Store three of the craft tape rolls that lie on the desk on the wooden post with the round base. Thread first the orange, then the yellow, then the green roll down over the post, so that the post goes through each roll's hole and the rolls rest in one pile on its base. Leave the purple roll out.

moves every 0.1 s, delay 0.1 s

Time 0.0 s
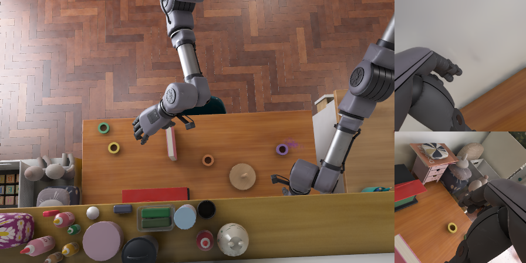C579 R466787303499600496412497453096t515488623i526605624m505606625r484606622l460602603e484746399 L577812241500600500495500600096t515512623i526395624m505394625r484394622l460398603e615721325

hold
B498498503
B494494513
B487488526
B480482540
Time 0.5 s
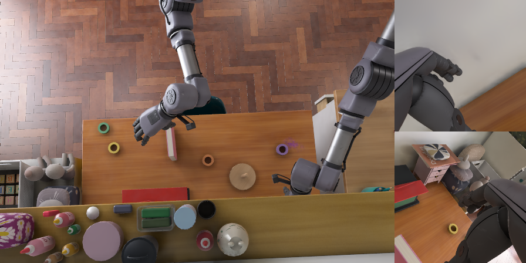C579 R467787301499600496413497451096t515488623i526605624m505606625r484606622l460602603e483746398 L579812242500600500493500600096t515512623i526395624m505394625r484394622l460398603e615721327

B474476551
B470470561
B466466569
B463463576
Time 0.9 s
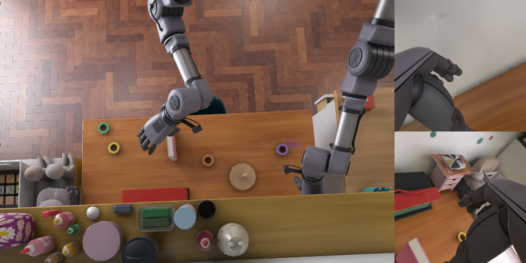C579 R472787295499600496421497439096t515488623i526605624m505606625r484606622l460602603e475746393 L592812253500600500478500598096t515512623i526395624m505394625r484394622l460398603e615721340

B461461581
B461460582
B462460580
B463462577
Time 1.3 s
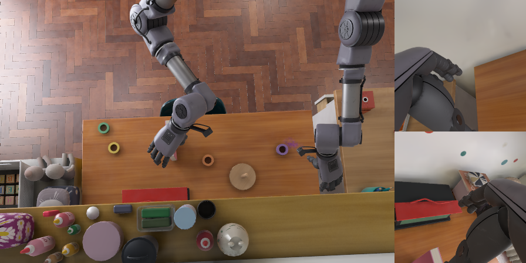C579 R481787286500600496437497422096t515488623i526605624m505606625r484606622l460602603e462746383 L608812273500600500456500590096t515512623i526395624m505394625r484394622l460398603e610721363

B465465572
B468468566
B473473556
B479479543
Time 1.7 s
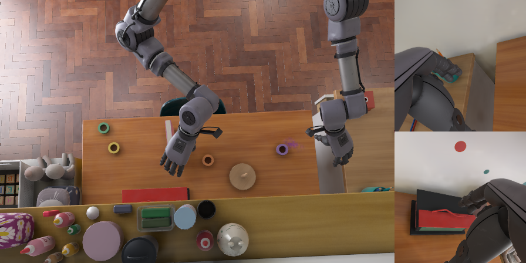C579 R490787281501600496454497411096t515488623i526605624m505606625r484606622l460602603e452746371 L617812293500600500439500579096t515512623i526395624m505394625r484394622l460398603e602721382

B485486532
B491492519
hold
hold
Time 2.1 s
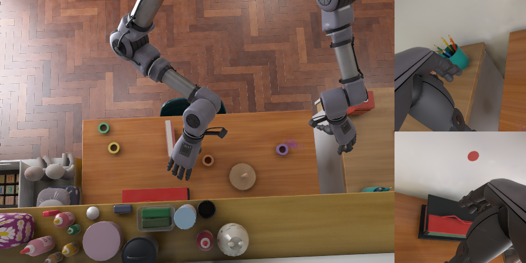C579 R495787279502600496461497408096t515488623i526605624m505606625r484606622l460602603e449746365 L620812301500600500433500574096t515512623i526395624m505394625r484394622l460398603e596721391

hold
hold
hold
R500501500 L500501500
R500507500e500507500 L500507500e500507500
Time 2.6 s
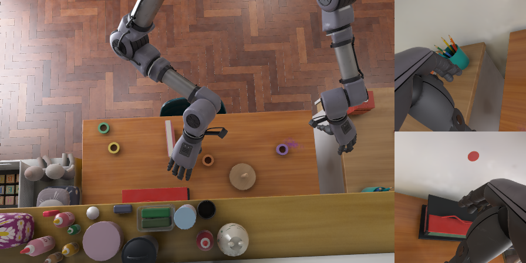C579 R495787279502600496461497408096t515488623i526605624m505606625r484606622l460602603e448746365 L620812301500600500433500574096t515512623i526395624m505394625r484394622l460398603e596721391

R500515500e500515500 L500515500e500515500
R500523501e501522500 L500523500e500522500
R500527500e502524502 L500527499e500525501
R500529500e502526502 L500530499e500527502
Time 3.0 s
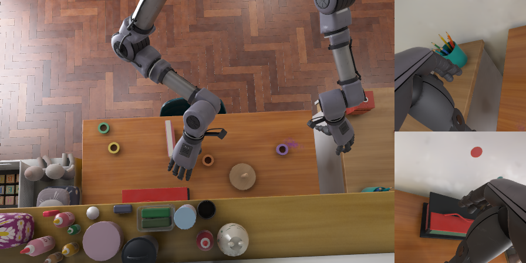C579 R495792279502600496461497408096t515488623i526605624m505606625r484606622l460602603e449751365 L620817301500600500433500574096t515512623i526395624m505394625r484394622l460398603e596726391

R500526500e501524501 L501528499e500525501
R500523500e500523500 L501524498e500523500
R500519500e499522498 L501521498e500522499
R500513500e498517497 L500515498e500517499
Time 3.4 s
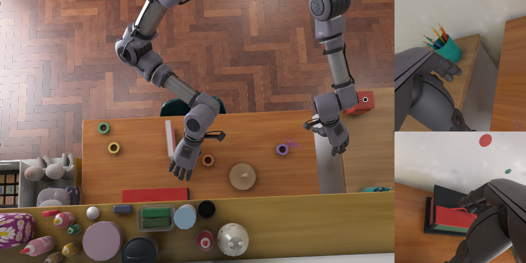C579 R495803279502600496461497408096t515488623i526605624m505606625r484606622l460602603e449762365 L620828302500600499433501574096t515512623i526395624m505394625r484394622l460398603e596737391

R500505500
hold
hold
hold
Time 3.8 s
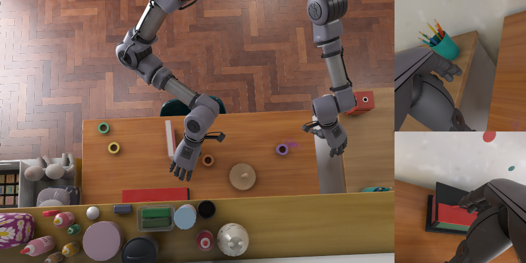C579 R495806279502600496461497408096t515488623i526605624m505606625r484606622l460602603e448766365 L620832301500600500433500574096t515512623i526395624m505394625r484394622l460398603e596741390

hold
hold
Rm500487500r500495501
Rm500461491r502472499l503485506
Rm500443468r505441477l510455501
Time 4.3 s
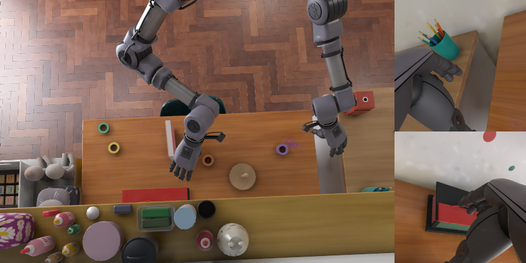C579 R495807279502600496461497408096t515488623i526605624m505599625r484603622l460602603e448766365 L620832301500600500433500574096t515512623i526395624m505394625r484394622l460398603e596741391

Ri500499500m500453453r504441451l513438477
Rm500476459r502465451l509453453
Rr500491467
Ri500501500l500498479
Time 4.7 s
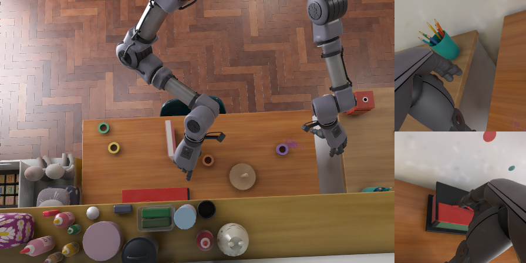C579 R495807279502600496461497408071t515488623i526604625m505544578r489540575l473537573e448766365 L620832301500600500433500574096t515512623i526395624m505394625r484394622l460398603e596741391

Rr500500494l500499494
R501502501t500502501i499493501l500500496
R504507502499501498500t500506501i499489501l500501497
R507513505498503496500t500509501i499488500
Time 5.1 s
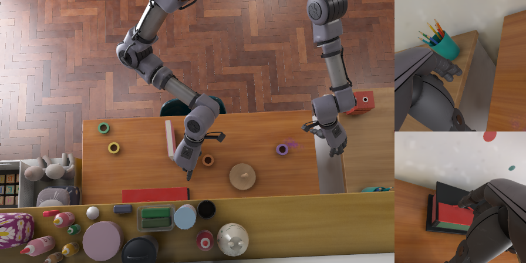C579 R495807279502600496461497408069t515488623i525601626m505543575r489540566l473537560e449766365 L620832301500600500433500574096t515512623i526395624m505394625r484394622l460398603e596741391

R510520509497505494500t500511501i499490500
R513526512496507492500t500511501i499495500
R514531513495509490500i500495500
R514533513494511488500t500504498
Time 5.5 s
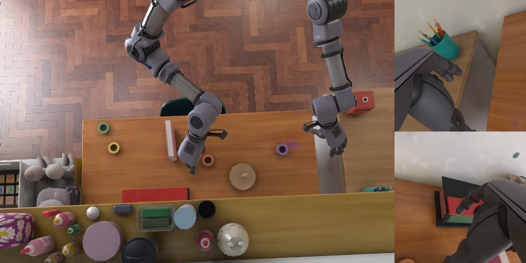C579 R500816282511599491453497412049t515502625i524589626m505543575r489540566l473538560e454771372 L620832301500600500433500574096t515512623i526395624m505394625r484394622l460398603e596741391

R513535513494511487500t500499500i500495500
R511536513493511487500t500510501i499486500m500500497r500500498l500500498
R508537512493512487500t500501500i500500501m500500499r500500501l500500499
R505537511493512487500t500504500i500498500r500500501
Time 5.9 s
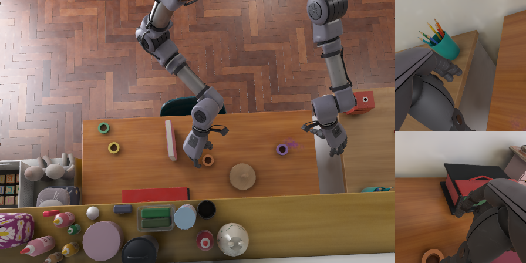C579 R506830287526594480440499420040t515507625i523580626m505544573r489540565l473538559e462775383 L620832301500600500433500574096t515512623i526395624m505394625r484394622l460398603e596741391

R503537509494511488500t500498499i501508500m500500501r500500501l500500501
R502535508495509489500m500500501
R501532505495508491500
R501527503496506493500i500501500
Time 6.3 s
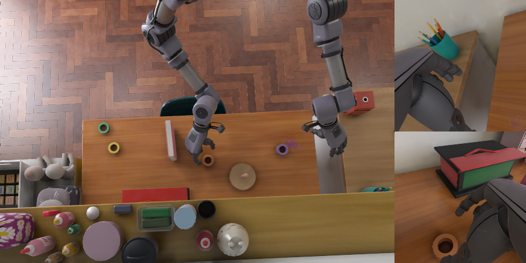C579 R507844290537587468429504430043t515507625i524586626m505543574r489540566l473538559e466776389 L620832301500600500433500574096t515512623i526395624m505394625r484394622l460398603e596741391

R501520501498504495500
R500514500499502497500
hold
hold
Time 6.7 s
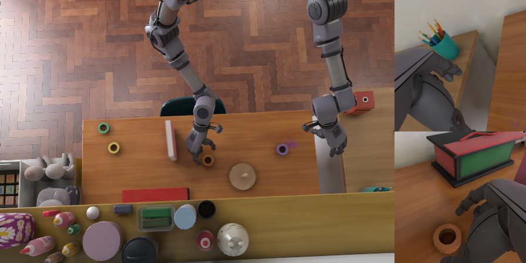C579 R508852291540584463426506433044t515506624i524587626m505543574r489540566l473538559e469777388 L620832301500600500433500574096t515512623i526395624m505394625r484394622l460398603e596741391

hold
R500500500
R499501499
R497504495
R497508491
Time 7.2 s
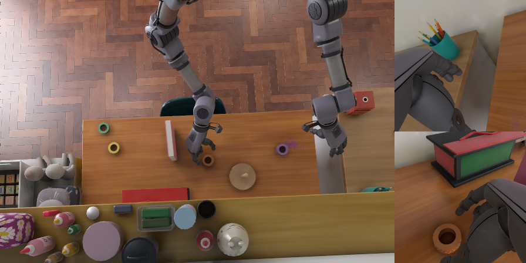C579 R508852291540584463426506433044t515506624i524587626m505543574r489540566l473538559e469777388 L620832301500600500433500574096t515512623i526395624m505394625r484394622l460398603e596741391

R501513490
R505515493500500499500t500502500i500498500
R505514497t500501500i500499500
R502510499t500504500i500496500m500500498r500500498l500500499
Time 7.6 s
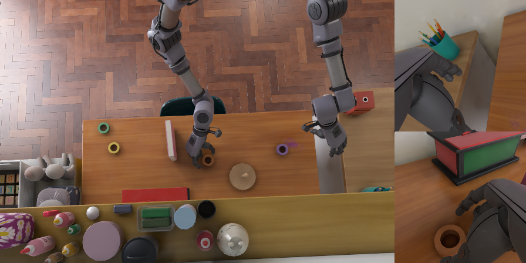C579 R508857287540584463426506433043t515507624i524586626m505543574r489540566l473538559e472778384 L620832301500600500433500574096t515512623i526395624m505394625r484394622l460398603e596741391

R500506500t500501500i500499500m500500501r500500501l500500501
Rt500499500m500500501r500500501l500500501
R500500500t500503500i500496500m500500499r500500499l500500499
Rt500501500i500498500m500501500r500500499l500500499
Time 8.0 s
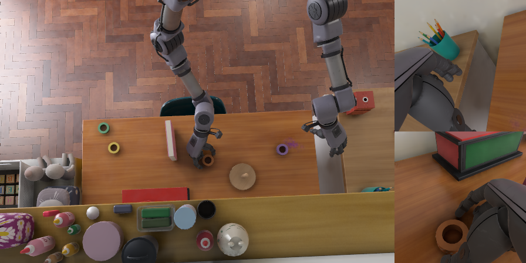C579 R509860287541584463426507433039t515509624i524582626m505543574r489540565l473538559e474778382 L620832301500600500433500574096t515512623i526395624m505394625r484394622l460398603e596741391

Rt500504500i500495500m500501500r500501500l500500499
Rt500506500i500493500m500500501r500500501l500500501
Rt500509500i499490500
Rt500509500i499493500
Rt500509500i500495500
Rt500500499i500496499m500500499
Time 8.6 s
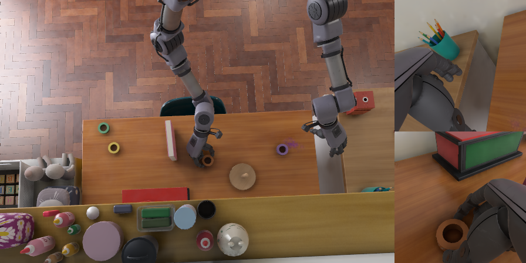C579 R508860287541584463426507433028t515516625i523574626m505544574r489540566l473538560e474778382 L620832301500600500433500574096t515512623i526395624m505394625r484394622l460398603e596741391

Rt500500499i499494499m500500497r500500497l500500498
hold
Rt501505500i500494499m500500497r500500497l500500497
Rt501506500m500500497r500501498
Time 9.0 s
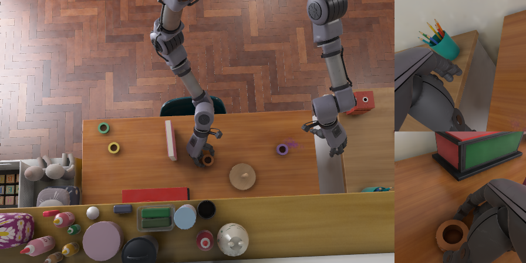C579 R508860287541584463426507433028t515515624i523572626m505544572r489540564l473538558e474778382 L620832301500600500433500574096t515512623i526395624m505394625r484394622l460398603e596741391

hold
Rm500500498r500501498l500501498
R500497500
R500491500
R502482499
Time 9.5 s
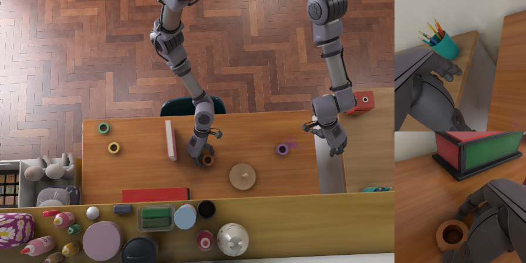C579 R508859287541584463426507433028t515515624i523572626m505544569r488541561l473539555e473778382 L620832301500600500433500574096t515512623i526395624m505394625r484394622l460398603e596741391

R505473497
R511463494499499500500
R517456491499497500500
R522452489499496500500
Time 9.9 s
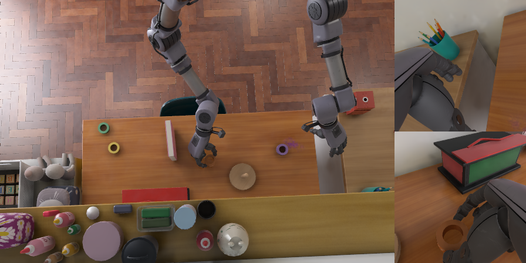C579 R511846285541583463426506432028t515515624i523572626m505544568r488541561l473539555e471777385 L620832301500600500433500574096t515512623i526395624m505394625r484394622l460398603e596741391

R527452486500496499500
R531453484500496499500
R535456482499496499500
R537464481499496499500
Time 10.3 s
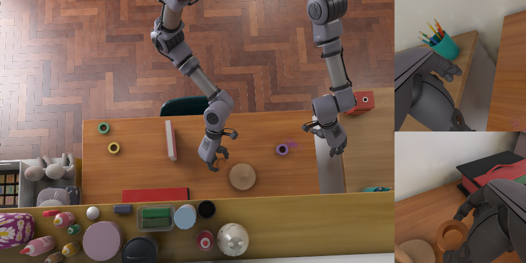C579 R523827280544583465431507428028t515515624i523572626m505544568r488541561l473539555e474778383 L620832301500600500433500574096t515512623i526395624m505394625r484394622l460398603e596741391

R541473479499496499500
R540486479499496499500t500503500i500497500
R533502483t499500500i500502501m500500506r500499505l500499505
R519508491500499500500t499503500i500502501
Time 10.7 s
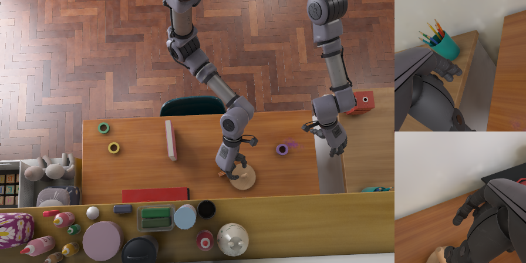C579 R539818271547582467435507424020t515521624i522567625m505544569r488541561l473539555e487779376 L620832301500600500433500574096t515512623i526395624m505394625r484394622l460398603e596741391

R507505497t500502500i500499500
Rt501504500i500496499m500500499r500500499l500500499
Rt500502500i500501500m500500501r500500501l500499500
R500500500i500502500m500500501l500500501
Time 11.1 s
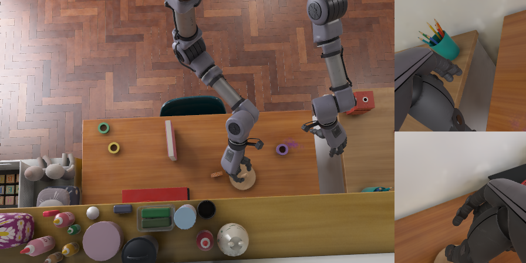C579 R542820270547582467435507424016t515523624i522566625m505544573r489540565l473538559e492779374 L620832301500600500433500574096t515512623i526395624m505394625r484394622l460398603e596741391

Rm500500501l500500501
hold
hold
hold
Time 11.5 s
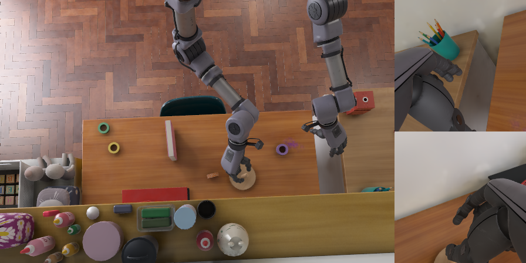C579 R542820270547582467435507424017t515524624i522568625m505544574r489540566l473537560e492779374 L620832301500600500433500574096t515512623i526395624m505394625r484394622l460398603e596741391

hold
hold
R494502500500501500500t500498500i500502500
R486504501500502500500t500495500i500506500
R477509502500503501500t500492500i501509500
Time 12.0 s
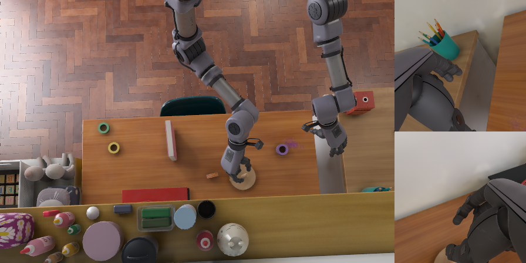C579 R542820270547582467435507425018t515524624i522569625m505544574r489540566l473537560e492779374 L620832301500600500433500574096t515512623i526395624m505394625r484394622l460398603e596741391

R471515503500505501500t500490500i501510500
R469524503501506500500t500489500i501511500
R470531502501508500500t500489500i501510500
R475535502500508501500
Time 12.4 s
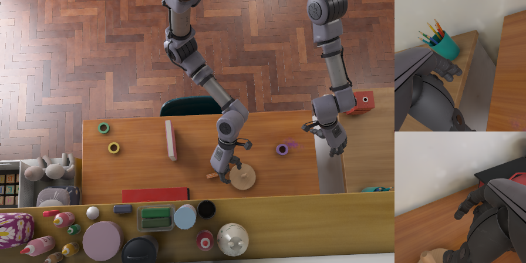C579 R531826271544582464430507429034t515513624i523580625m505544574r489540566l473537560e484779375 L620832301500600500433500574096t515512623i526395624m505394625r484394622l460398603e596741391

R481537502500507501500
R488534502500505500500
R493528500500503500500
R498523500
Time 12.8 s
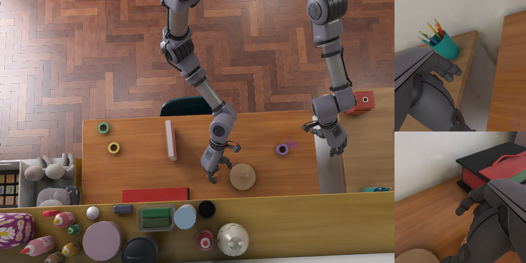C579 R522841271540583460424506436044t515506624i524587625m505544574r489540566l473537560e482779374 L620832301500600500433500574096t515512623i526395624m505394625r484394622l460398603e596741391

R499520502
R499516505
R498513508
R498508511
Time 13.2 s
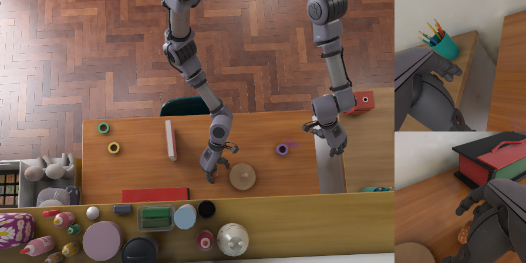C579 R521849272540583460423506437044t515506624i524587625m505544574r489540566l473537560e485779373 L620832301500600500433500574096t515512623i526395624m505394625r484394622l460398603e596741391

R497503511
R497500511
R497500510
R498500510
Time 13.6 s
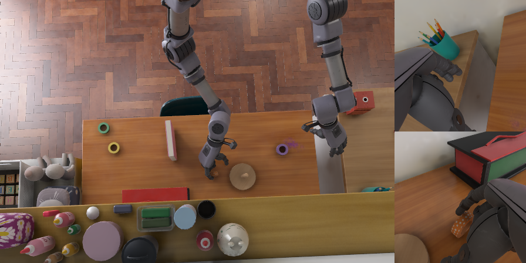C579 R520851276540583460423506437044t515506624i524587625m505544574r489540566l473537560e483779376 L620832301500600500433500574096t515512623i526395624m505394625r484394622l460398603e596741391

R496500510
R490501510
R484501508
R479501505
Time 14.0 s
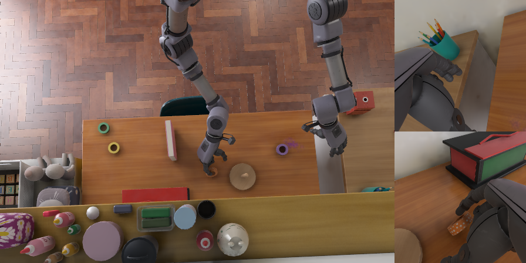C579 R518851280540583460423506437044t515506624i524587625m505544574r489540566l473537560e480779380 L620832301500600500433500574096t515512623i526395624m505394625r484394622l460398603e596741391

R478501502
R481501500
R485501500
R491500500
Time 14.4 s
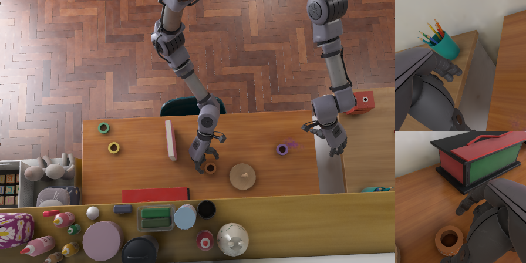C579 R510852282540583460423506437044t515506624i524587625m505544574r489540566l473537560e474778381 L620832301500600500433500574096t515512623i526395624m505394625r484394622l460398603e596741391

R497500500
hold
hold
hold
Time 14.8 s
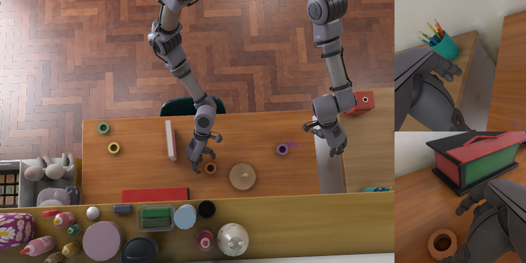C579 R508852282540583460423506437044t515506624i524587625m505544574r489540566l473537560e472777381 L620832301500600500433500574096t515512623i526395624m505394625r484394622l460398603e596741391

R502505498
R505511496
R508515494
R508515493t501503500i500497500
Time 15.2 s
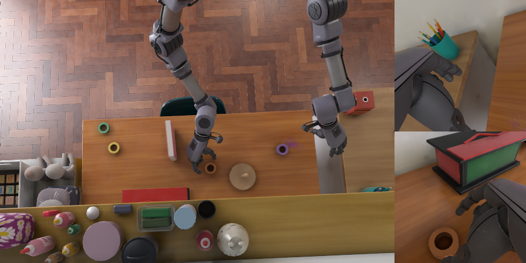C579 R508854281540583460423506437044t515506624i524587625m505544574r489540566l473537560e474778380 L620832301500600500433500574096t515512623i526395624m505394625r484394622l460398603e596741391

R505513494t501504500i500496500
R502510497t500506500i499494500m500500498r500500498l500500498
R501506499t500502500i500498500m500499500r500499500l500501500
Rt500503500i500495500m500500499r500500499l500500499
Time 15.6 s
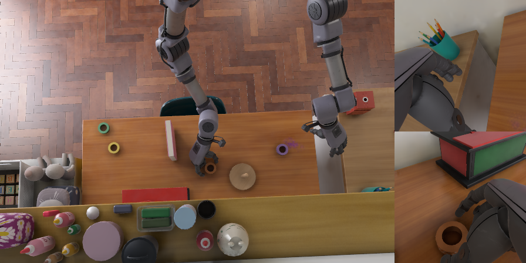C579 R511859279540583460423506437039t515510624i524583625m505544574r489540566l473538559e478778376 L620832301500600500433500574096t515512623i526395624m505394625r484394622l460398603e596741391

Rt500499500i500501500m500500501r500500501l500500501
Rt500499500i500498500
Rt500502500i500496500
Rt500507500i499492500
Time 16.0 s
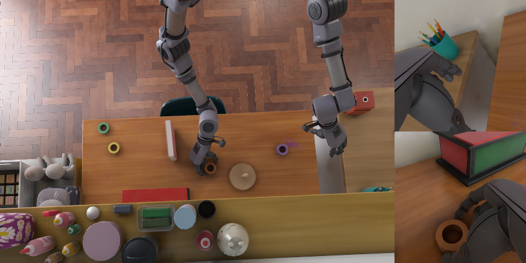C579 R511860279540583460423506437037t515510624i524581625m505543574r489540566l473538559e479778375 L620832301500600500433500574096t515512623i526395624m505394625r484394622l460398603e596741391

Rt500510500i499490500
Rt500511500i500496500
Rt500499500i500499500
Rt501501499i500496499m500500499r500500499l500500499
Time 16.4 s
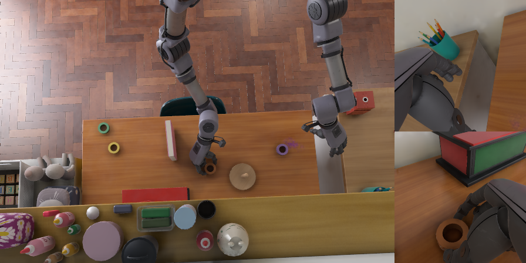C579 R511860279540583460423506437026t515518625i523575626m505543574r489540566l473538559e479778375 L620832301500600500433500574096t515512623i526395624m505394625r484394622l460398603e596741391

Rm500500497r500500497l500500498
Rt500504499i499495499l500500497
Rt500505500m500500497r500500497
Rm500500497r500501498l500500498
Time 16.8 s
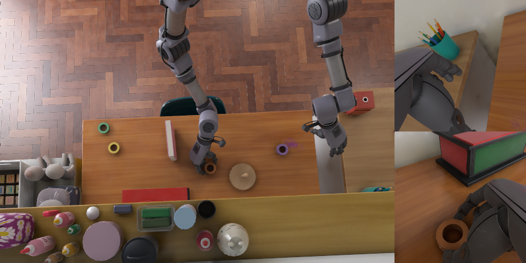C579 R511860279540583460423506437027t515516624i523573625m505544571r489540563l473538557e479778375 L620832301500600500433500574096t515512623i526395624m505394625r484394622l460398603e596741391

Rr500501498l500501498
Rt501504500m500500498
R500499500
R500494500
R501486500
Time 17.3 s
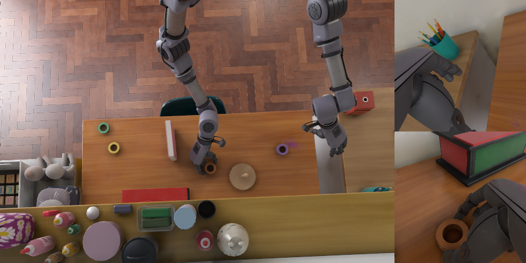C579 R511859279540583460423506437027t515516624i523573625m505544568r488541561l473539555e479778375 L620832301500600500433500574096t515512623i526395624m505394625r484394622l460398603e596741391

R503476499
R506468498500499500500
R511460496500497499500
R516454495500495499500
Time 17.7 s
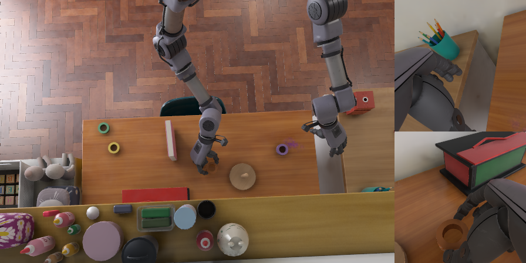C579 R513849278540583461424507436027t515516624i523573625m505544568r488541561l473539555e476778378 L620832301500600500433500574096t515512623i526395624m505394625r484394622l460398603e596741391

R522450493499494499500
R526451492499494500500
R531456491499494499500
R535460490499494499500
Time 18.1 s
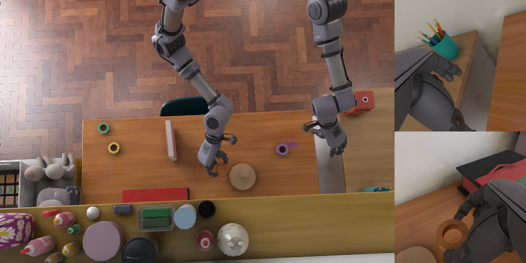C579 R522829276544582463429507430027t515516624i523573625m505544568r488541561l473539555e475778380 L620832301500600500433500574096t515512623i526395624m505394625r484394622l460398603e596741391

R539469488499495499500
R540482488500496499500
R535498490500497499500
R527509492500497500500
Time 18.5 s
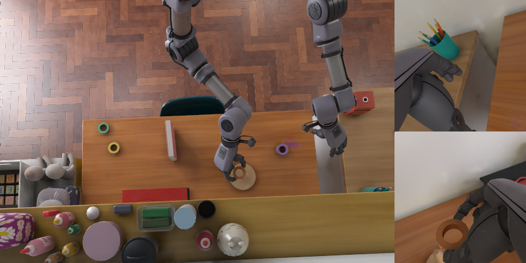C579 R538818271548581466434507425027t515516624i523573625m505544568r488541561l473539555e486779376 L620832301500600500433500574096t515512623i526395624m505394625r484394622l460398603e596741391

R517515496
R508513498
R502508500
R500503500
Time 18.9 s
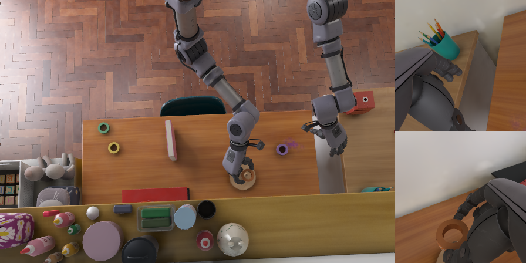C579 R544823270548581467436507424027t515516624i523573625m505544568r488541561l473539555e494779374 L620832301500600500433500574096t515512623i526395624m505394625r484394622l460398603e596741391

hold
hold
R499506501
R499512502
R499518502
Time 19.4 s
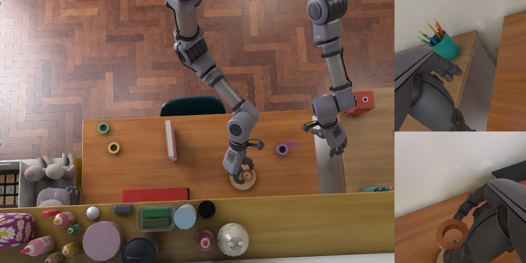C579 R544824270548581467436507424027t515516624i523573625m505544568r488541561l473539555e494779374 L620832301500600500433500574096t515512623i526395624m505394625r484394622l460398603e596741391

R499521501
R500528499
R500535499
R500540500
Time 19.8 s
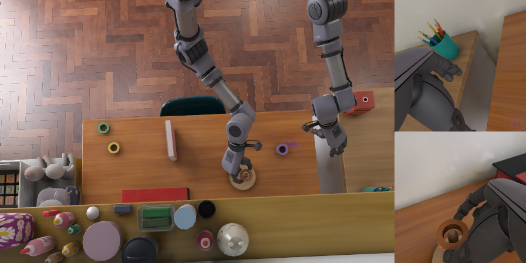C579 R544833270548581467436507424027t515516624i523573625m505544568r488541561l473539555e494779373 L620832301500600500433500574096t515512623i526395624m505394625r484394622l460398603e596741391

R499541500
R500536500
R500531500
R500523500
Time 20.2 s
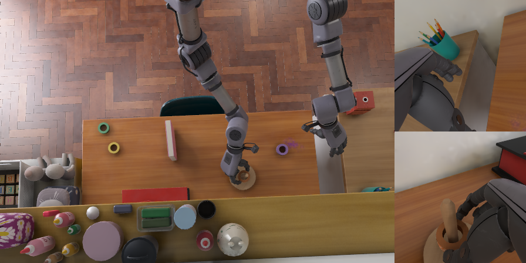C579 R544849270548581467436507424027t515516624i523573625m505544568r488541561l473539555e497778368 L620832301500600500433500574096t515512623i526395624m505394625r484394622l460398603e596741391

R499516500
R499509500
R500503500
hold
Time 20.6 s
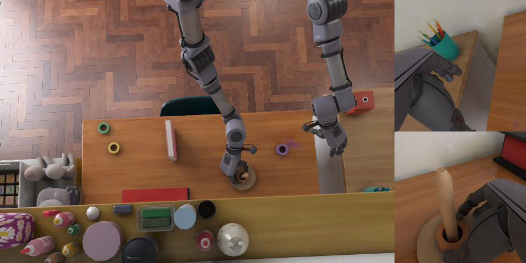C579 R544856270548581467436507424027t515516624i523573625m505544568r488541561l473539555e500777365 L620832301500600500433500574096t515512623i526395624m505394625r484394622l460398603e596741391

hold
Rt500503500i500497500
Rt500501500i500499500
Rt500499500i500501500
hold
Rt500499500i500501500
Rt500499500i500501500
Rt500496500i500503500
Rt500495500i500503500
hold
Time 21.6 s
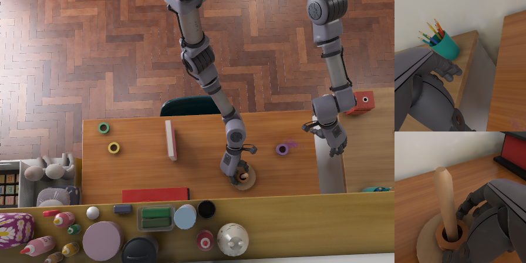C579 R544857270548581467436507424032t515513624i523576625m505544568r488541561l473539555e500777365 L620832301500600500433500574096t515512623i526395624m505394625r484394622l460398603e596741391

Rt500499500i500502500m500500502r500500501l500500501
R500499500t500501500i500503500m500500504r500499503l500499503 L502499499
R498493501t500498500i501506500m500500505r500499504l500499504 L511493496498498498500e499506505
R495486502t500495500i501508500 L522486493495497496500e499510507
R490476503500501500500m500500502r500500502l500500502 L531480493493495495500e500512510
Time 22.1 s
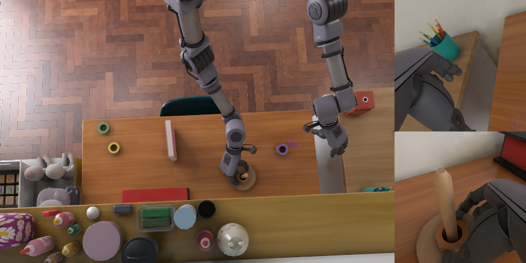C579 R543856270548581467436507424036t515511624i523580625m505543572r489540564l473538557e499778366 L622831300501600499432501574096t515512623i526395624m505394625r484394622l460398603e596742391

R484469502500502500500 L537476494492494494500e502511510
R476461500500503500500m500500501 L541473497491493493500
R469457497500505500500 L542473501491493492500
R465456494500506500500 L541474509491493492500
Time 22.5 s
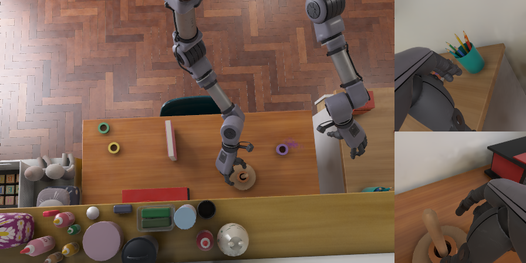C579 R537843271548581466434507425044t515506624i524586625m505543574r489540566l473538559e491779372 L637821298510599489427515567096t515512623i526395624m505394625r484394622l460398603e597747395

R464456491500507500500 L540475515491492492500
R463457488500507501500 L536478523492492492500
R463458486500508501500 L532480528493493492500
R462458485500508501500 L526484535494493492500
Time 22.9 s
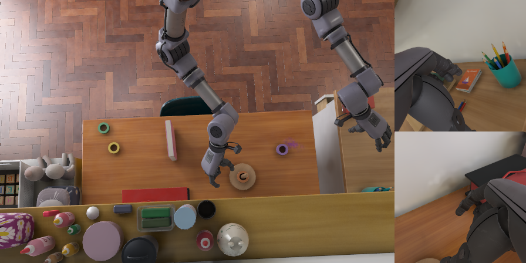C579 R522825267544581462427508432044t515506624i524586625m505543574r489540566l473538559e477778372 L653811303522595479423531556096t515512623i526395624m505394625r484394622l460398603e596756404

R462460485500508500500 L521488539495493492500
R461461486500507501500 L515492543496493493500
R463464486500507501500 L511494544497494494500
R467471489500505501500 L506496543498495494500
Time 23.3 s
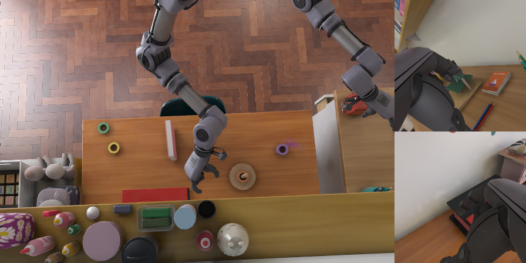C579 R506809261539582458420507440044t515506624i524586625m505543574r489540566l473538559e461772364 L663805318534590474422543546096t515512623i526395624m505394625r484394622l460398603e591767417

R472478490500504500500 L502497541499496495500
R479486494 L498499535500497496500
R486492495500502500500 L498499528500497497500
R493496497 L499500517
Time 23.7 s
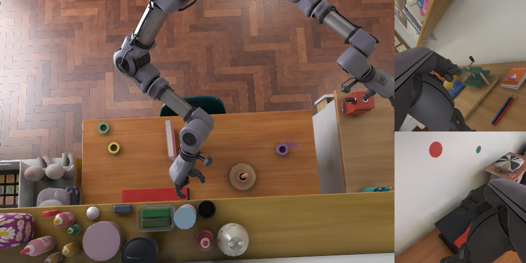C579 R494799257537582456417507445044t515506624i524586625m505543574r489540566l473538559e446762357 L664803335542587474423549541096t515512623i526395624m505394625r484394622l460398603e585774430

R497499499
hold
hold
L500500500 B500500499
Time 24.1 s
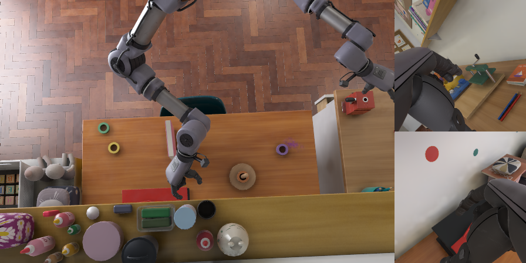C579 R492798256536582455416507446044t515506624i524586625m505543574r489540566l473538559e444760355 L664803339544587475423550540096t515512623i526395624m505394625r484394622l460398603e583775433

B500503492
B501508479
B502513464
B503518449
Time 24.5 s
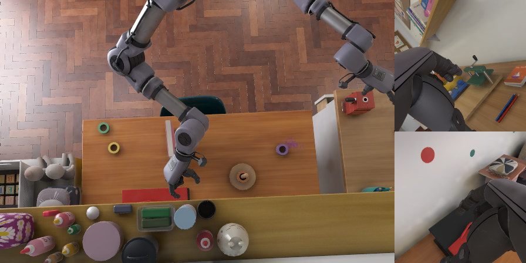C579 R489798258535582454415507448044t515506624i524586625m505543574r489540566l473538559e443760358 L663803337543587474424550541096t515512623i526395624m505394625r484394622l460398603e584775433

B504523438
B505526430
B506528424
B506527423
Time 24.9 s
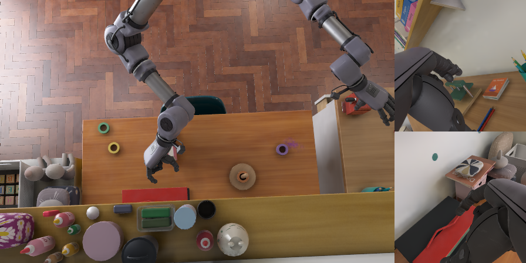C579 R469798271527582449408507462044t515506624i524586625m505543574r489540566l473538559e440760377 L653803320538587468432550553096t515512623i526395624m505394625r484394622l460398603e591775427

L499500500500500500500 B505527425
L500500500 B505524432
B504522441
B503517453
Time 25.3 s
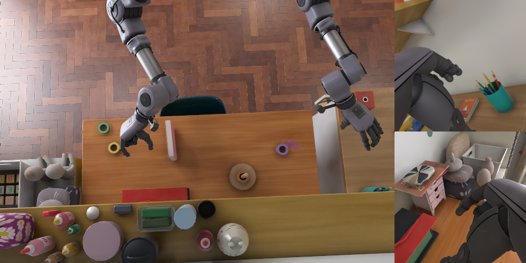C579 R447798292516582445402507482044t515506624i524586625m505543574r489540566l473538559e441760402 L637803301531587460445550567096t515512623i526395624m505394625r484394622l460398603e599775419

B502512467
B501506482
hold
hold
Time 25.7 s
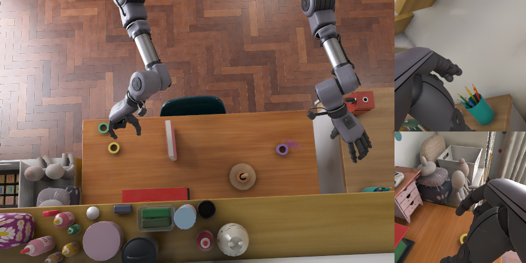C579 R438798303510582443401507493044t515506624i524586625m505543574r489540566l473538559e443760413 L628803292526587457452550572096t515512623i526395624m505394625r484394622l460398603e602775414

hold
hold
hold
R500503500 L500503500
R500510500e500509500 L500510500e500509500
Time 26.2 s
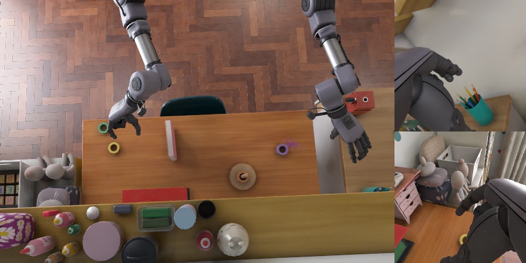C579 R438798303510582443400507493044t515506624i524586625m505543574r489540566l473538559e443760413 L628803292526587457452550572096t515512623i526395624m505394625r484394622l460398603e602775414

R500518500e500518500 L500518500e500518500
R500525501e501524500 L500525501e500524500
R500526500e502524501 L500526500e500522500
R500525500e502524500 L500525500e500522500
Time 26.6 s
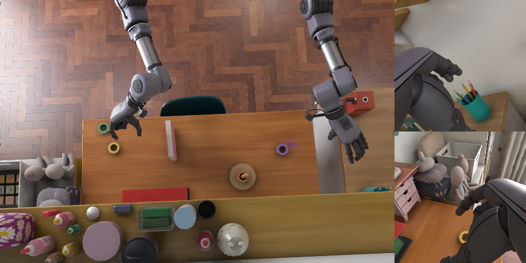C579 R438805303510582443400507493044t515506624i524586625m505543574r489540566l473538559e444766413 L628810292526587457452550572096t515512623i526395624m505394625r484394622l460398603e602781414

R500519500e499521500 L500519500e500522500
R500511500e495515499 L500511500e500519500
hold
hold
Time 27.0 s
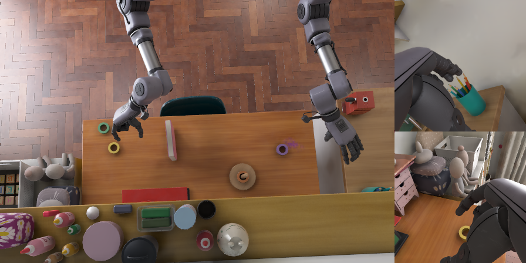C579 R438813303510582443400507493044t515506624i524586625m505543574r489540566l473538559e444775413 L628818292526587457452550572096t515512623i526395624m505394625r484394622l460398603e602790414

hold
hold
hold
R495505500500498500500
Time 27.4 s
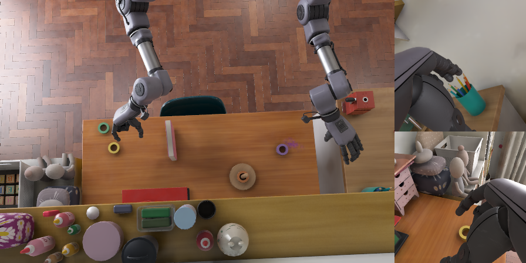C579 R438813303510582443400507493044t515506624i524586625m505543574r489540566l473538559e443775413 L628818292526587457452550572096t515512623i526395624m505394625r484394622l460398603e602790414

R488510500500496500500
R479517501501493500500
R473522501501490501500
R467528501501486501500
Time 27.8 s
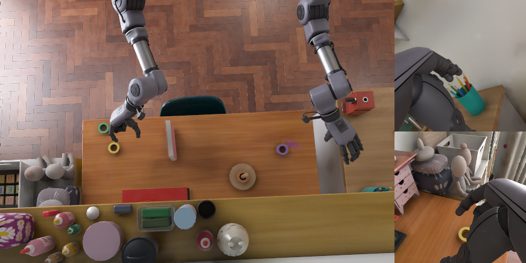C579 R433817303513582444401507488044t515506624i524586625m505543574r489540566l473538559e439771414 L628818292526587457452550572096t515512623i526395624m505394625r484394622l460398603e602790414

R463532501501483501500
R461534501502481501500
R463535499502480501500
R468537498501481501500
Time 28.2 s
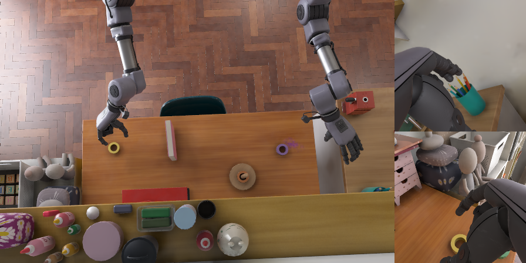C579 R419829304523583450406506466044t515506624i524586625m505543574r489540566l473538559e433765415 L628818292526587457452550572096t515512623i526395624m505394625r484394622l460398603e602790414

R473537497501483500500
R480536496501486500500
R486532494501489501500
R494525495501493502500
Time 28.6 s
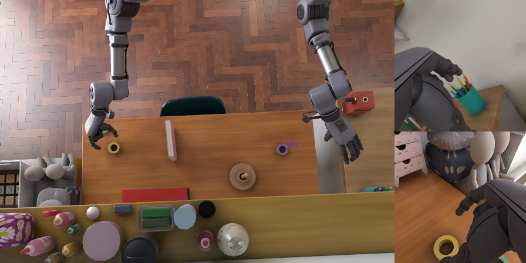C579 R408844303535584459417507444044t515506624i524586625m505543574r489540566l473538559e437769407 L628818292526587457452550572096t515512623i526395624m505394625r484394622l460398603e602790414

R499518497501495501500
R500510498
R500503499
hold
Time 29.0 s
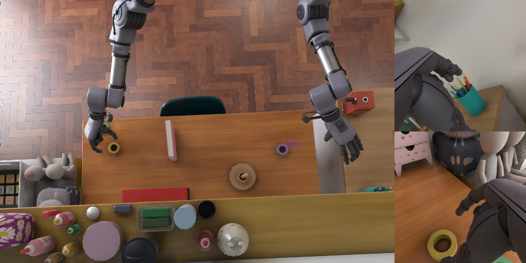C579 R407852301537585462422507438044t515506624i524586625m505543574r489540566l473538559e442772400 L628818292526587457452550572096t515512623i526395624m505394625r484394622l460398603e602790414

hold
R503505498
R506510497
R509515495
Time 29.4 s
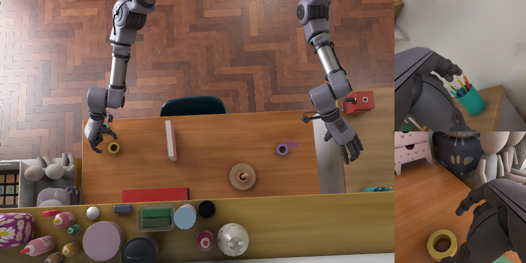C579 R407852301537585462422506438044t515506624i524586625m505543574r489540566l473538559e443772399 L628818292526587457452550572096t515512623i526395624m505394625r484394622l460398603e602790414

R508516495t500501500i500497500
R506514496t500504500i500496500
R503510498
R500506499i500496500m500500499
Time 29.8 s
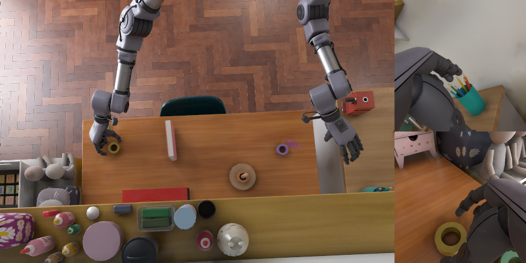C579 R411858299537585462422506438042t515507624i524584625m505543574r489540566l473538559e448775394 L628818292526587457452550572096t515512623i526395624m505394625r484394622l460398603e602790414

Rt500503500i500495500m500500497r500500498l500500498
Rt500501500i500501500m500500501r500500501l500499500
Rt500502500i500497500m500500501r500499500l500499500
Rt500503500i500495500m500500499r500500499l500500499
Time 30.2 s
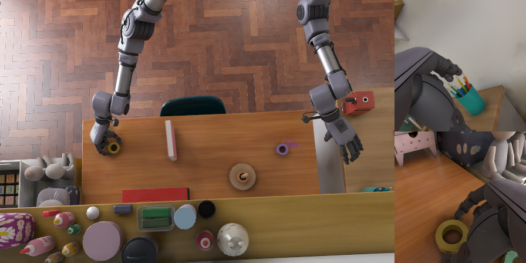C579 R411860299537585462422506438036t515511624i523580625m505543573r489540565l473538558e449775392 L628818292526587457452550572096t515512623i526395624m505394625r484394622l460398603e602790414

Rt500501500i500496500m500500501r500500501l500500501
Rt500504500i500495500m500500501r500500501
Rt500507500i500496500
Rt500510500i500496500
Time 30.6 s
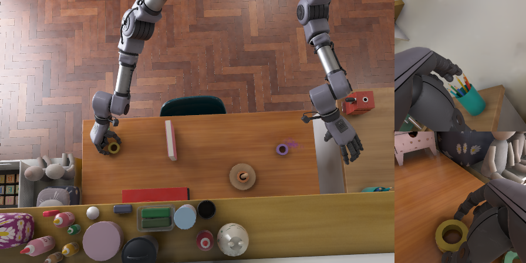C579 R411860299537585462422506438031t515513624i523575625m505543574r489540566l473537560e449775392 L628818292526587457452550572096t515512623i526395624m505394625r484394622l460398603e602790414

Rt500505500i500499500
Rt500502499i500496499m500500499r500500499l500501499
Ri500495499m500500497r500500497l500500498
Rt500502499i500493499l500500497
Rt500504500m500500497r500500497
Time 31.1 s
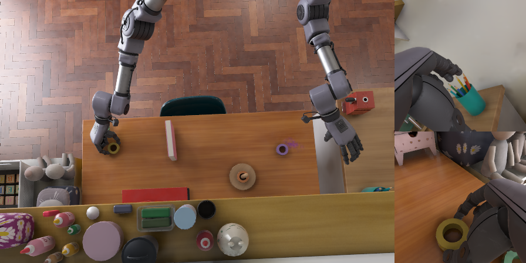C579 R411860299537585462422507438028t515516624i523574625m505544574r489540565l473538559e449775392 L628818292526587457452550572096t515512623i526395624m505394625r484394622l460398603e602790414

Ri499496500m500500497r500501498l500500498
hold
R501499500
R501493500m500500498r500501499l500501499
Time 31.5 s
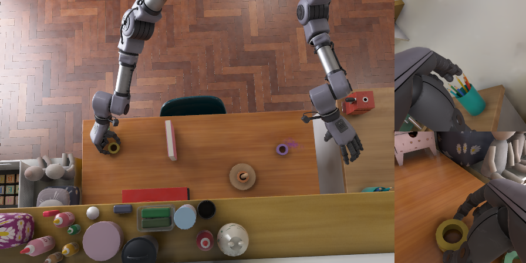C579 R411860299537585462422507438028t515515624i523573626m505544570r489541562l473537556e449775392 L628818292526587457452550572096t515512623i526395624m505394625r484394622l460398603e602790414

R503486499
R507478497
R513471495499499500500
R520465492499497500500
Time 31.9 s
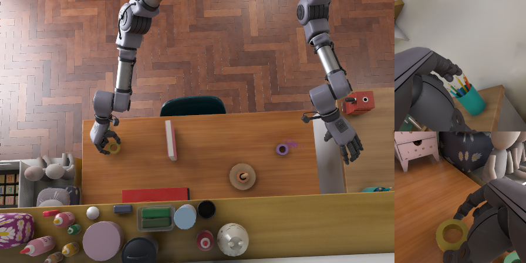C579 R413853298537585462422506438028t515516624i523573626m505544568r488542561l473538555e446775397 L628818292526587457452550572096t515512623i526395624m505394625r484394622l460398603e602790414

R526461489500496500500
R532458486500495500500
R535458484499494499500
R535460484499494499500
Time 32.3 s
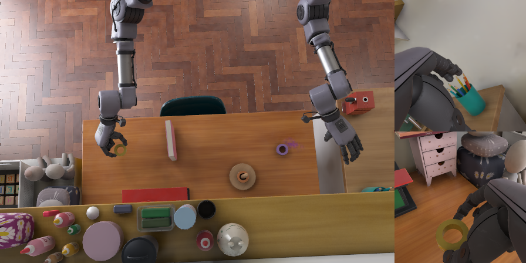C579 R424837294538585464425505434028t515516624i523573626m505544568r488542561l473538555e440771405 L628818292526587457452550572096t515512623i526395624m505394625r484394622l460398603e602790414

R534461484500494499500
R535461484500493499500
R535461483500493499500
R536462482500493499500
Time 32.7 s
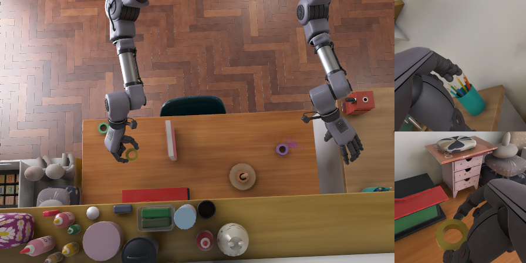C579 R439821287542584467432506427028t515516624i523573626m505544568r488542561l473538555e437768404 L628818292526587457452550572096t515512623i526395624m505394625r484394622l460398603e602790414

R538464482500493499500
R543470483500493499500
R547477485500493499500t502505500
R551486486500492500500
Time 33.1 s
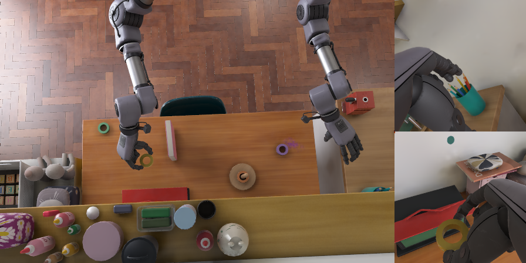C579 R455807281546584471439507421028t515516624i523573626m505544568r488542561l473538555e440769398 L628818292526587457452550572096t515512623i526395624m505394625r484394622l460398603e602790414

R554492488499492500500
R555499489499493499500
R555504491500493499500
R554507492500493499500
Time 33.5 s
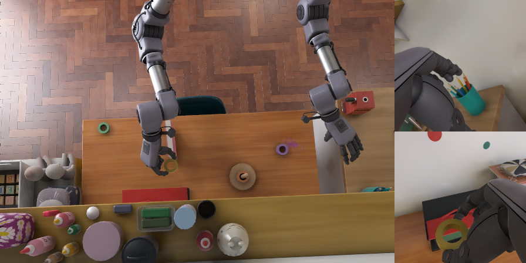C579 R477804276549584476447506415028t516516625i523573626m505544568r488542561l473538555e457780390 L628818292526587457452550572096t515512623i526395624m505394625r484394622l460398603e602790414

R555509492500493499500
R553511493500493500500
R553513493500493500500
R553513493500494500500
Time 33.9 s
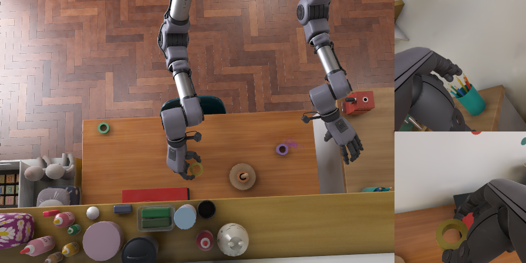C579 R499808273552583481456506410028t516516625i523573626m505544568r488542561l473538555e478787385 L628818292526587457452550572096t515512623i526395624m505394625r484394622l460398603e602790414

R553515494500494499500t500504499
R552515495499495499500
R551516495499495500500
R550517495500495500500
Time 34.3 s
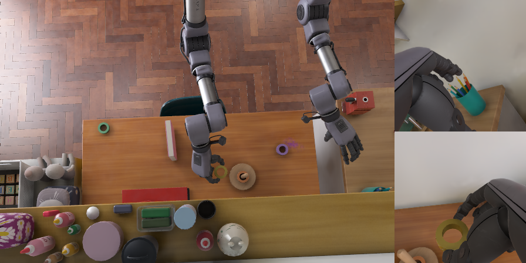C579 R521814271554583485464506407028t516516624i523573626m505544568r488542561l473538555e498788382 L628818292526587457452550572096t515512623i526395624m505394625r484394622l460398603e602790414

R546516495500496500500
R537514496500497500500
R530513498
R521511498500499500500
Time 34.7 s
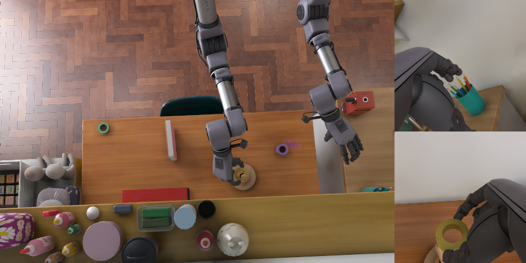C579 R539821270554583488469507405028t516516624i523573626m505544568r488542561l473538555e512786380 L628818292526587457452550572096t515512623i526395624m505394625r484394622l460398603e602790414

R513509499
R506505500
hold
hold
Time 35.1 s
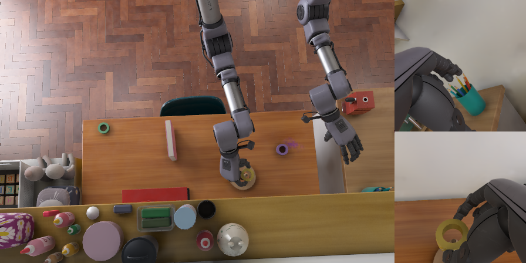C579 R544824269554583488470506405028t516516624i523573626m505544568r488542561l473538555e517785380 L628818292526587457452550572096t515512623i526395624m505394625r484394622l460398603e602790414

hold
R499506499
R499512499
R500517499
R500519500
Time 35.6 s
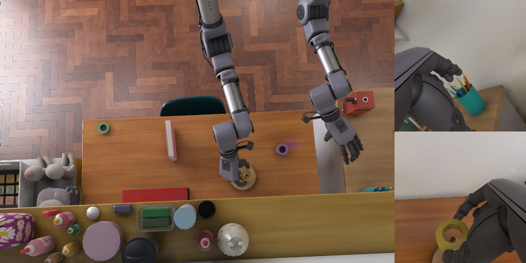C579 R544827269554583488469507405028t516516624i523573626m505544568r488542561l473538555e516785380 L628818292526587457452550572096t515512623i526395624m505394625r484394622l460398603e602790414

R500524500
R500530500
R500536500
R500536500
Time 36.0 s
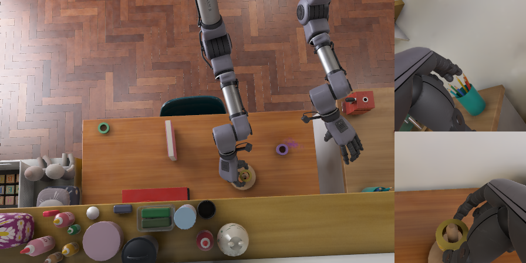C579 R544838269554583488470507405028t516516624i523573626m505544568r488542561l473538555e516784379 L628818292526587457452550572096t515512623i526395624m505394625r484394622l460398603e602790414

R500533501
R500528501
R500520500
R499513500
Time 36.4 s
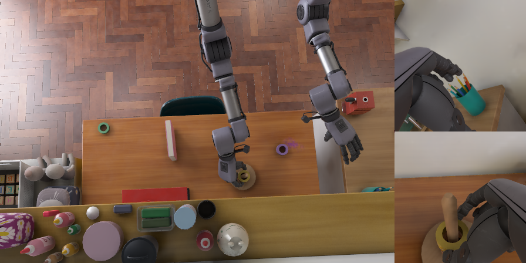C579 R544850269555583488470507405028t516516624i523573626m505544568r488542561l473538555e516782375 L628818292526587457452550572096t515512623i526395624m505394625r484394622l460398603e602790414

R500507500
hold
hold
hold
hold
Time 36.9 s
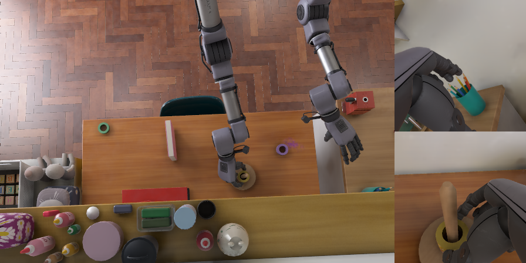C579 R544853269554583488469506405028t515515624i523573626m505544568r488542561l473538555e516781373 L628818292526587457452550572096t515512623i526395624m505394625r484394622l460398603e602790414

Rt500503500
Rt500501500i500499500
Rt500499500i500501500
hold
Rt500499500i500501500
Rt500499500i500501500
Rt500497500i500503500
Rt500496500i500504500
Rt500498500i501505500m500500503r500499502l500500502
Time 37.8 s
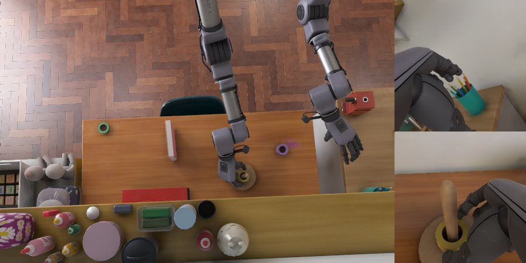C579 R544853269554583488469507405031t515514624i523575626m505544568r488542561l473538555e516781373 L628818292526587457452550572096t515512623i526395624m505394625r484394622l460398603e602790414

Rt499500500m500500505r500499503l500499503
R499499500t500501500m500500505r500499504l500499503
R497494500t500497500i501504500l500500502
R495487502t500494500i501506500m500500502
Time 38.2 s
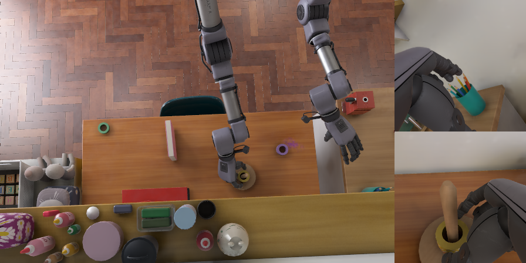C579 R544853269554583488469506405035t515512624i523580626m505543572r489540564l473537558e516781373 L628818292526587457452550572096t515512623i526395624m505394625r484394622l460398603e602790414

R490478505r500500501l500500501
R485471508500502500500
R478465512500504500500
R472460515500506500500
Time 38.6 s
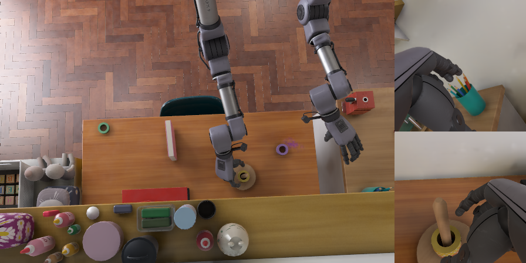C579 R540845271554583488469506405043t515507624i524586626m505543574r489540566l473538559e513785379 L628818292526587457452550572096t515512623i526395624m505394625r484394622l460398603e602790414

R467459518500507499500
R465459519500508499500
R463462519500509500500
R462464519500509500500
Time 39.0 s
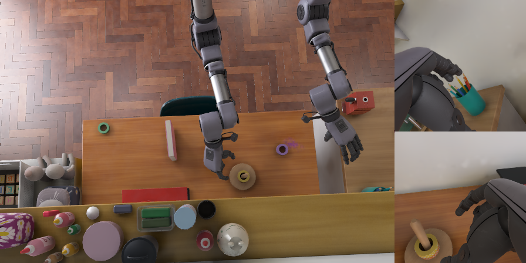C579 R527828278553583482459506409044t515506624i524586626m505543574r489540566l473537559e506790391 L628818292526587457452550572096t515512623i526395624m505394625r484394622l460398603e602790414

R459466518500510500500
R456467518500510500500
R454470518500511500500
R453473518500511500500
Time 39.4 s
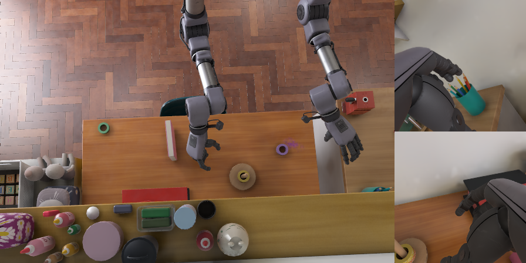C579 R510814285550583474447506415044t515506624i524586626m505543574r489540566l473537559e495793398 L628818292526587457452550572096t515512623i526395624m505394625r484394622l460398603e602790414

R452478518500511500500
R451482518501511500500
R448487519501512500500
R447491518500513500500
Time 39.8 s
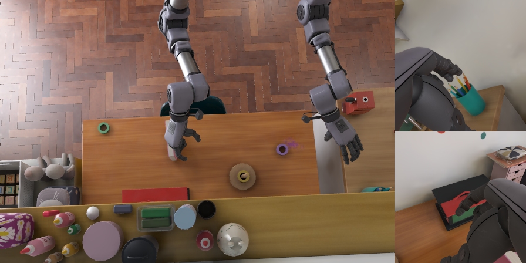C579 R491804292545583467434506425044t515506624i524586626m505543574r489540566l473537559e474790404 L628818292526587457452550572096t515512623i526395624m505394625r484394622l460398603e602790414

R446497519500513500500
R447502519500512500500
R447507520500512500500
R449512520500512500500
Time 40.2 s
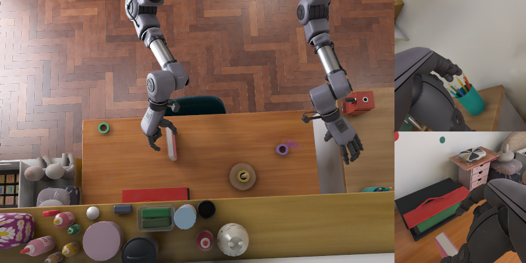C579 R469802299539583460422506438044t515506624i524586626m505543574r489540566l473537559e447777412 L628818292526587457452550572096t515512623i526395624m505394625r484394622l460398603e602790414

R451517519500512500500
R452522519500512500500
R453525519500512500500
R455527519500512500500
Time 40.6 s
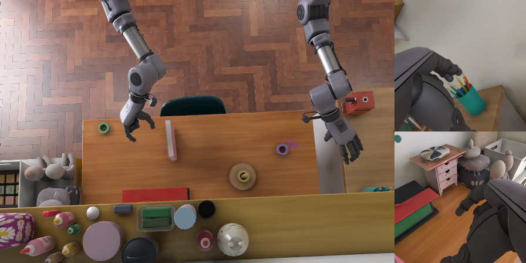C579 R448809307531583454413506452044t515506624i524586626m505543574r489540566l473537559e426756418 L628818292526587457452550572096t515512623i526395624m505394625r484394622l460398603e602790414

R456529518500512500500
R458531518500511500500
R459533518500511500500
R459535518500511500500
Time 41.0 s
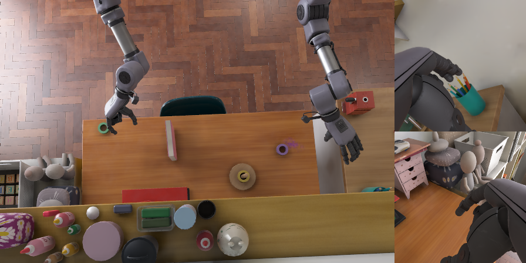C579 R429821314524583449406506466044t515506624i524586626m505543574r489540566l473537559e423751421 L628818292526587457452550572096t515512623i526395624m505394625r484394622l460398603e602790414

R460536517500510500500
R462537517500509500500
R465536515500509500500
R468535513500508500500
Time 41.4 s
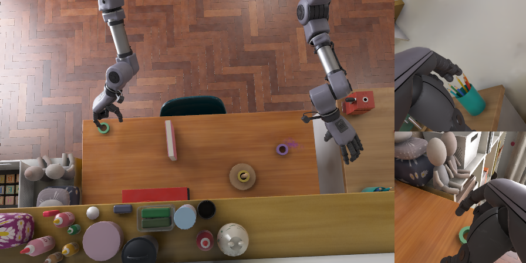C579 R412835321517583446402507480044t515506624i524586626m505543574r489540566l473537559e428758425 L628818292526587457452550572096t515512623i526395624m505394625r484394622l460398603e602790414

R474531510500506500500
R480526507500504501500
R486520504500503501500
R492514501500502501500
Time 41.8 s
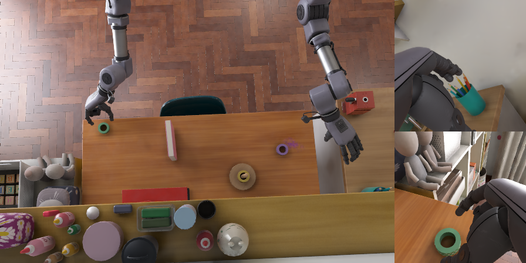C579 R401849326512583445401507488044t515506624i524586626m505543574r489540566l473537559e436767424 L628818292526587457452550572096t515512623i526395624m505394625r484394622l460398603e602790414

R497507500500502500500
hold
R500500500
hold
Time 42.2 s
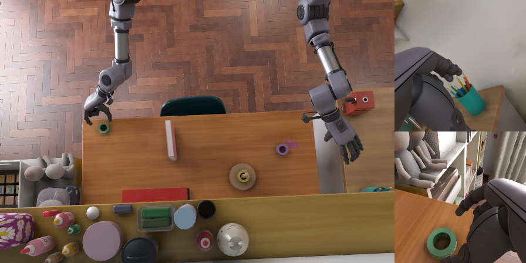C579 R399852326511583445401507491044t515506624i524586626m505543574r489540566l473537559e438770422 L628818292526587457452550572096t515512623i526395624m505394625r484394622l460398603e602790414

R500501499
R501505495
R502509492
R503513490
R502514490t500503500i500499500
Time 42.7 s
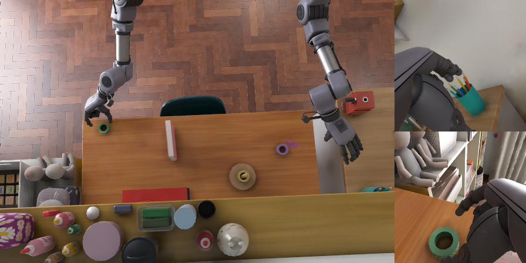C579 R399854324511583445401507491044t515506624i524586626m505543574r489540566l473537559e441773420 L628818292526587457452550572096t515512623i526395624m505394625r484394622l460398603e602790414

R502512493
R501509496t500506500i500496500m500500498r500500499l500500499
R500505499t500501500i500499500m500500501r500500501l500500501
Ri500499500m500500501r500500501l500500501
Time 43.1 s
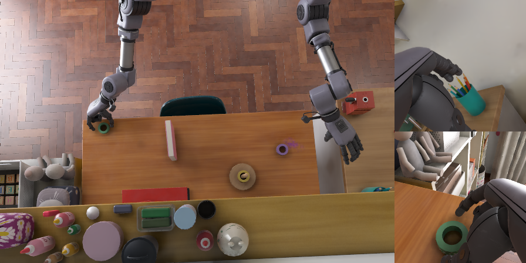C579 R400859321511583445401507491040t515509624i524585626m505543574r489540566l473537559e446777415 L628818292526587457452550572096t515512623i526395624m505394625r484394622l460398603e602790414

R500500500t500503500i500496500m500500499r500500499l500500499
Rt500500501i500499500m500501500r500499500l500500499
Rt500503500i500496500m500501500r500499500l500500499
Rt500505500i499494500m500500501r500500501l500500501
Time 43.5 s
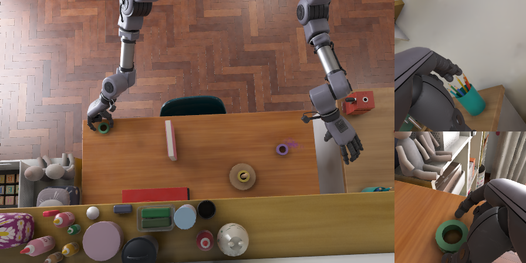C579 R400860321510583445401507491036t515511624i524581626m505544573r489540565l473537559e446777414 L628818292526587457452550572096t515512623i526395624m505394625r484394622l460398603e602790414

Rt500509500i499491500
Rt500510500i499489500
Rt500509500i499495500
Rt500501499i500496499m500500499r500500499l500500499
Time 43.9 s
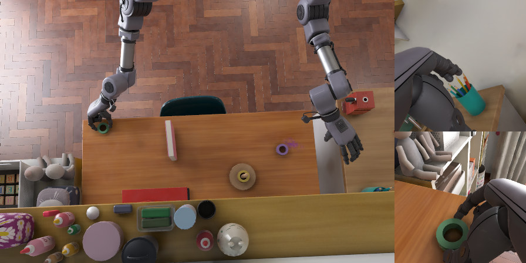C579 R400860321510583445401507491028t515517625i523575626m505544574r489540566l473537560e446777414 L628818292526587457452550572096t515512623i526395624m505394625r484394622l460398603e602790414

Rt501502499i500496499m500500497r500500497l500500498
Ri500495499l500500497
Rt501505499i500494499m500500497r500500497
Rm500500497r500500497l500501498
hold
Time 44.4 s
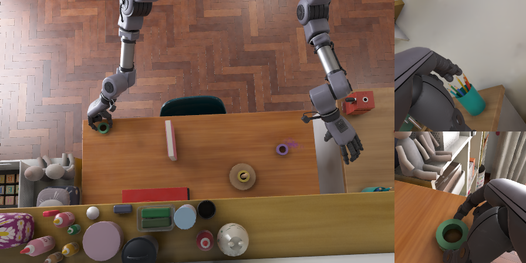C579 R400860321510583445401507491028t515516624i523574626m505544570r489540562l473538556e446777414 L628818292526587457452550572096t515512623i526395624m505394625r484394622l460398603e602790414

hold
R501494499
R503486498
R507477496500498500500
R514471494500496500500
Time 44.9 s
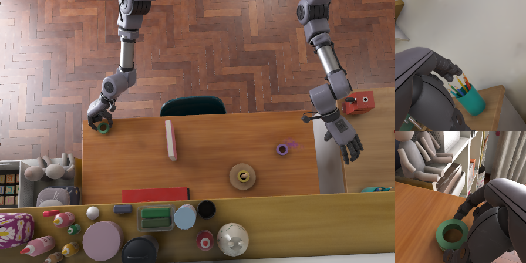C579 R400857321510583445401507491028t515516624i523573626m505544569r489540561l473538556e444776416 L628818292526587457452550572096t515512623i526395624m505394625r484394622l460398603e602790414

R523466490500494500500
R531463487500493500500
R535463484500492500500
R538463483500490499500
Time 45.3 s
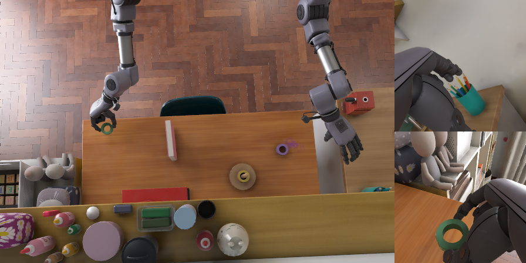C579 R409844317514583446401506484028t515516624i523573626m505544569r489540561l473538556e437769421 L628818292526587457452550572096t515512623i526395624m505394625r484394622l460398603e602790414

R538464483500490499500
R538464483500489500500
R539463483499488500500
R537464484499488499500
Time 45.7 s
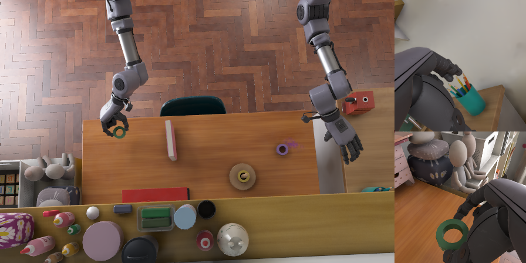C579 R425828310522583448405506470028t515516624i523573626m505544569r489540561l473538556e432764421 L628818292526587457452550572096t515512623i526395624m505394625r484394622l460398603e602790414

R538462484500488499500
R540464483500488499500
R543467482500487499500
R544473483500487500500
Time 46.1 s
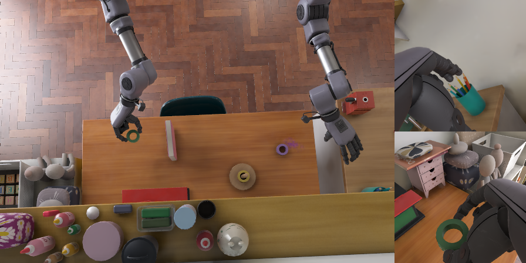C579 R441814304530582452411507455028t515516624i523573626m505544569r489540561l473538556e428759417 L628818292526587457452550572096t515512623i526395624m505394625r484394622l460398603e602790414

R547478482500486500500
R550484481499486499500
R551491481499487499500
R553496480499487499500
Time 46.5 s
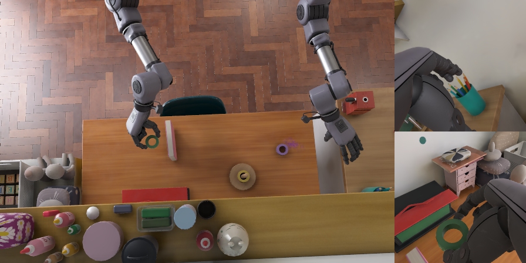C579 R460804297539582459421507439028t515516624i523573626m505544569r489540561l473538556e438770412 L628818292526587457452550572096t515512623i526395624m505394625r484394622l460398603e602790414

R553501480500487500500
R552504481500487500500
R551507482500487500500t500505500m500500499r500501499l500500499
R550509482499488500500
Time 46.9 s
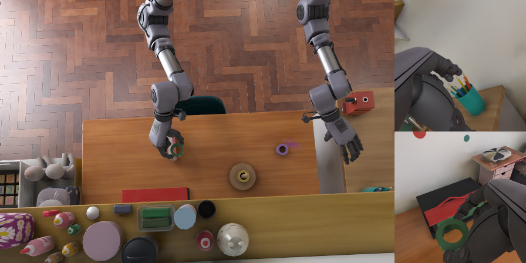C579 R483804289547582466434507425028t515516624i523573626m505544569r489540561l473538556e463786403 L628818292526586457452550572096t515512623i526395624m505394625r484394622l460398603e602790414

R551511481499488500500
R552513481500488499500
R551514481500488499500
R549515482500489500500
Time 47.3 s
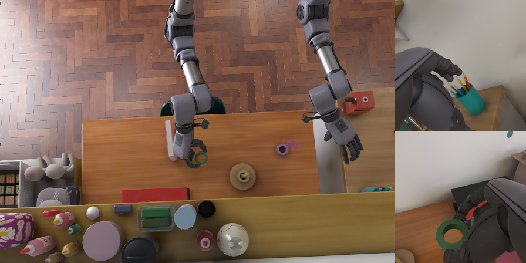C579 R504808282553581475448507415028t514516624i523573626m505544568r488541560l473538555e486791395 L628818292526587457452550572096t515512623i526395624m505394625r484394622l460398603e602790414

R550516482500490500500
R551517482500491500500
R548517483499492500500
R542516485499493500500
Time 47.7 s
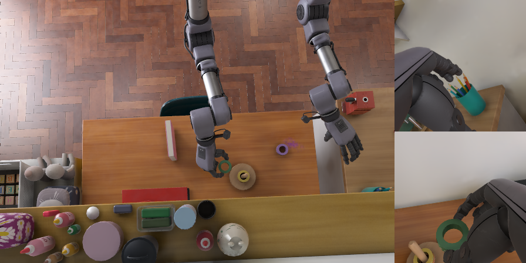C579 R525815275556581483461507408028t514516624i523573626m505544568r488541560l473538555e503789387 L628818292526587457452550572096t515512623i526395624m505394625r484394622l460398603e602790414

R536516488500494500500
R529514490500496500500
R519511493
R512509496500499500500
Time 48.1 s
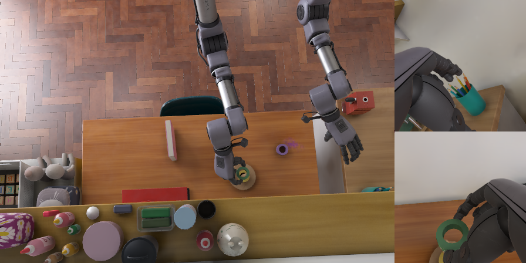C579 R540821270557581487469507405028t514516624i523573626m505544568r488541560l473538555e514786381 L628818292526587457452550572096t515512623i526395624m505394625r484394622l460398603e602790414

R505504498
hold
R500500500
hold
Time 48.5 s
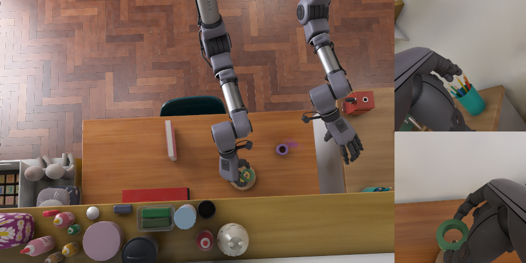C579 R544823269557581488470507405028t514516624i523573626m505544568r488541560l473538555e516785380 L628818292526587457452550572096t515512623i526395624m505394625r484394622l460398603e602790414

R500501500
R500506500
R499511500
R499515500
R500517500
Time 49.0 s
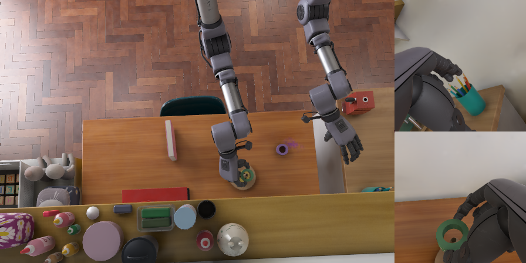C579 R544826269557581488470507405028t514516624i523573626m505544568r488541560l473538555e515785380 L628818292526587457452550572096t515512623i526395624m505394625r484394622l460398603e602790414

R500521500
R500526500
R500531500
R500531500
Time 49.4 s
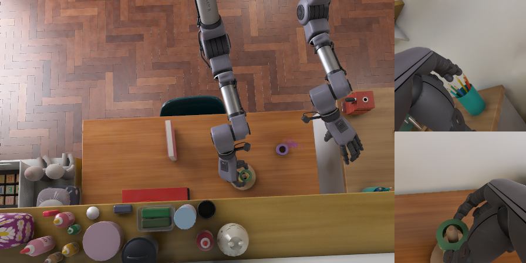C579 R544836269557581488470507405028t514516624i523573626m505544568r488541560l473538555e515785379 L628818292526587457452550572096t515512623i526395624m505394625r484394622l460398603e602790414

R500528500
R500523500
R500517500
R499512500
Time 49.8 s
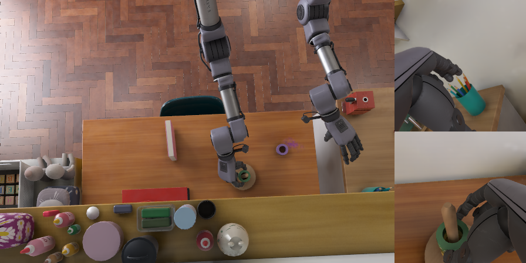C579 R544847269557581488470507405028t514516624i523573626m505544568r488541560l473538555e515783376 L628818292526587457452550572096t515512623i526395624m505394625r484394622l460398603e602790414

R499506500
hold
hold
hold
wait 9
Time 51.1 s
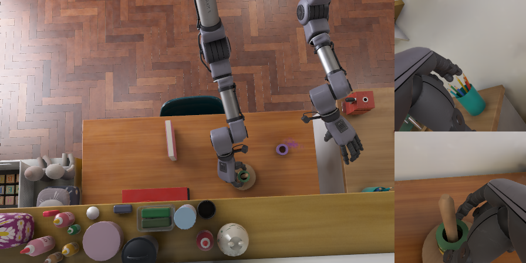C579 R544849269557581488470507405028t515516624i523573626m505544568r488541560l473538555e515783375 L628818292526587457452550572096t515512623i526395624m505394625r484394622l460398603e602790414

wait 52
Rt502505500
hold
hold
Rt500503500i499497500
Rt499501500i500499500
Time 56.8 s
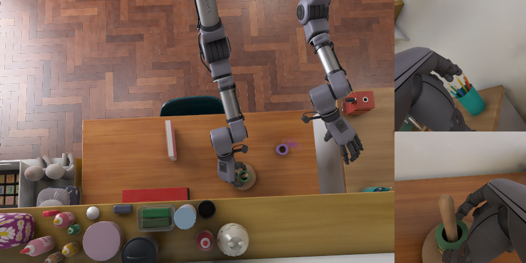C579 R544849269557581488470507405028t516515625i523574626m505544568r488541560l473538555e515783375 L628818292526587457452550572096t515512623i526395624m505394625r484394622l460398603e602790414

Rt499500500i500501500
Rt499499500
Rt500499500i500501500
Rt500498500i500501500
Rt500496500i500504500
hold
Rt500499500i500504500m500500503r500499503l500500502
Rm500500504r500499504l500499503
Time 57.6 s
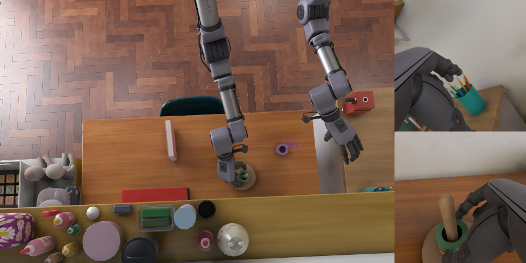C579 R544849269557581488470507405034t515512625i523578626m505544568r488541560l473538555e515783375 L628818292526587457452550572096t515512623i526395624m505394625r484394622l460398603e602790414

R500498500t500500499i500503500m500500505r500499504l500499504
R497492500t500496500i501506500r500500503
R493485500t500492500i501509500m500500502
R486477498t500490500i501510500
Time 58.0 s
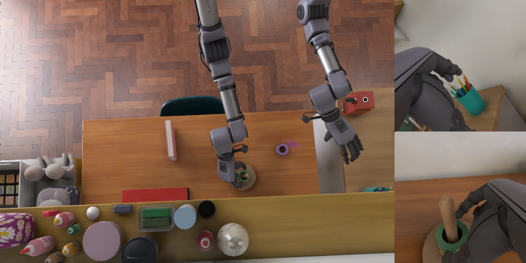C579 R543848269557581488470507405037t515511624i524582626m505544573r489540565l473537559e515783376 L628818292526587457452550572096t515512623i526395624m505394625r484394622l460398603e602790414

R478471496t500492500r500500501
R469467493
R463465491
R460465489i500501500
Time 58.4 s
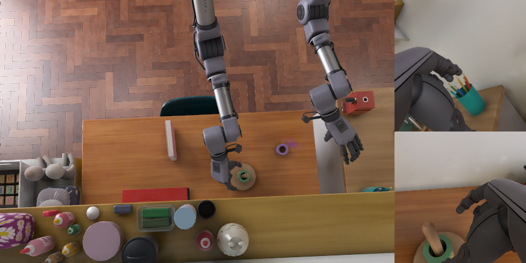C579 R535837268557581488470507405052t515501624i525591626m505544574r489540566l473537559e509785378 L628818292526587457452550572096t515512623i526395624m505394625r484394622l460398603e602790414

R462469490
R468474492
R475478494
R483484496
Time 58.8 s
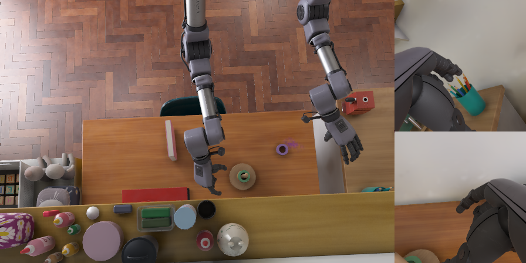C579 R520824264557581488470507405053t515500625i525592626m505544574r489540566l473537559e497784375 L628818292526587457452550572096t515512623i526395624m505394625r484394622l460398603e602790414

R490490497
R495495499
hold
R500500500
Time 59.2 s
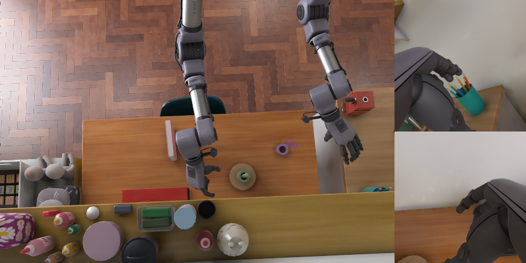C579 R515819262557581488470507405053t515500625i525592626m505544574r489540566l473537559e493784374 L628818292526587457452550572096t515512623i526395624m505394625r484394622l460398603e602790414

hold
hold
hold
hold
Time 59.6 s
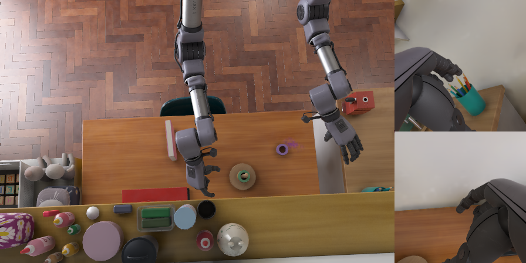C579 R515819262557581488470507405053t515500625i525592626m505544574r489540566l473537559e493784374 L628818292526587457452550572096t515512623i526395624m505394625r484394622l460398603e602790414

hold
hold
hold
hold
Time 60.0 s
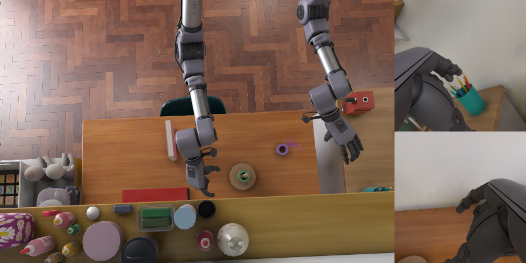C579 R515819262557581488470507405053t515500625i525592626m505544574r489540566l473537559e493784374 L628818292526587457452550572096t515512623i526395624m505394625r484394622l460398603e602790414

done
